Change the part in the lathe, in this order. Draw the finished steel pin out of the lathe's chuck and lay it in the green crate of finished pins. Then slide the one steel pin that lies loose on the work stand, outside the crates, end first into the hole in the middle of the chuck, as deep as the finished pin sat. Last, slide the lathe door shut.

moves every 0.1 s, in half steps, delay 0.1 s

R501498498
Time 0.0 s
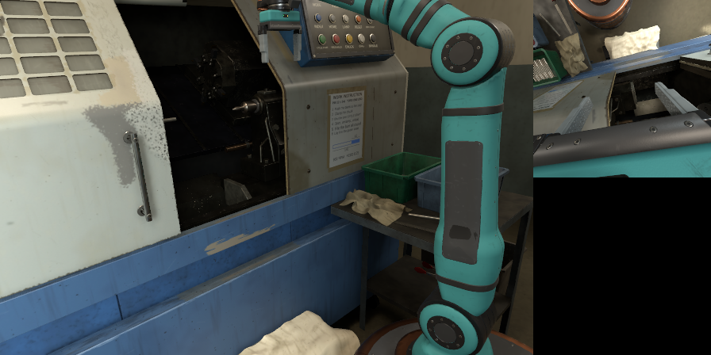C518 R512500515500600500421500439110

R498498499501496502500
R491500498503490503500
R474502497506478509500
R457504495512464513500
R438506494520448520500
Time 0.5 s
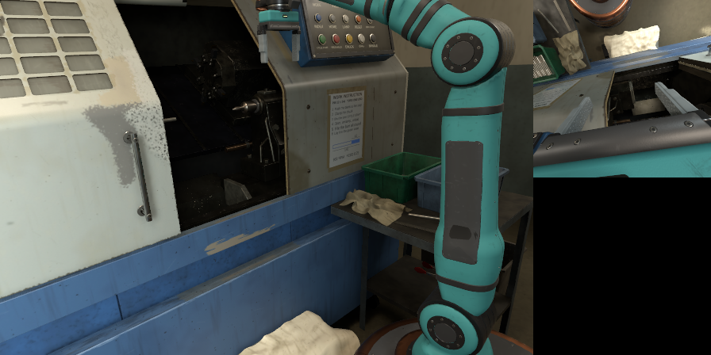C518 R510500515499600501423500436110

R422508496527434524500
R413510499533426524500
R407510500538422525500
R404514503541420522500
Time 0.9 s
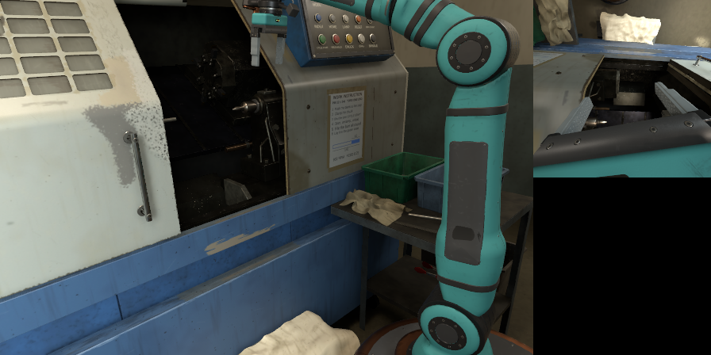C518 R501501515489599509442500418110

R400516506545422519494
R394524512550422516500
R383530519555424510482
R370540531555430506500
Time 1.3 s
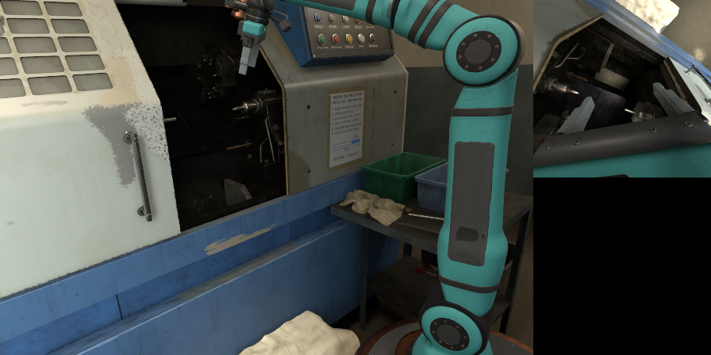C518 R484504516470593522484518403104

R358552541553438498485
R351566555550448493500
R352576567546456487485
R357582576541464485500
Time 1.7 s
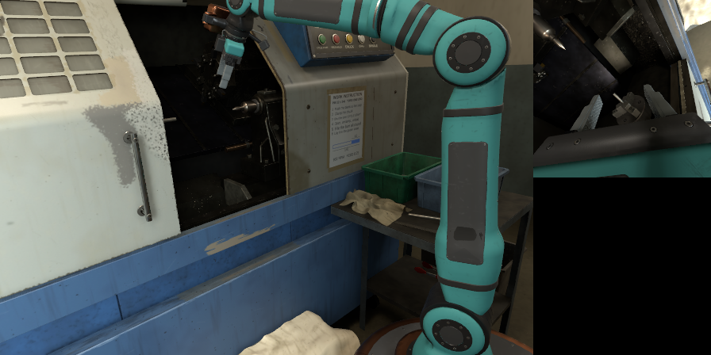C518 R463512521460585535517544412074

R363584583539468483491
R375580582535472482500
R391574573531476483496
R415558560524482487500
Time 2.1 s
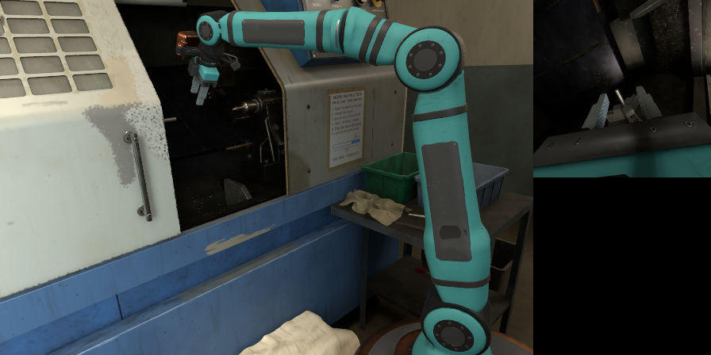C518 R442525533460580545537559428050

R441540543518488491500
R464522528511492495500
hold
hold
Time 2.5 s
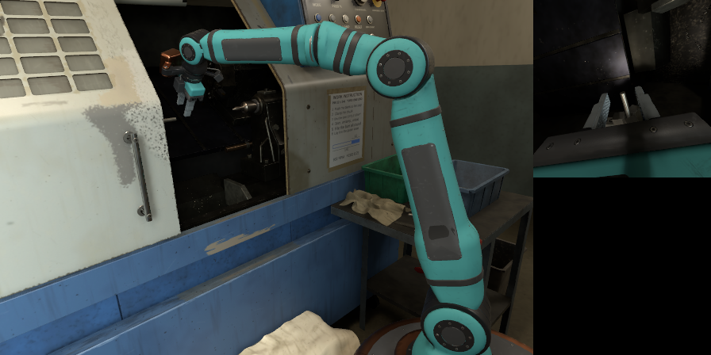C518 R430532541461578550546563437046

hold
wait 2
R502498499
hold
R504496499
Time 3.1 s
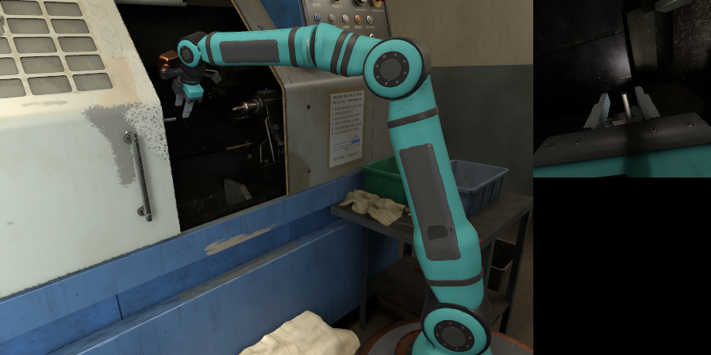C518 R429534542461577550547564439046

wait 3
R504498499500500500497
R498502499
R487508499502500501492
R468522498
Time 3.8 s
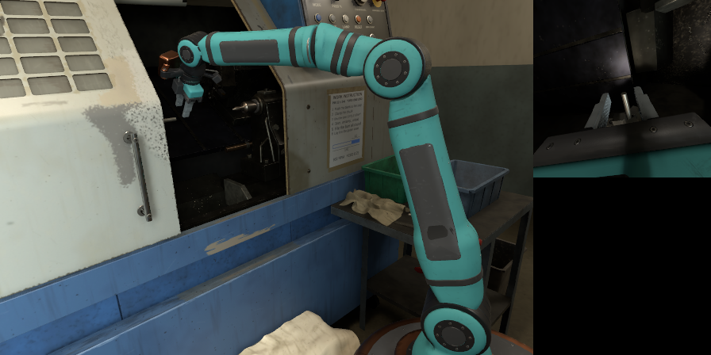C518 R429534542461577550547564439043

R454532498502500501495
R447534496
R450528493
R460518490
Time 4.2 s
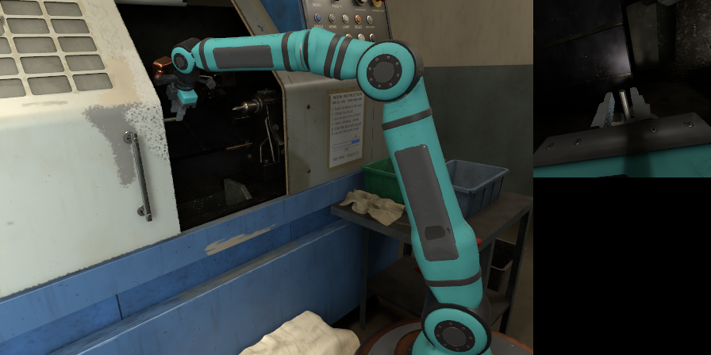C518 R423538541461576551547565440030

R470512489
R481504493
hold
hold
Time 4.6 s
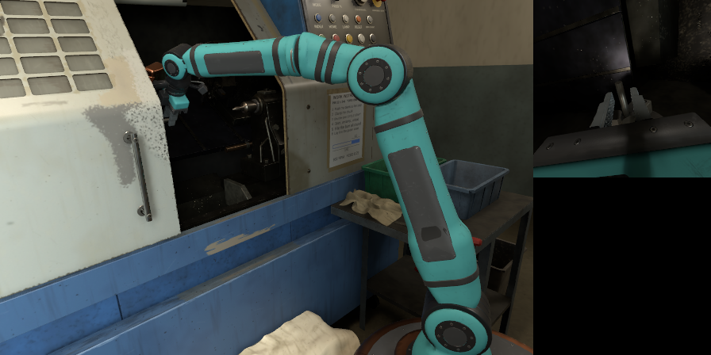C518 R417541540461576551547565440030

hold
hold
R502498499500500500470
hold
hold
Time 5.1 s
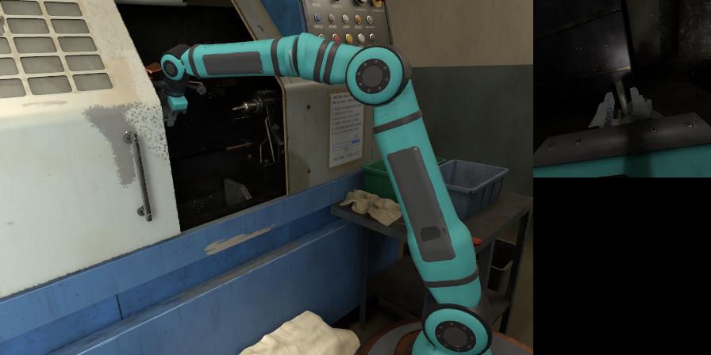C518 R416541540460576551547565440029

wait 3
R509496502
R517496510
R535494524
R557494541
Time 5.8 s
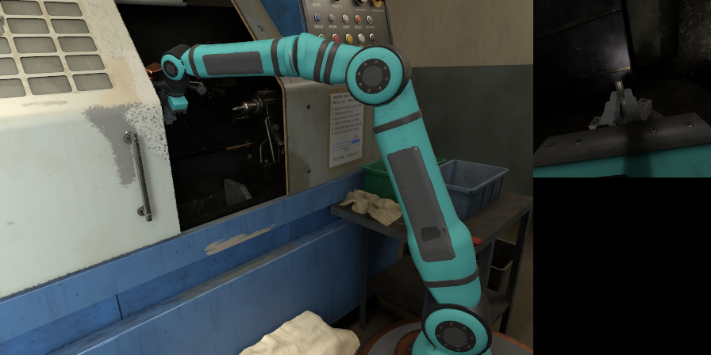C518 R417541540460576551547565440011

R572494553
R583494561
R577494556
R564496547
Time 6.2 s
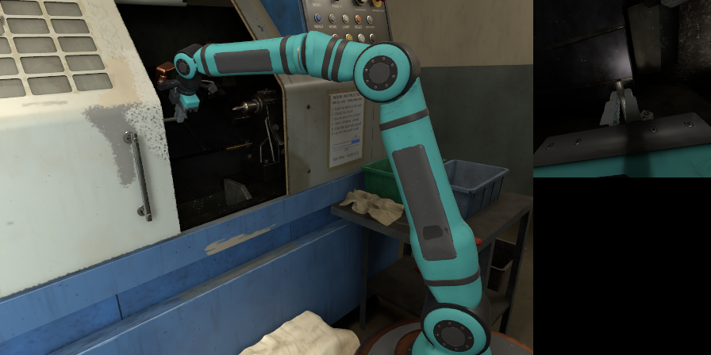C518 R426541547460576551547565440011

R546496531
R528496517
hold
hold
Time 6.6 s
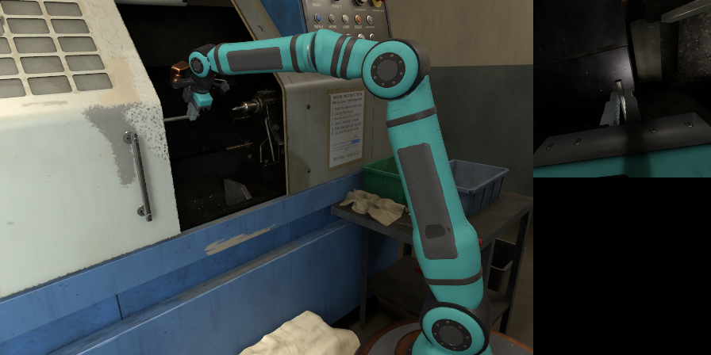C518 R434541553460576551547565440011

hold
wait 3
R504494499
hold
hold
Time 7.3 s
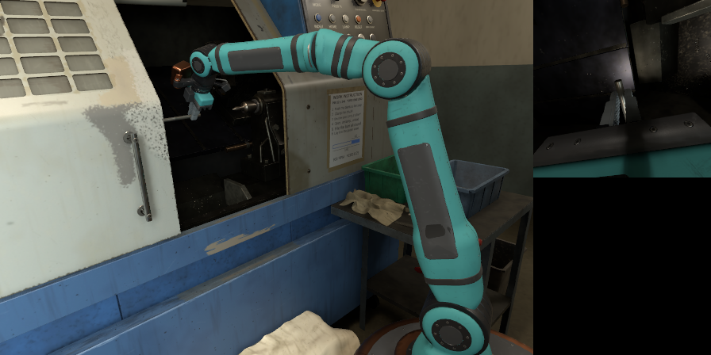C518 R434541554461576551547565440011

R512496491498502501500
R523498479495504503500
R548500456489508505500
R570502431483512507500
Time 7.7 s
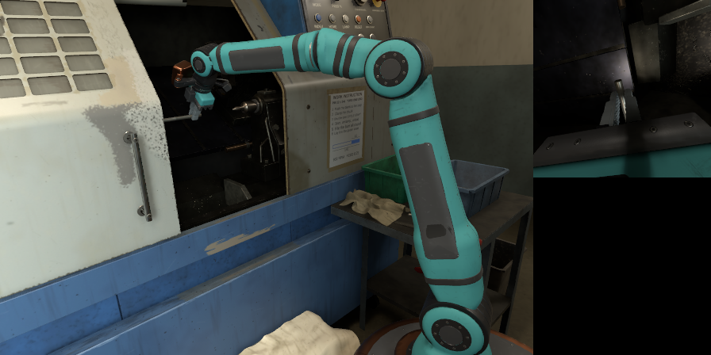C518 R436541552461577551546564439011

R599504405477516508500
R616504386474520511500
R629506372470522512500
R636508366468524511500
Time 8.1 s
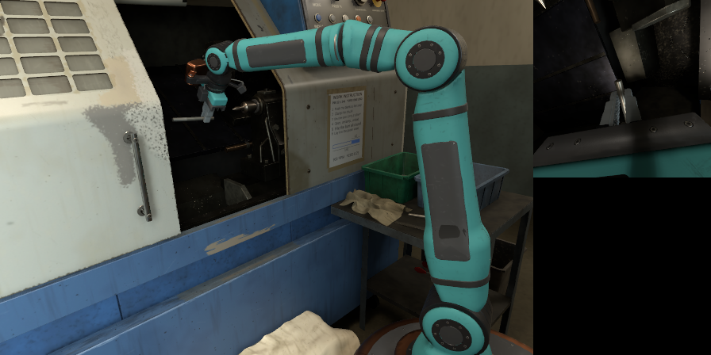C518 R450542539461580546537559428011

R638510365467526509500
R640510367467526509500
R647512375467528507500
R655514385467532507500
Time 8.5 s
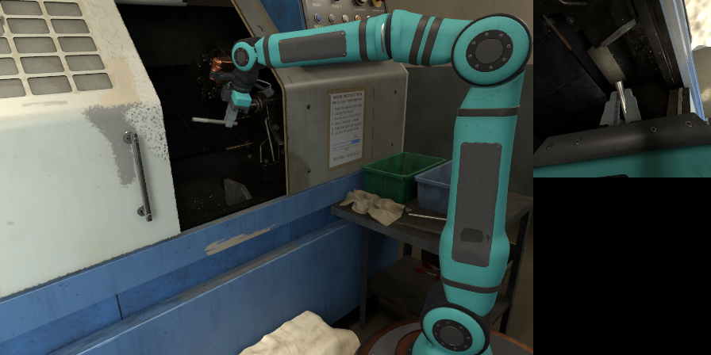C518 R471544518462585537524548415011

R667516405467538507500
R675520428468542504500
R684522459471546502500
R687526487473550499500
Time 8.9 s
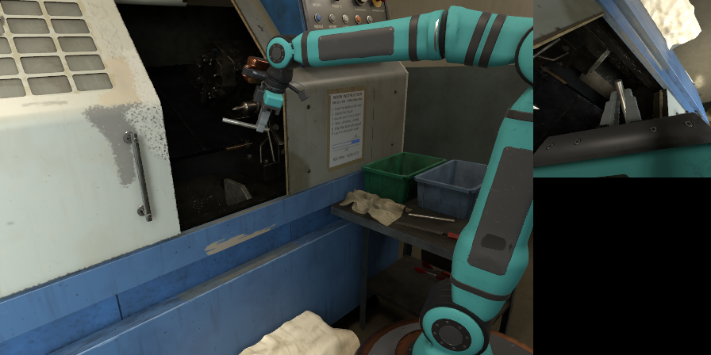C518 R496546504465589530505533406011

R687528516477552498500
R683530540481554497500
R679530563484554496500
R673530580488552495500
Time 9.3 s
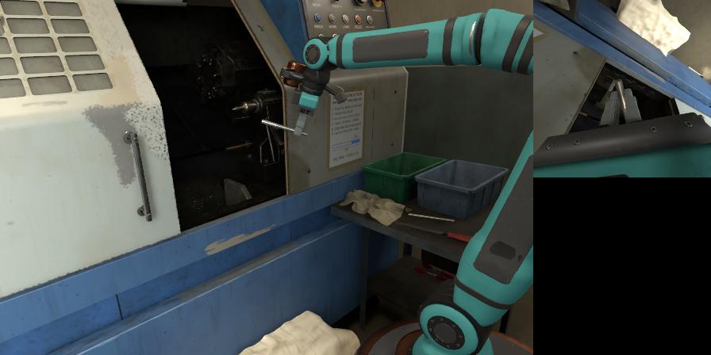C518 R524551507472592526479521405011

R670532591490550494500
R667534596492548494500
R665536596492546494500
R665538596490542492500
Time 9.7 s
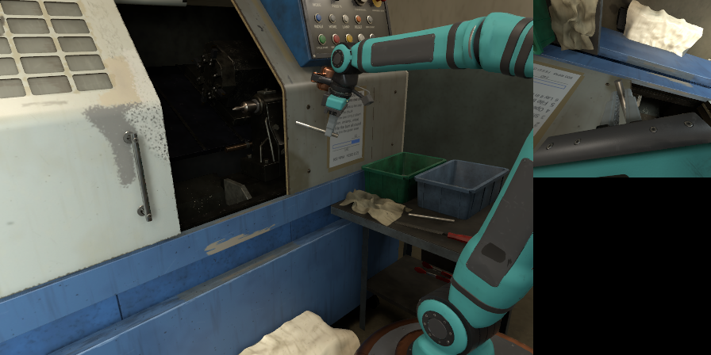C518 R546556518480594527458516411011

R663542597490538492500
R662544599488536493500
R660546600488532493500
R660548600486528493500
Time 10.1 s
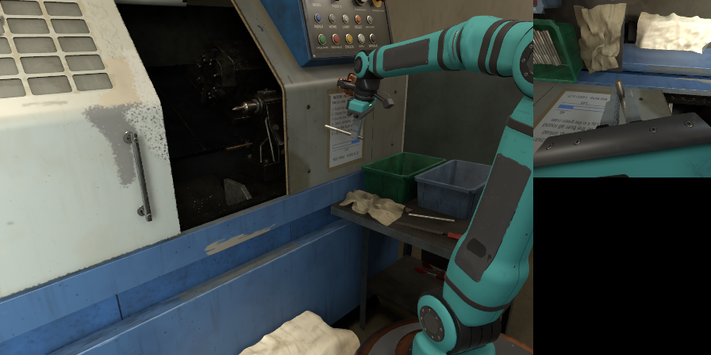C518 R573563535489597524438512422011

R658550600486524493500
R656554601484522494500
R655556599482520495500
R653558599482518495500
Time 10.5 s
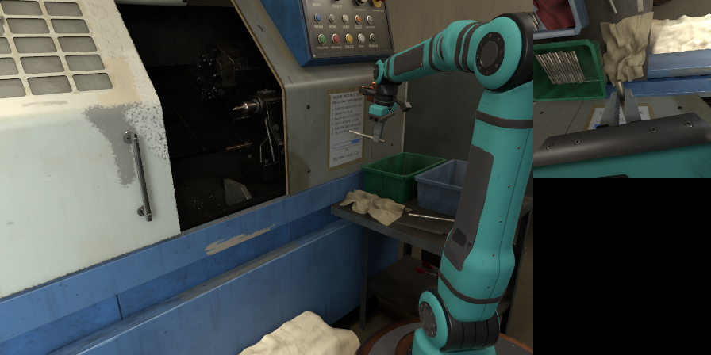C518 R596571550494598517429507430011

R653558599482516495500
R649556599481514493500
R638552589484512494500
R620544577486512493500
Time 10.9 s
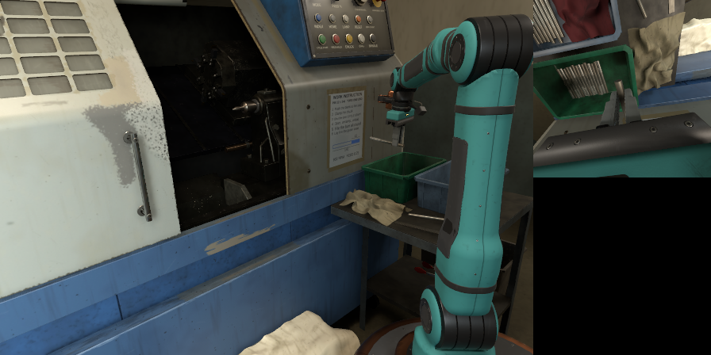C518 R619580565497600507423502436011

R592532558488510495500
R565522540
R537512523
hold
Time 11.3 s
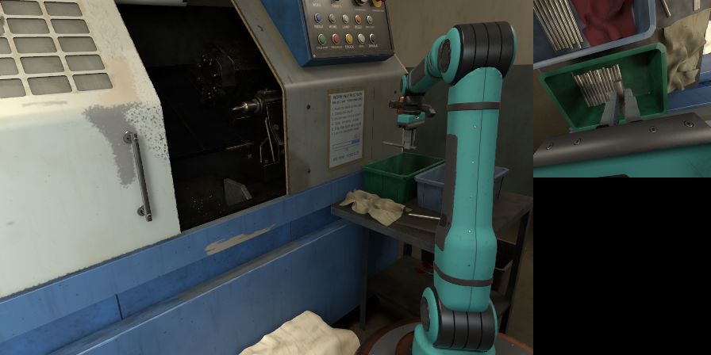C518 R632586574499600501420500440011

hold
R502498501
hold
hold
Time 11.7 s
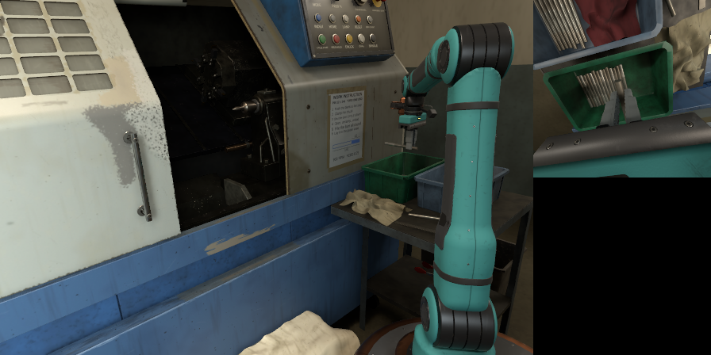C518 R635586575500600500420500440011

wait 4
R497496495
hold
hold
R497498497
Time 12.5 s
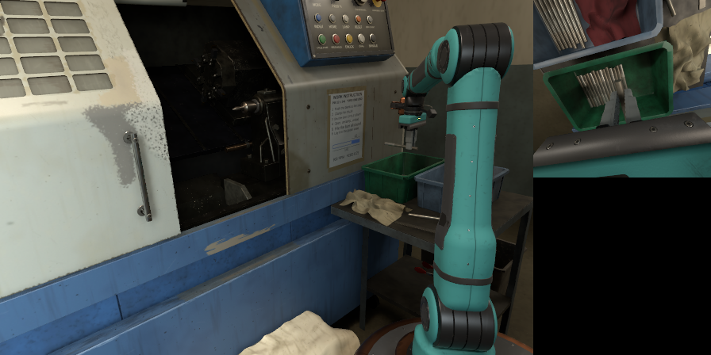C518 R634586575500600500420500440011

hold
hold
R499496498
R499498498
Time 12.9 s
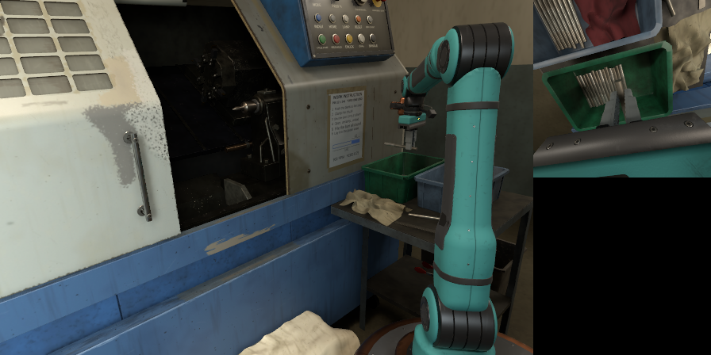C518 R634587575500600500420500440011

R497506495
R491518490
R481544482
R471568477
R466594474500498500500
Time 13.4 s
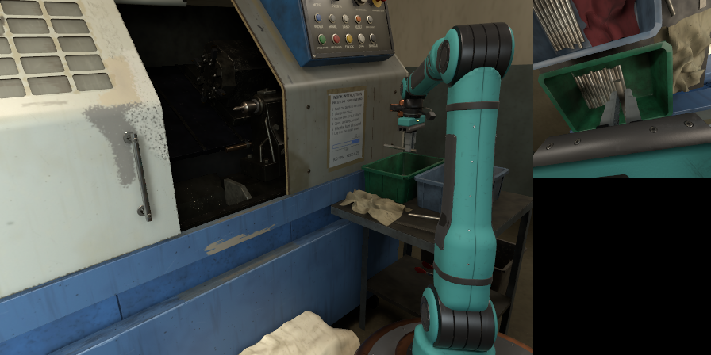C518 R633589574500600500420500440011

R468610473
R476620480
R486626487
R492622492
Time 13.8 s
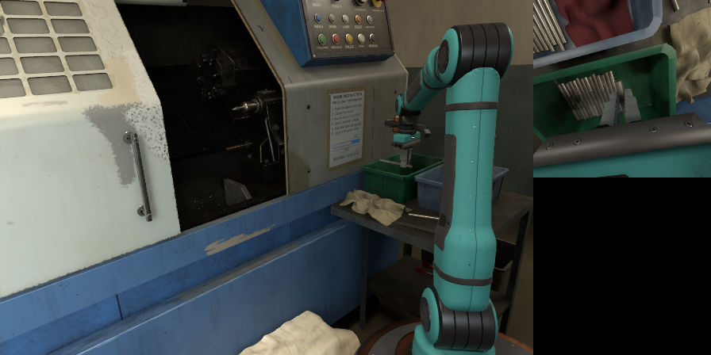C518 R629603571500600500420500440011

R497614495
R499592496
R499572498
R499552498
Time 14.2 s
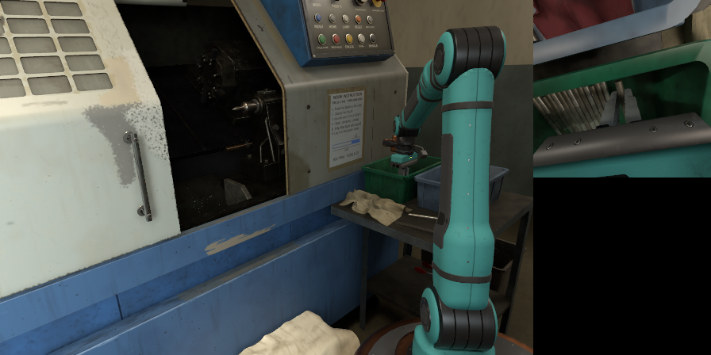C518 R627624570500600500420500439011

R499538496
R499524496
hold
hold
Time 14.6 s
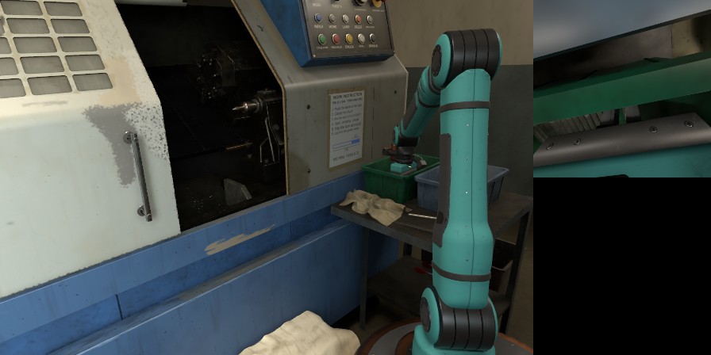C518 R627631570500600500420500439011

hold
R500498500502500499511
hold
hold
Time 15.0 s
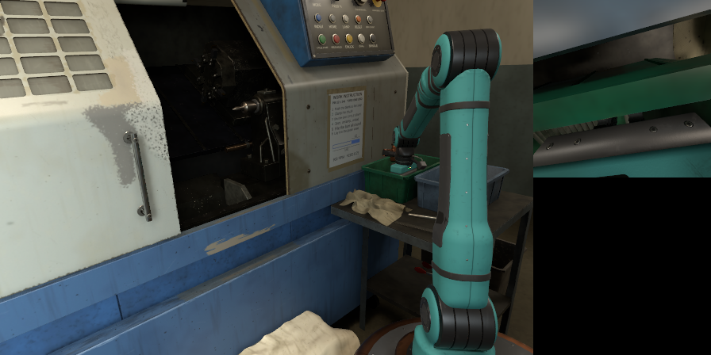C518 R627632570500600500420500439022

hold
R501490498
R501478498
R499452498
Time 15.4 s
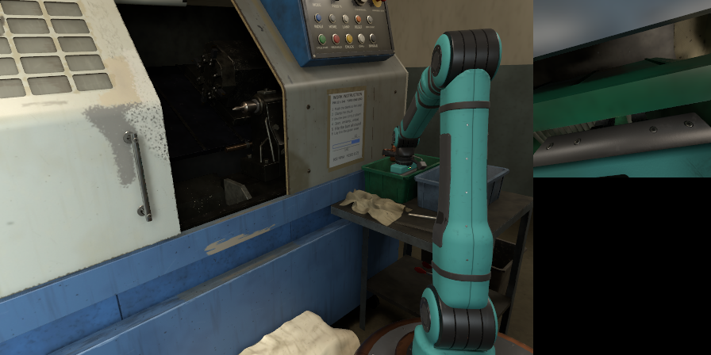C518 R628632570500600500420500439022

R499420498
R499392498500502500500
R499374498500510500500
R499370498499530498500
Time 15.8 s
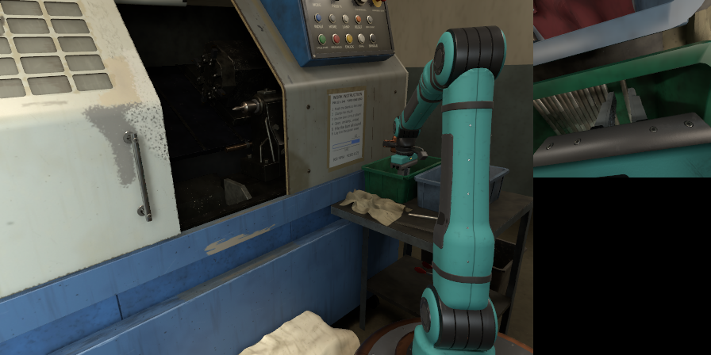C518 R627623570500600501420500439022

R501380496499564496500
R498398484500594494500
R495420466502614491500
R487444443502622491500
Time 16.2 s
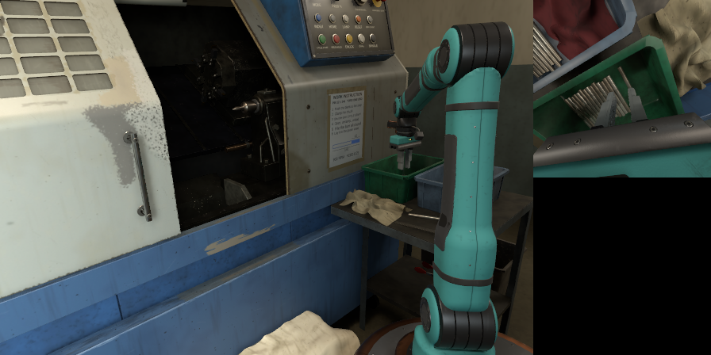C518 R627603570502600500405502469022

R482464424504624491500
R478480411504624491500
R476490403506626490500
R475496401508626490500
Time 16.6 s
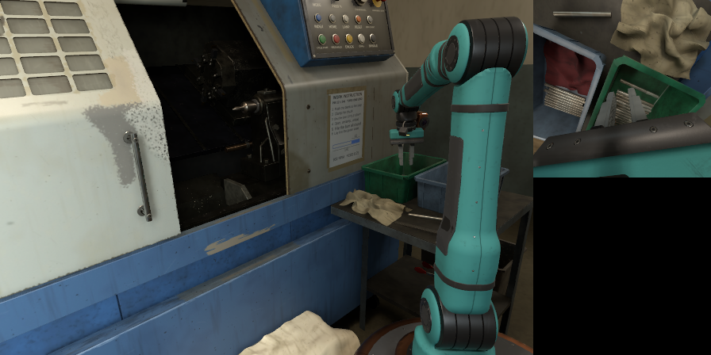C518 R625597559507600499406507533022

R477504400509626489500
R477512400509624489505
R476518403509624489500
R476524405511624489503
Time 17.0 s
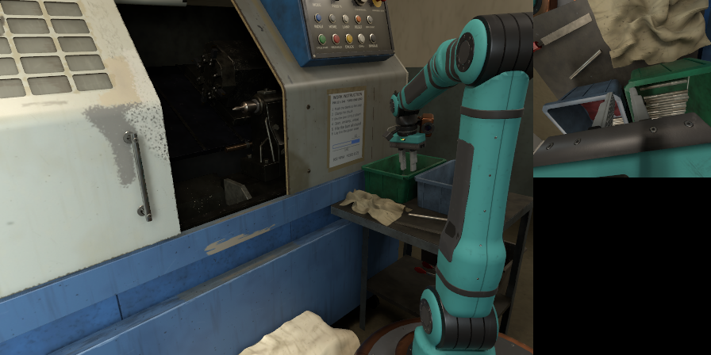C518 R622598546511599498441508580027

R476530405513624488500
R477532409515620488503
R479532415514612490500
R483528428512596492500
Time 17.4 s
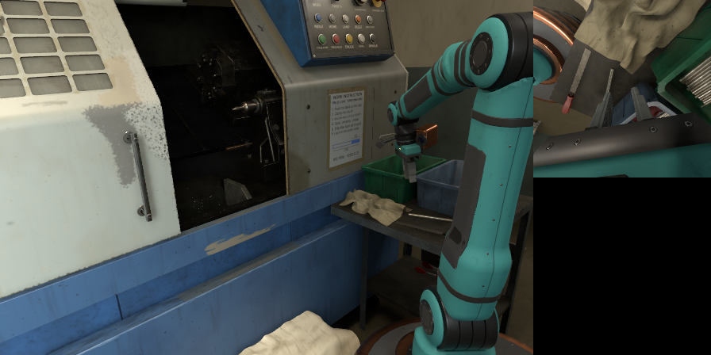C518 R618603530516599497510502599033

R487520445511572493500
R492512463507548496500
hold
hold
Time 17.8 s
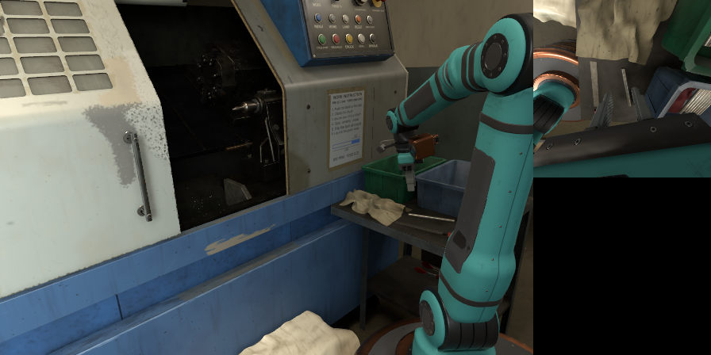C518 R616606521518598496547495588033

R499500496
hold
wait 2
R508508498
R516522500
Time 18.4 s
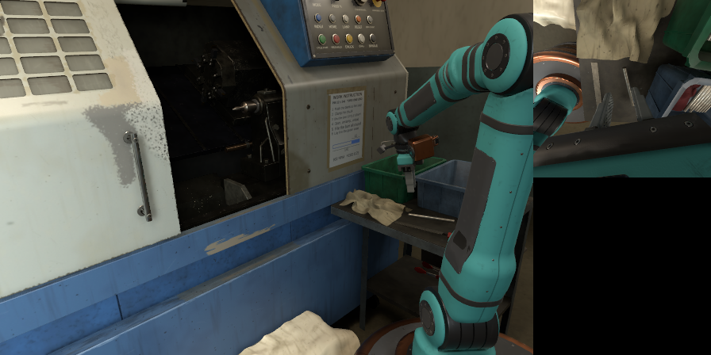C518 R616607521518598495549495587033

R532548502
R540572504500500500493
R538592502
R529600500502500499495
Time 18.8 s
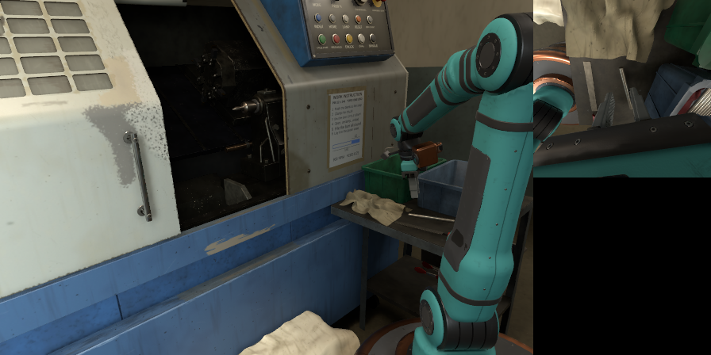C518 R620614521518598495549496587026

R516590500
R508574498
R503554497
R501538498
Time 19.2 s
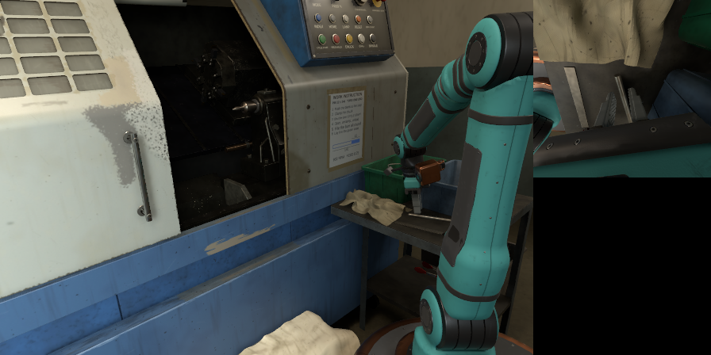C518 R623627522518598496549495587023

R499524498
hold
hold
hold
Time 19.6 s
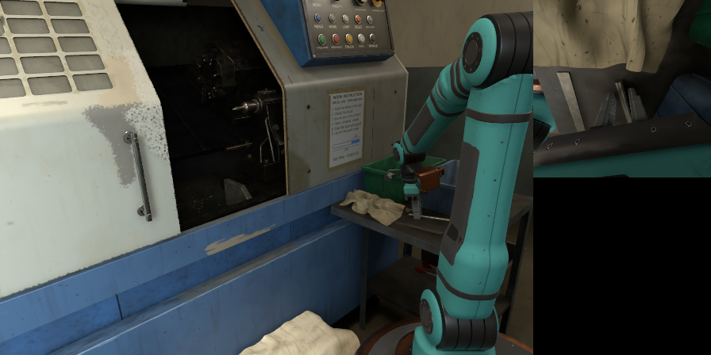C518 R623632522518598496549495587023

hold
R500500500500500500494
R499504498500500500477
hold
hold
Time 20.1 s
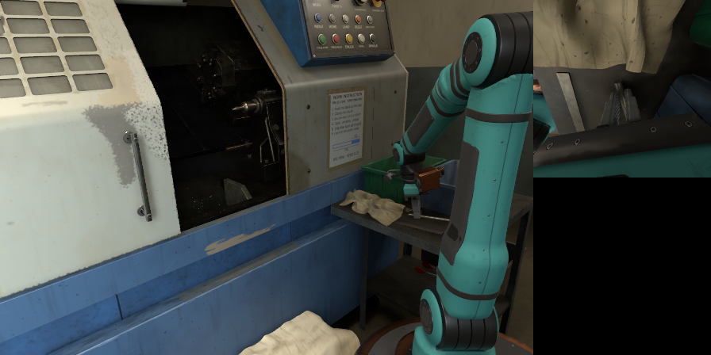C518 R623633522518598496549495587011

hold
R501502498
R501494498
R499482498
R497462497
R494440493500498500500
R491424490
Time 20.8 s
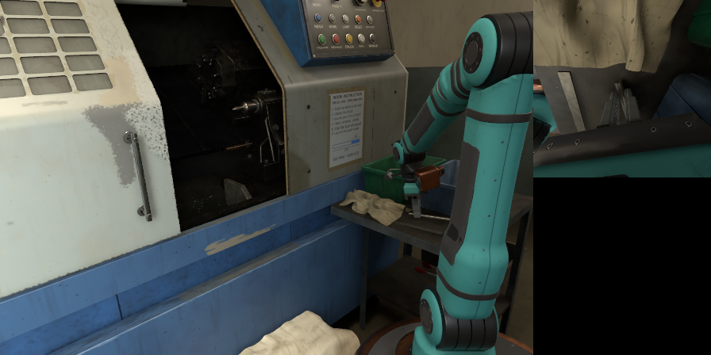C518 R623631522518598496549495587011

R491416490
R492428492
R494444493
R495468495
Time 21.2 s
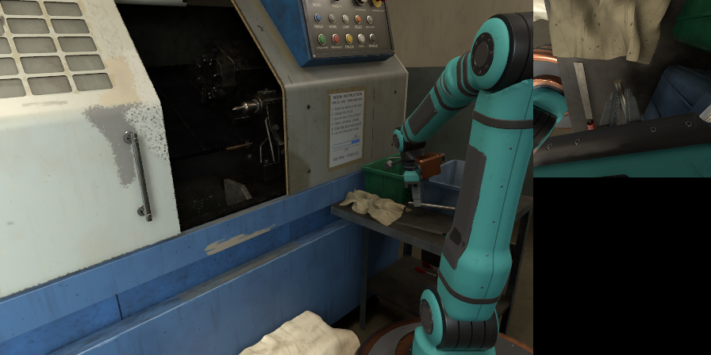C518 R621620521518598496548495587011

R497482497
hold
hold
hold
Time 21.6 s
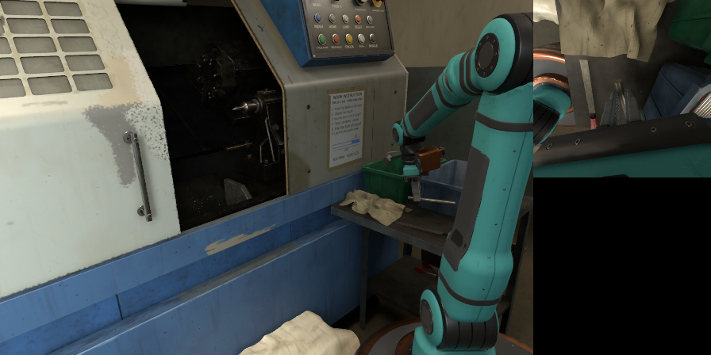C518 R621616520518598496548495587011

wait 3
R502498499
hold
hold
R499484496
R492468492500498500500
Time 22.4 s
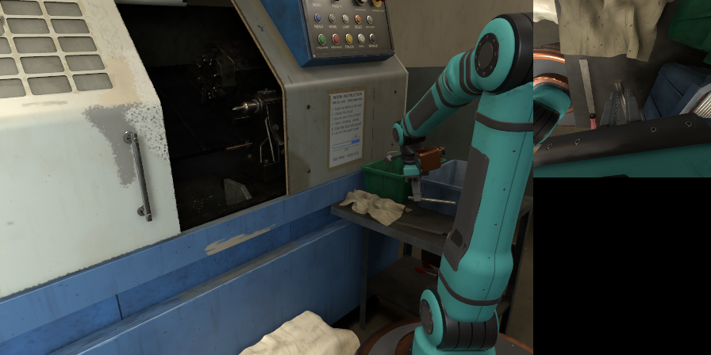C518 R621616520518598496548495587011

R474440488501490502500
R454418483499476504500
R428410480501446510500
R407410479502416514500
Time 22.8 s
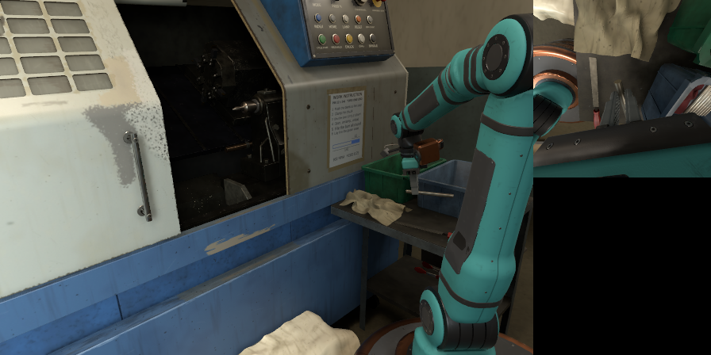C518 R617607519517599497542495590011

R393420479504394515500
R383426480506384515500
R379430481508380512500
R376432480511378509500
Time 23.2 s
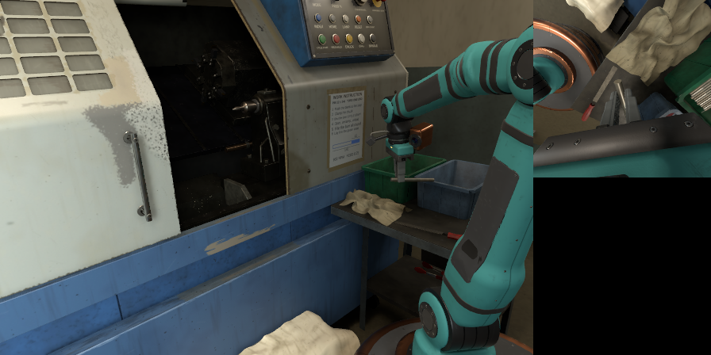C518 R601595516509599506491495599011

R374432480514378507500
R374432480518378505500
R372430479519378503500
R372430479520380499500
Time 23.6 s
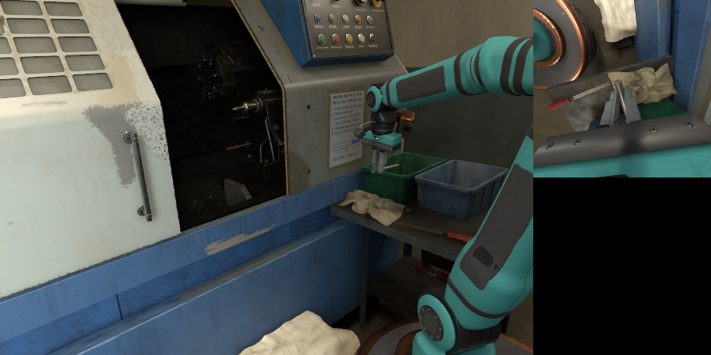C518 R582585513499599515433488573011

R371430477522380496500
R370428477523380494500
R368428478525380491500
R365426476526380489500
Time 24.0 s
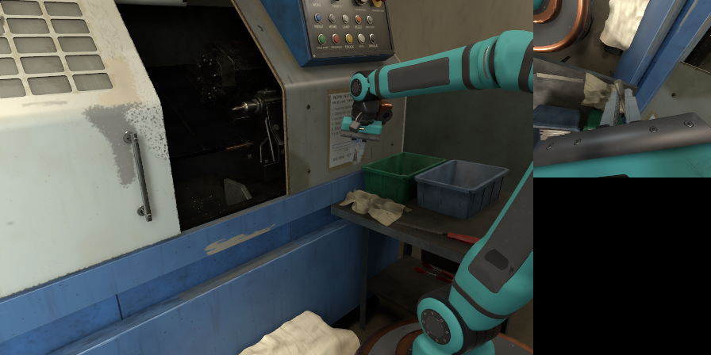C518 R562575510490597522403486518011

R363424475525380487500
R360422474525380487500
R356422473527382484500
R354422473527382484500
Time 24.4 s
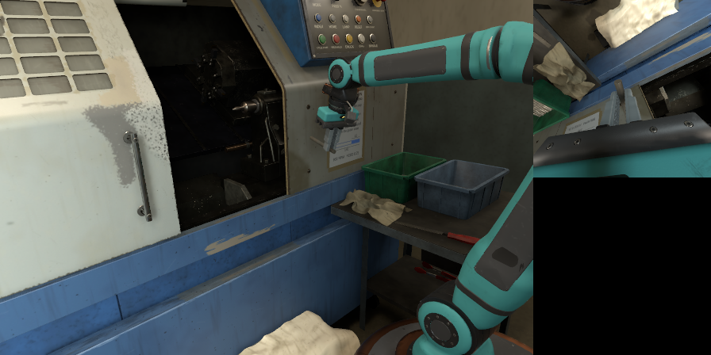C518 R541563506482595526411495455011

R352420474526382483500
R349420477528382482500
R341420485528382482500
R332424498531384483500
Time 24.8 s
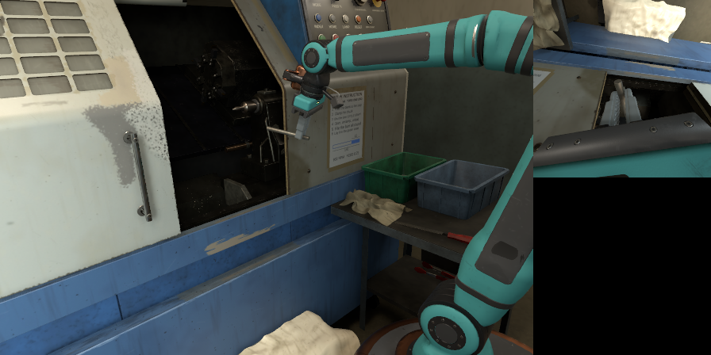C518 R519551502475593526454512412011

R325432518534390487500
R322440540534398489500
R324452562533412493500
R328464584532426496500
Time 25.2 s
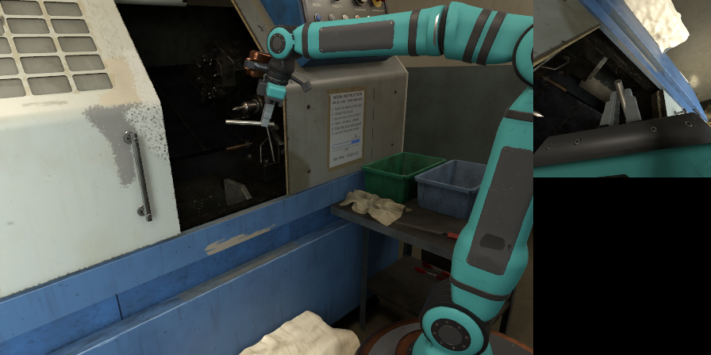C518 R493541505468591525510530405011

R338480604529442500500
R346490620526454503500
R355498630524464504500
R362502639522472506500
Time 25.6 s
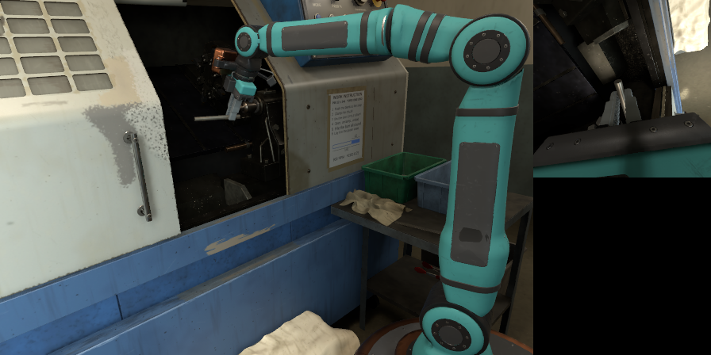C518 R471538518462588527537541417011

R364506642522476506500
R370508639521478507500
R380508624518484505500
R395508603514488505500
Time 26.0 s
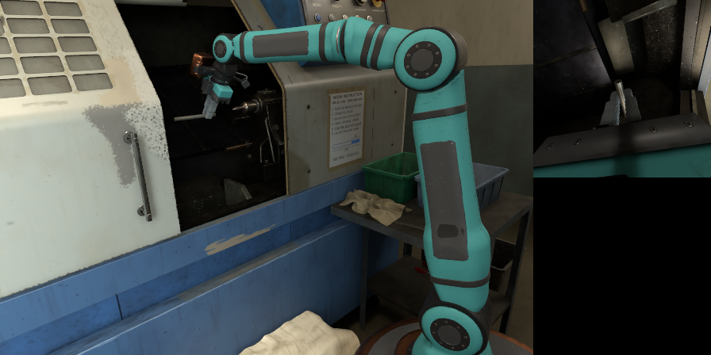C518 R447539541455584531548552429011

R419506569
R443502540
R465500518
hold
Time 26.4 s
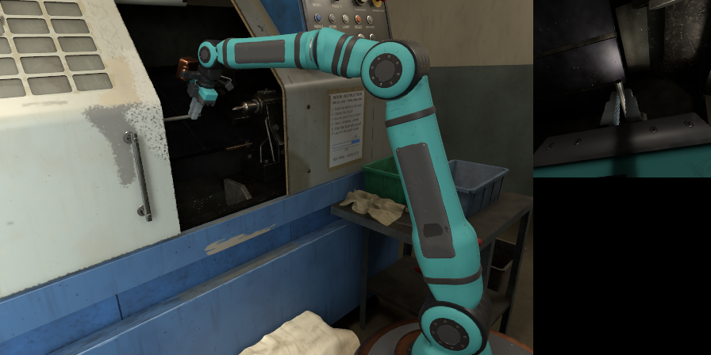C518 R434540552453582533550555434011

hold
hold
hold
hold
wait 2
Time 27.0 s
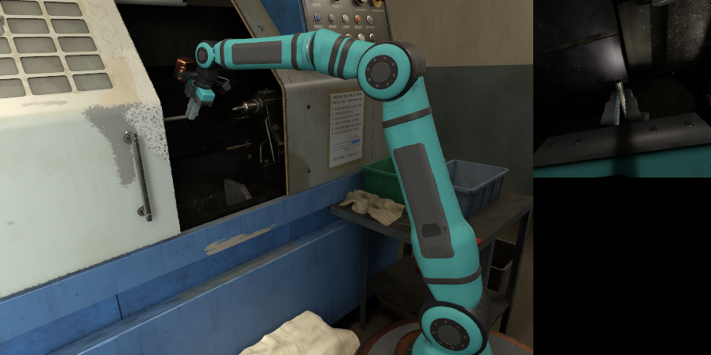C518 R432540552453582533550556434011

hold
R504496501
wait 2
R497494495
R491494490501498502500
R484494486
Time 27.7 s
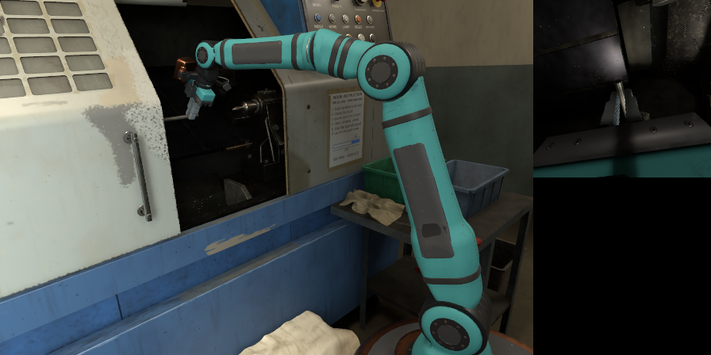C518 R432540552453582533550556434011

R478496481
R470496475
R460498467
R452498461
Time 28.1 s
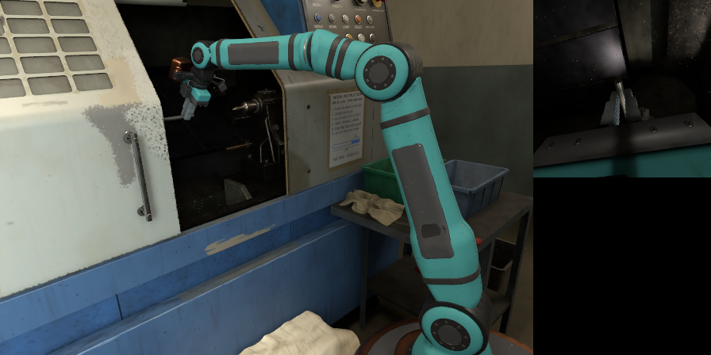C518 R428540549452581533550556434011

R447498456
R449496458
R457496462
R467496470
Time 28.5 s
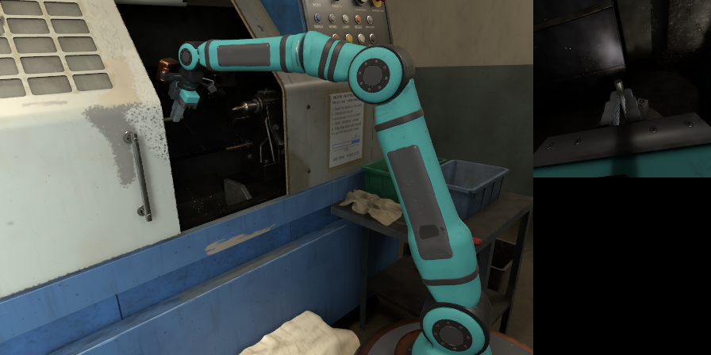C518 R420540543452581533550556434011

R476498480
hold
R494496493
hold
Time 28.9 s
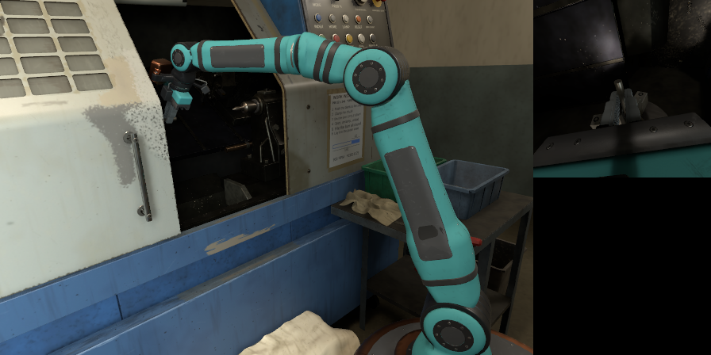C518 R416541540452581533550556434011

hold
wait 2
R504496499500500500515
R506494500500500500518
R515488500
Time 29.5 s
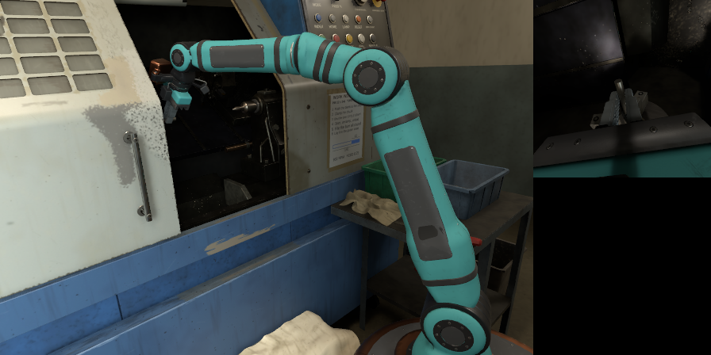C518 R416540540452581533550556434023

R529480498498500501506
R554466485494506502500
R580458466488512503503
R600458427479526506500
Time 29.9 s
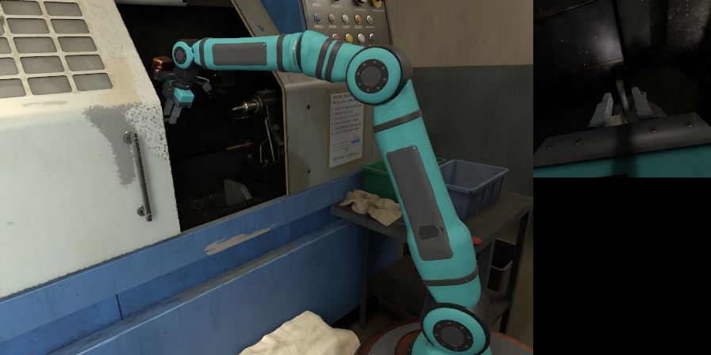C518 R418539540452582533550556434035

R611466391469538508503
R616476363463548510500
R619482350459554511503
R620484347459556509500
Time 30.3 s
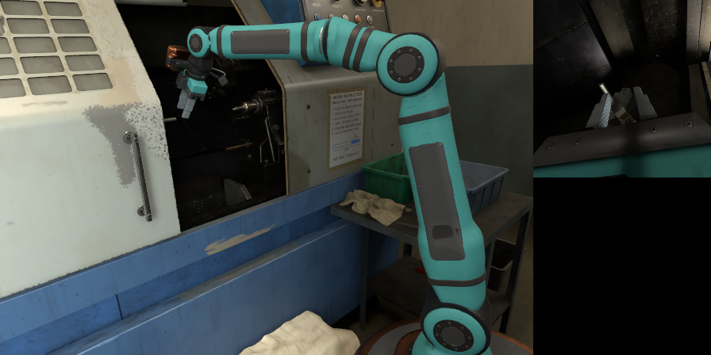C518 R432533529454584530539549422041

R620484345458558507503
R614484341458558507500
R605488335458562507504
R577492326460568507500
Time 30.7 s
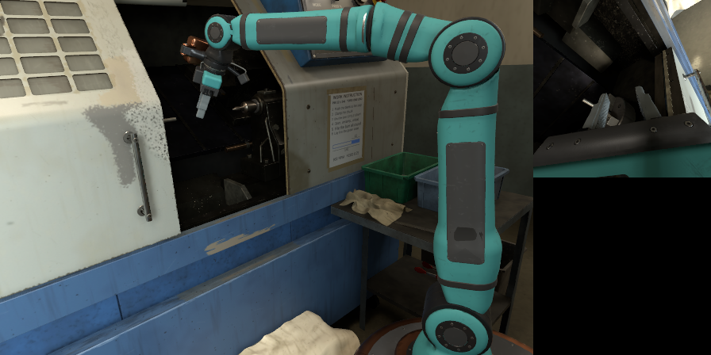C518 R452531502458587524507530405047

R543498321465574507503
R490504325473576507500
R445510335482576509503
R404516352489572511500
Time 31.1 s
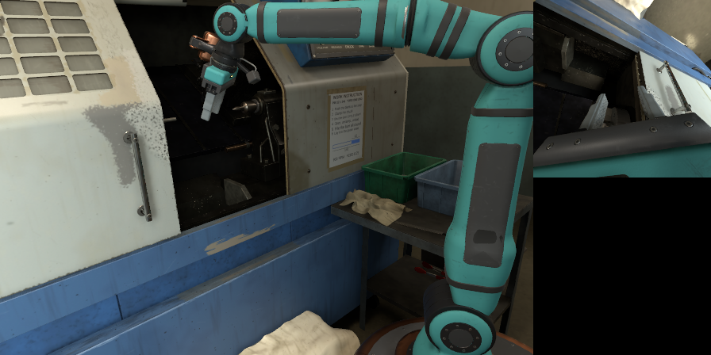C518 R461530476462590522470511405054

R379520365495568512500
R363522377499562513500
R361522391502556514503
R369528430502546514500
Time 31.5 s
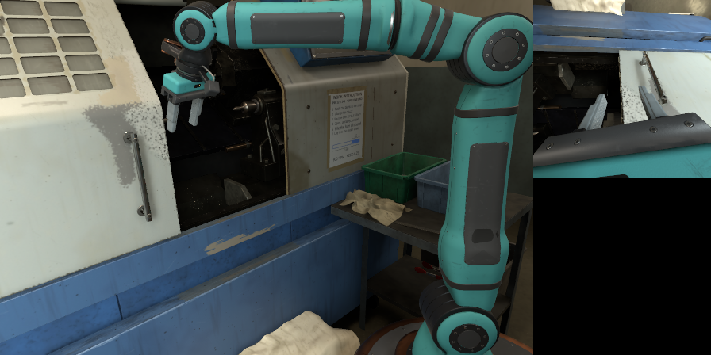C518 R445533455468589532437505423057

R383536474501532512500
R405542517500520508500
R428544540499508504494
R451542542
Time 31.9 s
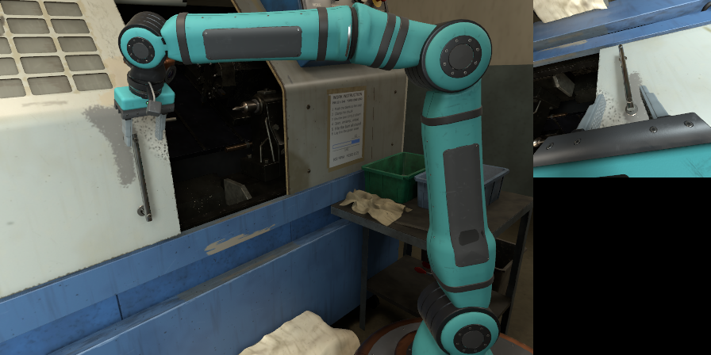C518 R427538446470587539422501437060

R472534533
R487524520
R494512510
hold
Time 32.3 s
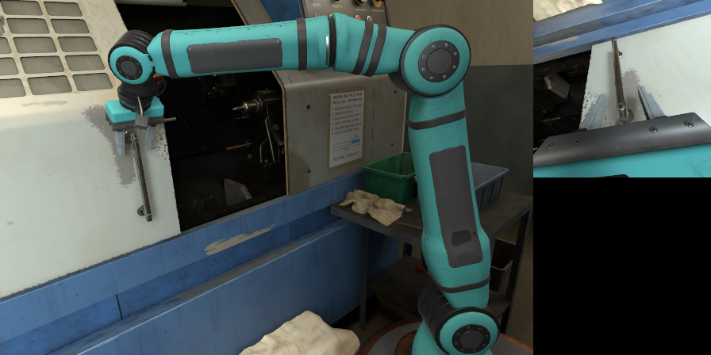C518 R419545452470587539421500439054

hold
hold
R502496499500500500460
R502496499500500500460
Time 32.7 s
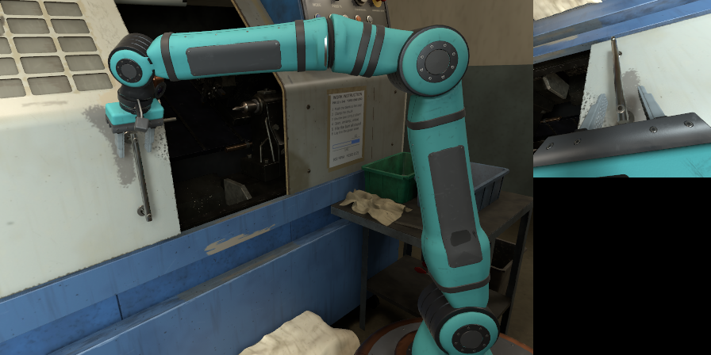C518 R419546453470587539421500439054

R502496499500500500460
R504496499500500500473
hold
R501496498
R502496499
R507496502
R515496510
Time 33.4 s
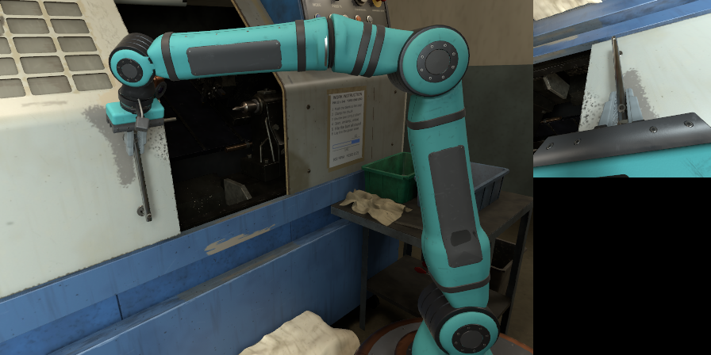C518 R419546453470587539421500439015

R533496522
R554496537
R580496557
R603496574
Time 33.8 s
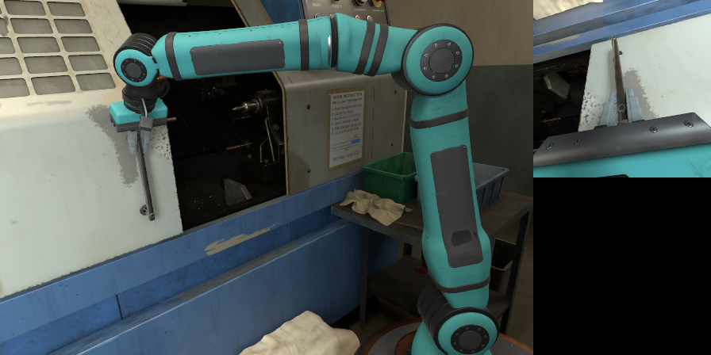C518 R421546455469587539421500438015

R619496588
R630496597
R635496600
R637496600
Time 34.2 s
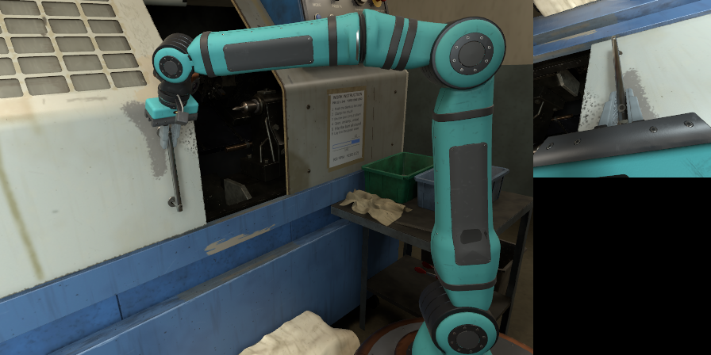C518 R438546468469587539421500438015

R637496600
R637496602
R637496602
R638496604
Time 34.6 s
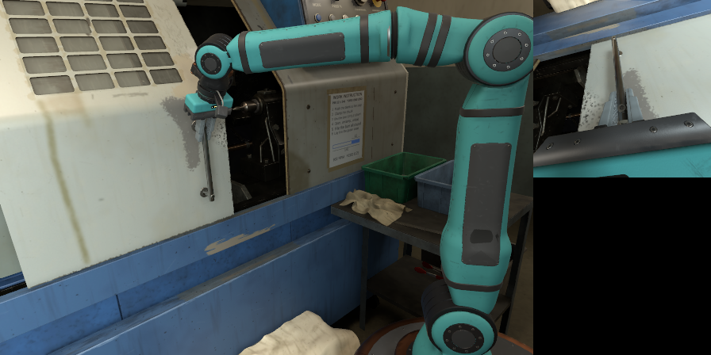C518 R457546483469587539421500438015

R638496604
R637496602
R632496597
R622496591
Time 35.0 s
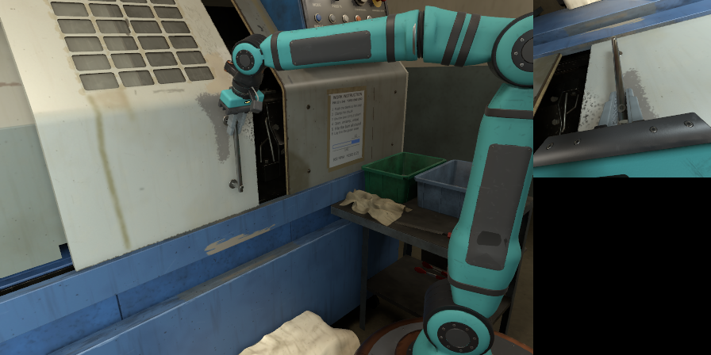C518 R474546496469587539422500438015

R606496579
R591496567
R570496552
R557496541
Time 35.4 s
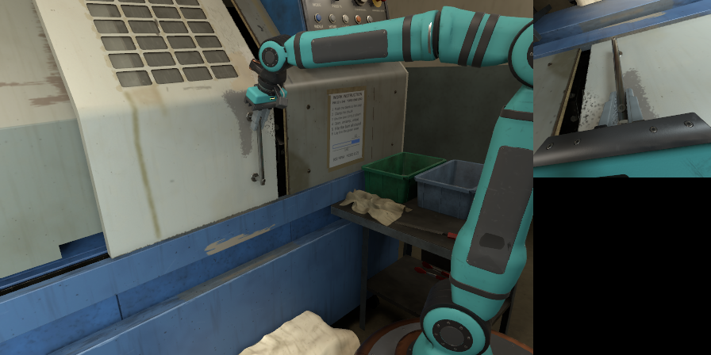C518 R490546508469587539421500438015

R546496531
R539496529
R535496524
R530496521
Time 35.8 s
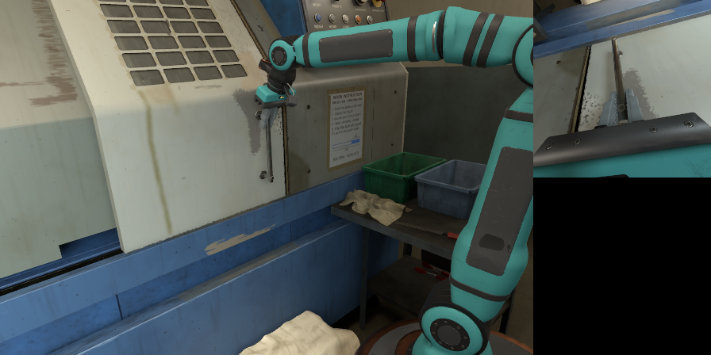C518 R498546514469587539421500438015

R523496517
hold
hold
hold
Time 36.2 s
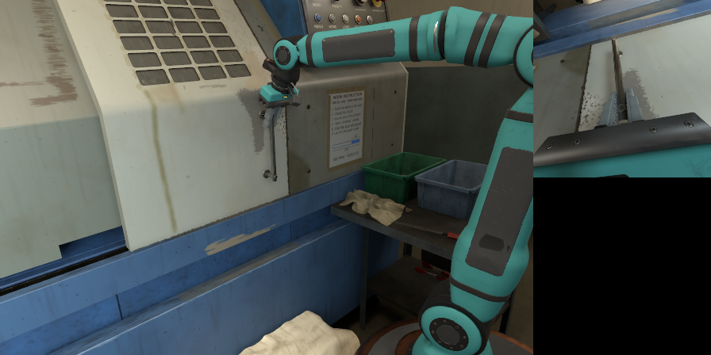C518 R500546516469587539421500438015

R507496504502502499525
R506494500502502499533
R507488494
R506476484500500500529
R517454471498500501500
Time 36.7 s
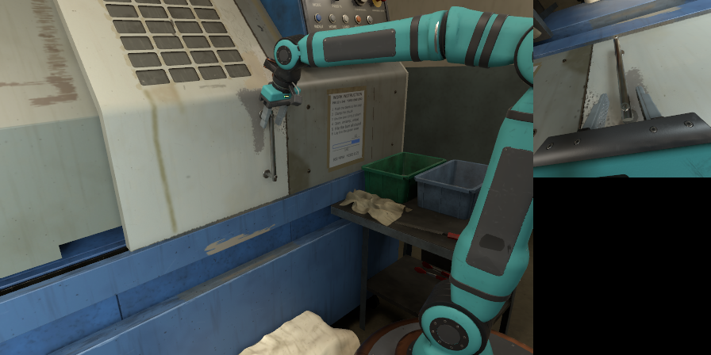C518 R501545516470587540421501439048

R530434457496500499523
R550422431489498497500
R565418412480498495514
R571426402475498492500
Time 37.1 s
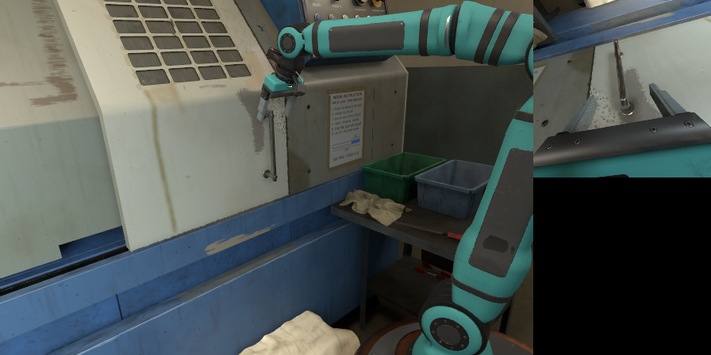C518 R503539512470587539421500439092

R569436405473498493505
R554452425478498494500
R539466446484498496500
R523480469491498496500
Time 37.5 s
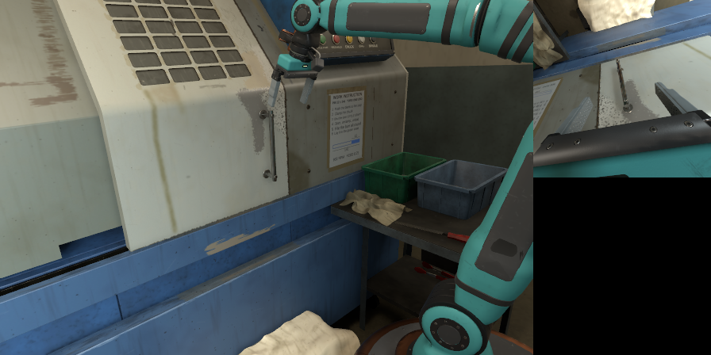C518 R514527497473592527421495438110

R512490482
hold
hold
hold
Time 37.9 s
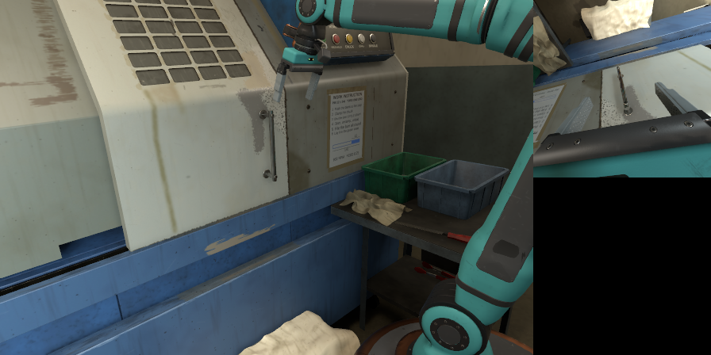C518 R517525493474594523422493438110

hold
hold
hold
hold
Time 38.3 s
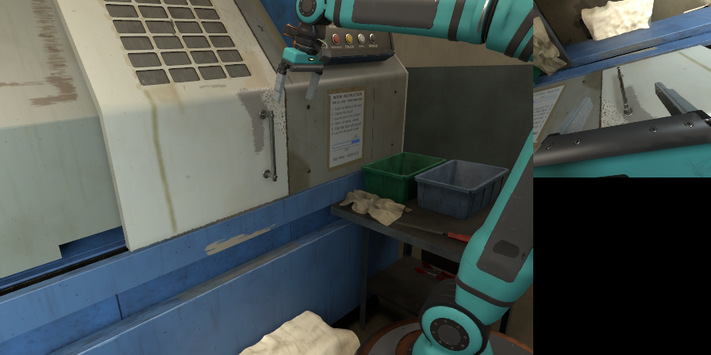C518 R517525493474594523422493438110

hold
hold
hold
hold
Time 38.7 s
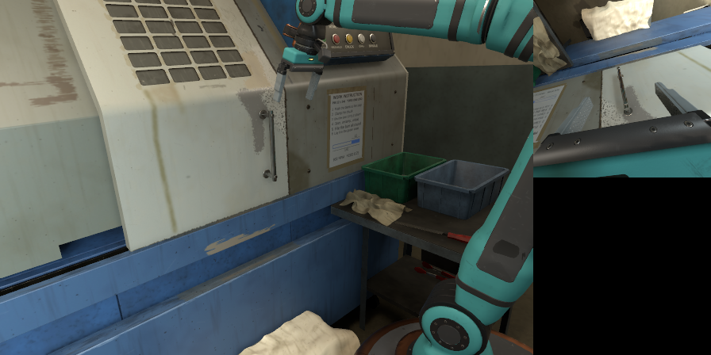C518 R517525493474594523422493438110

done
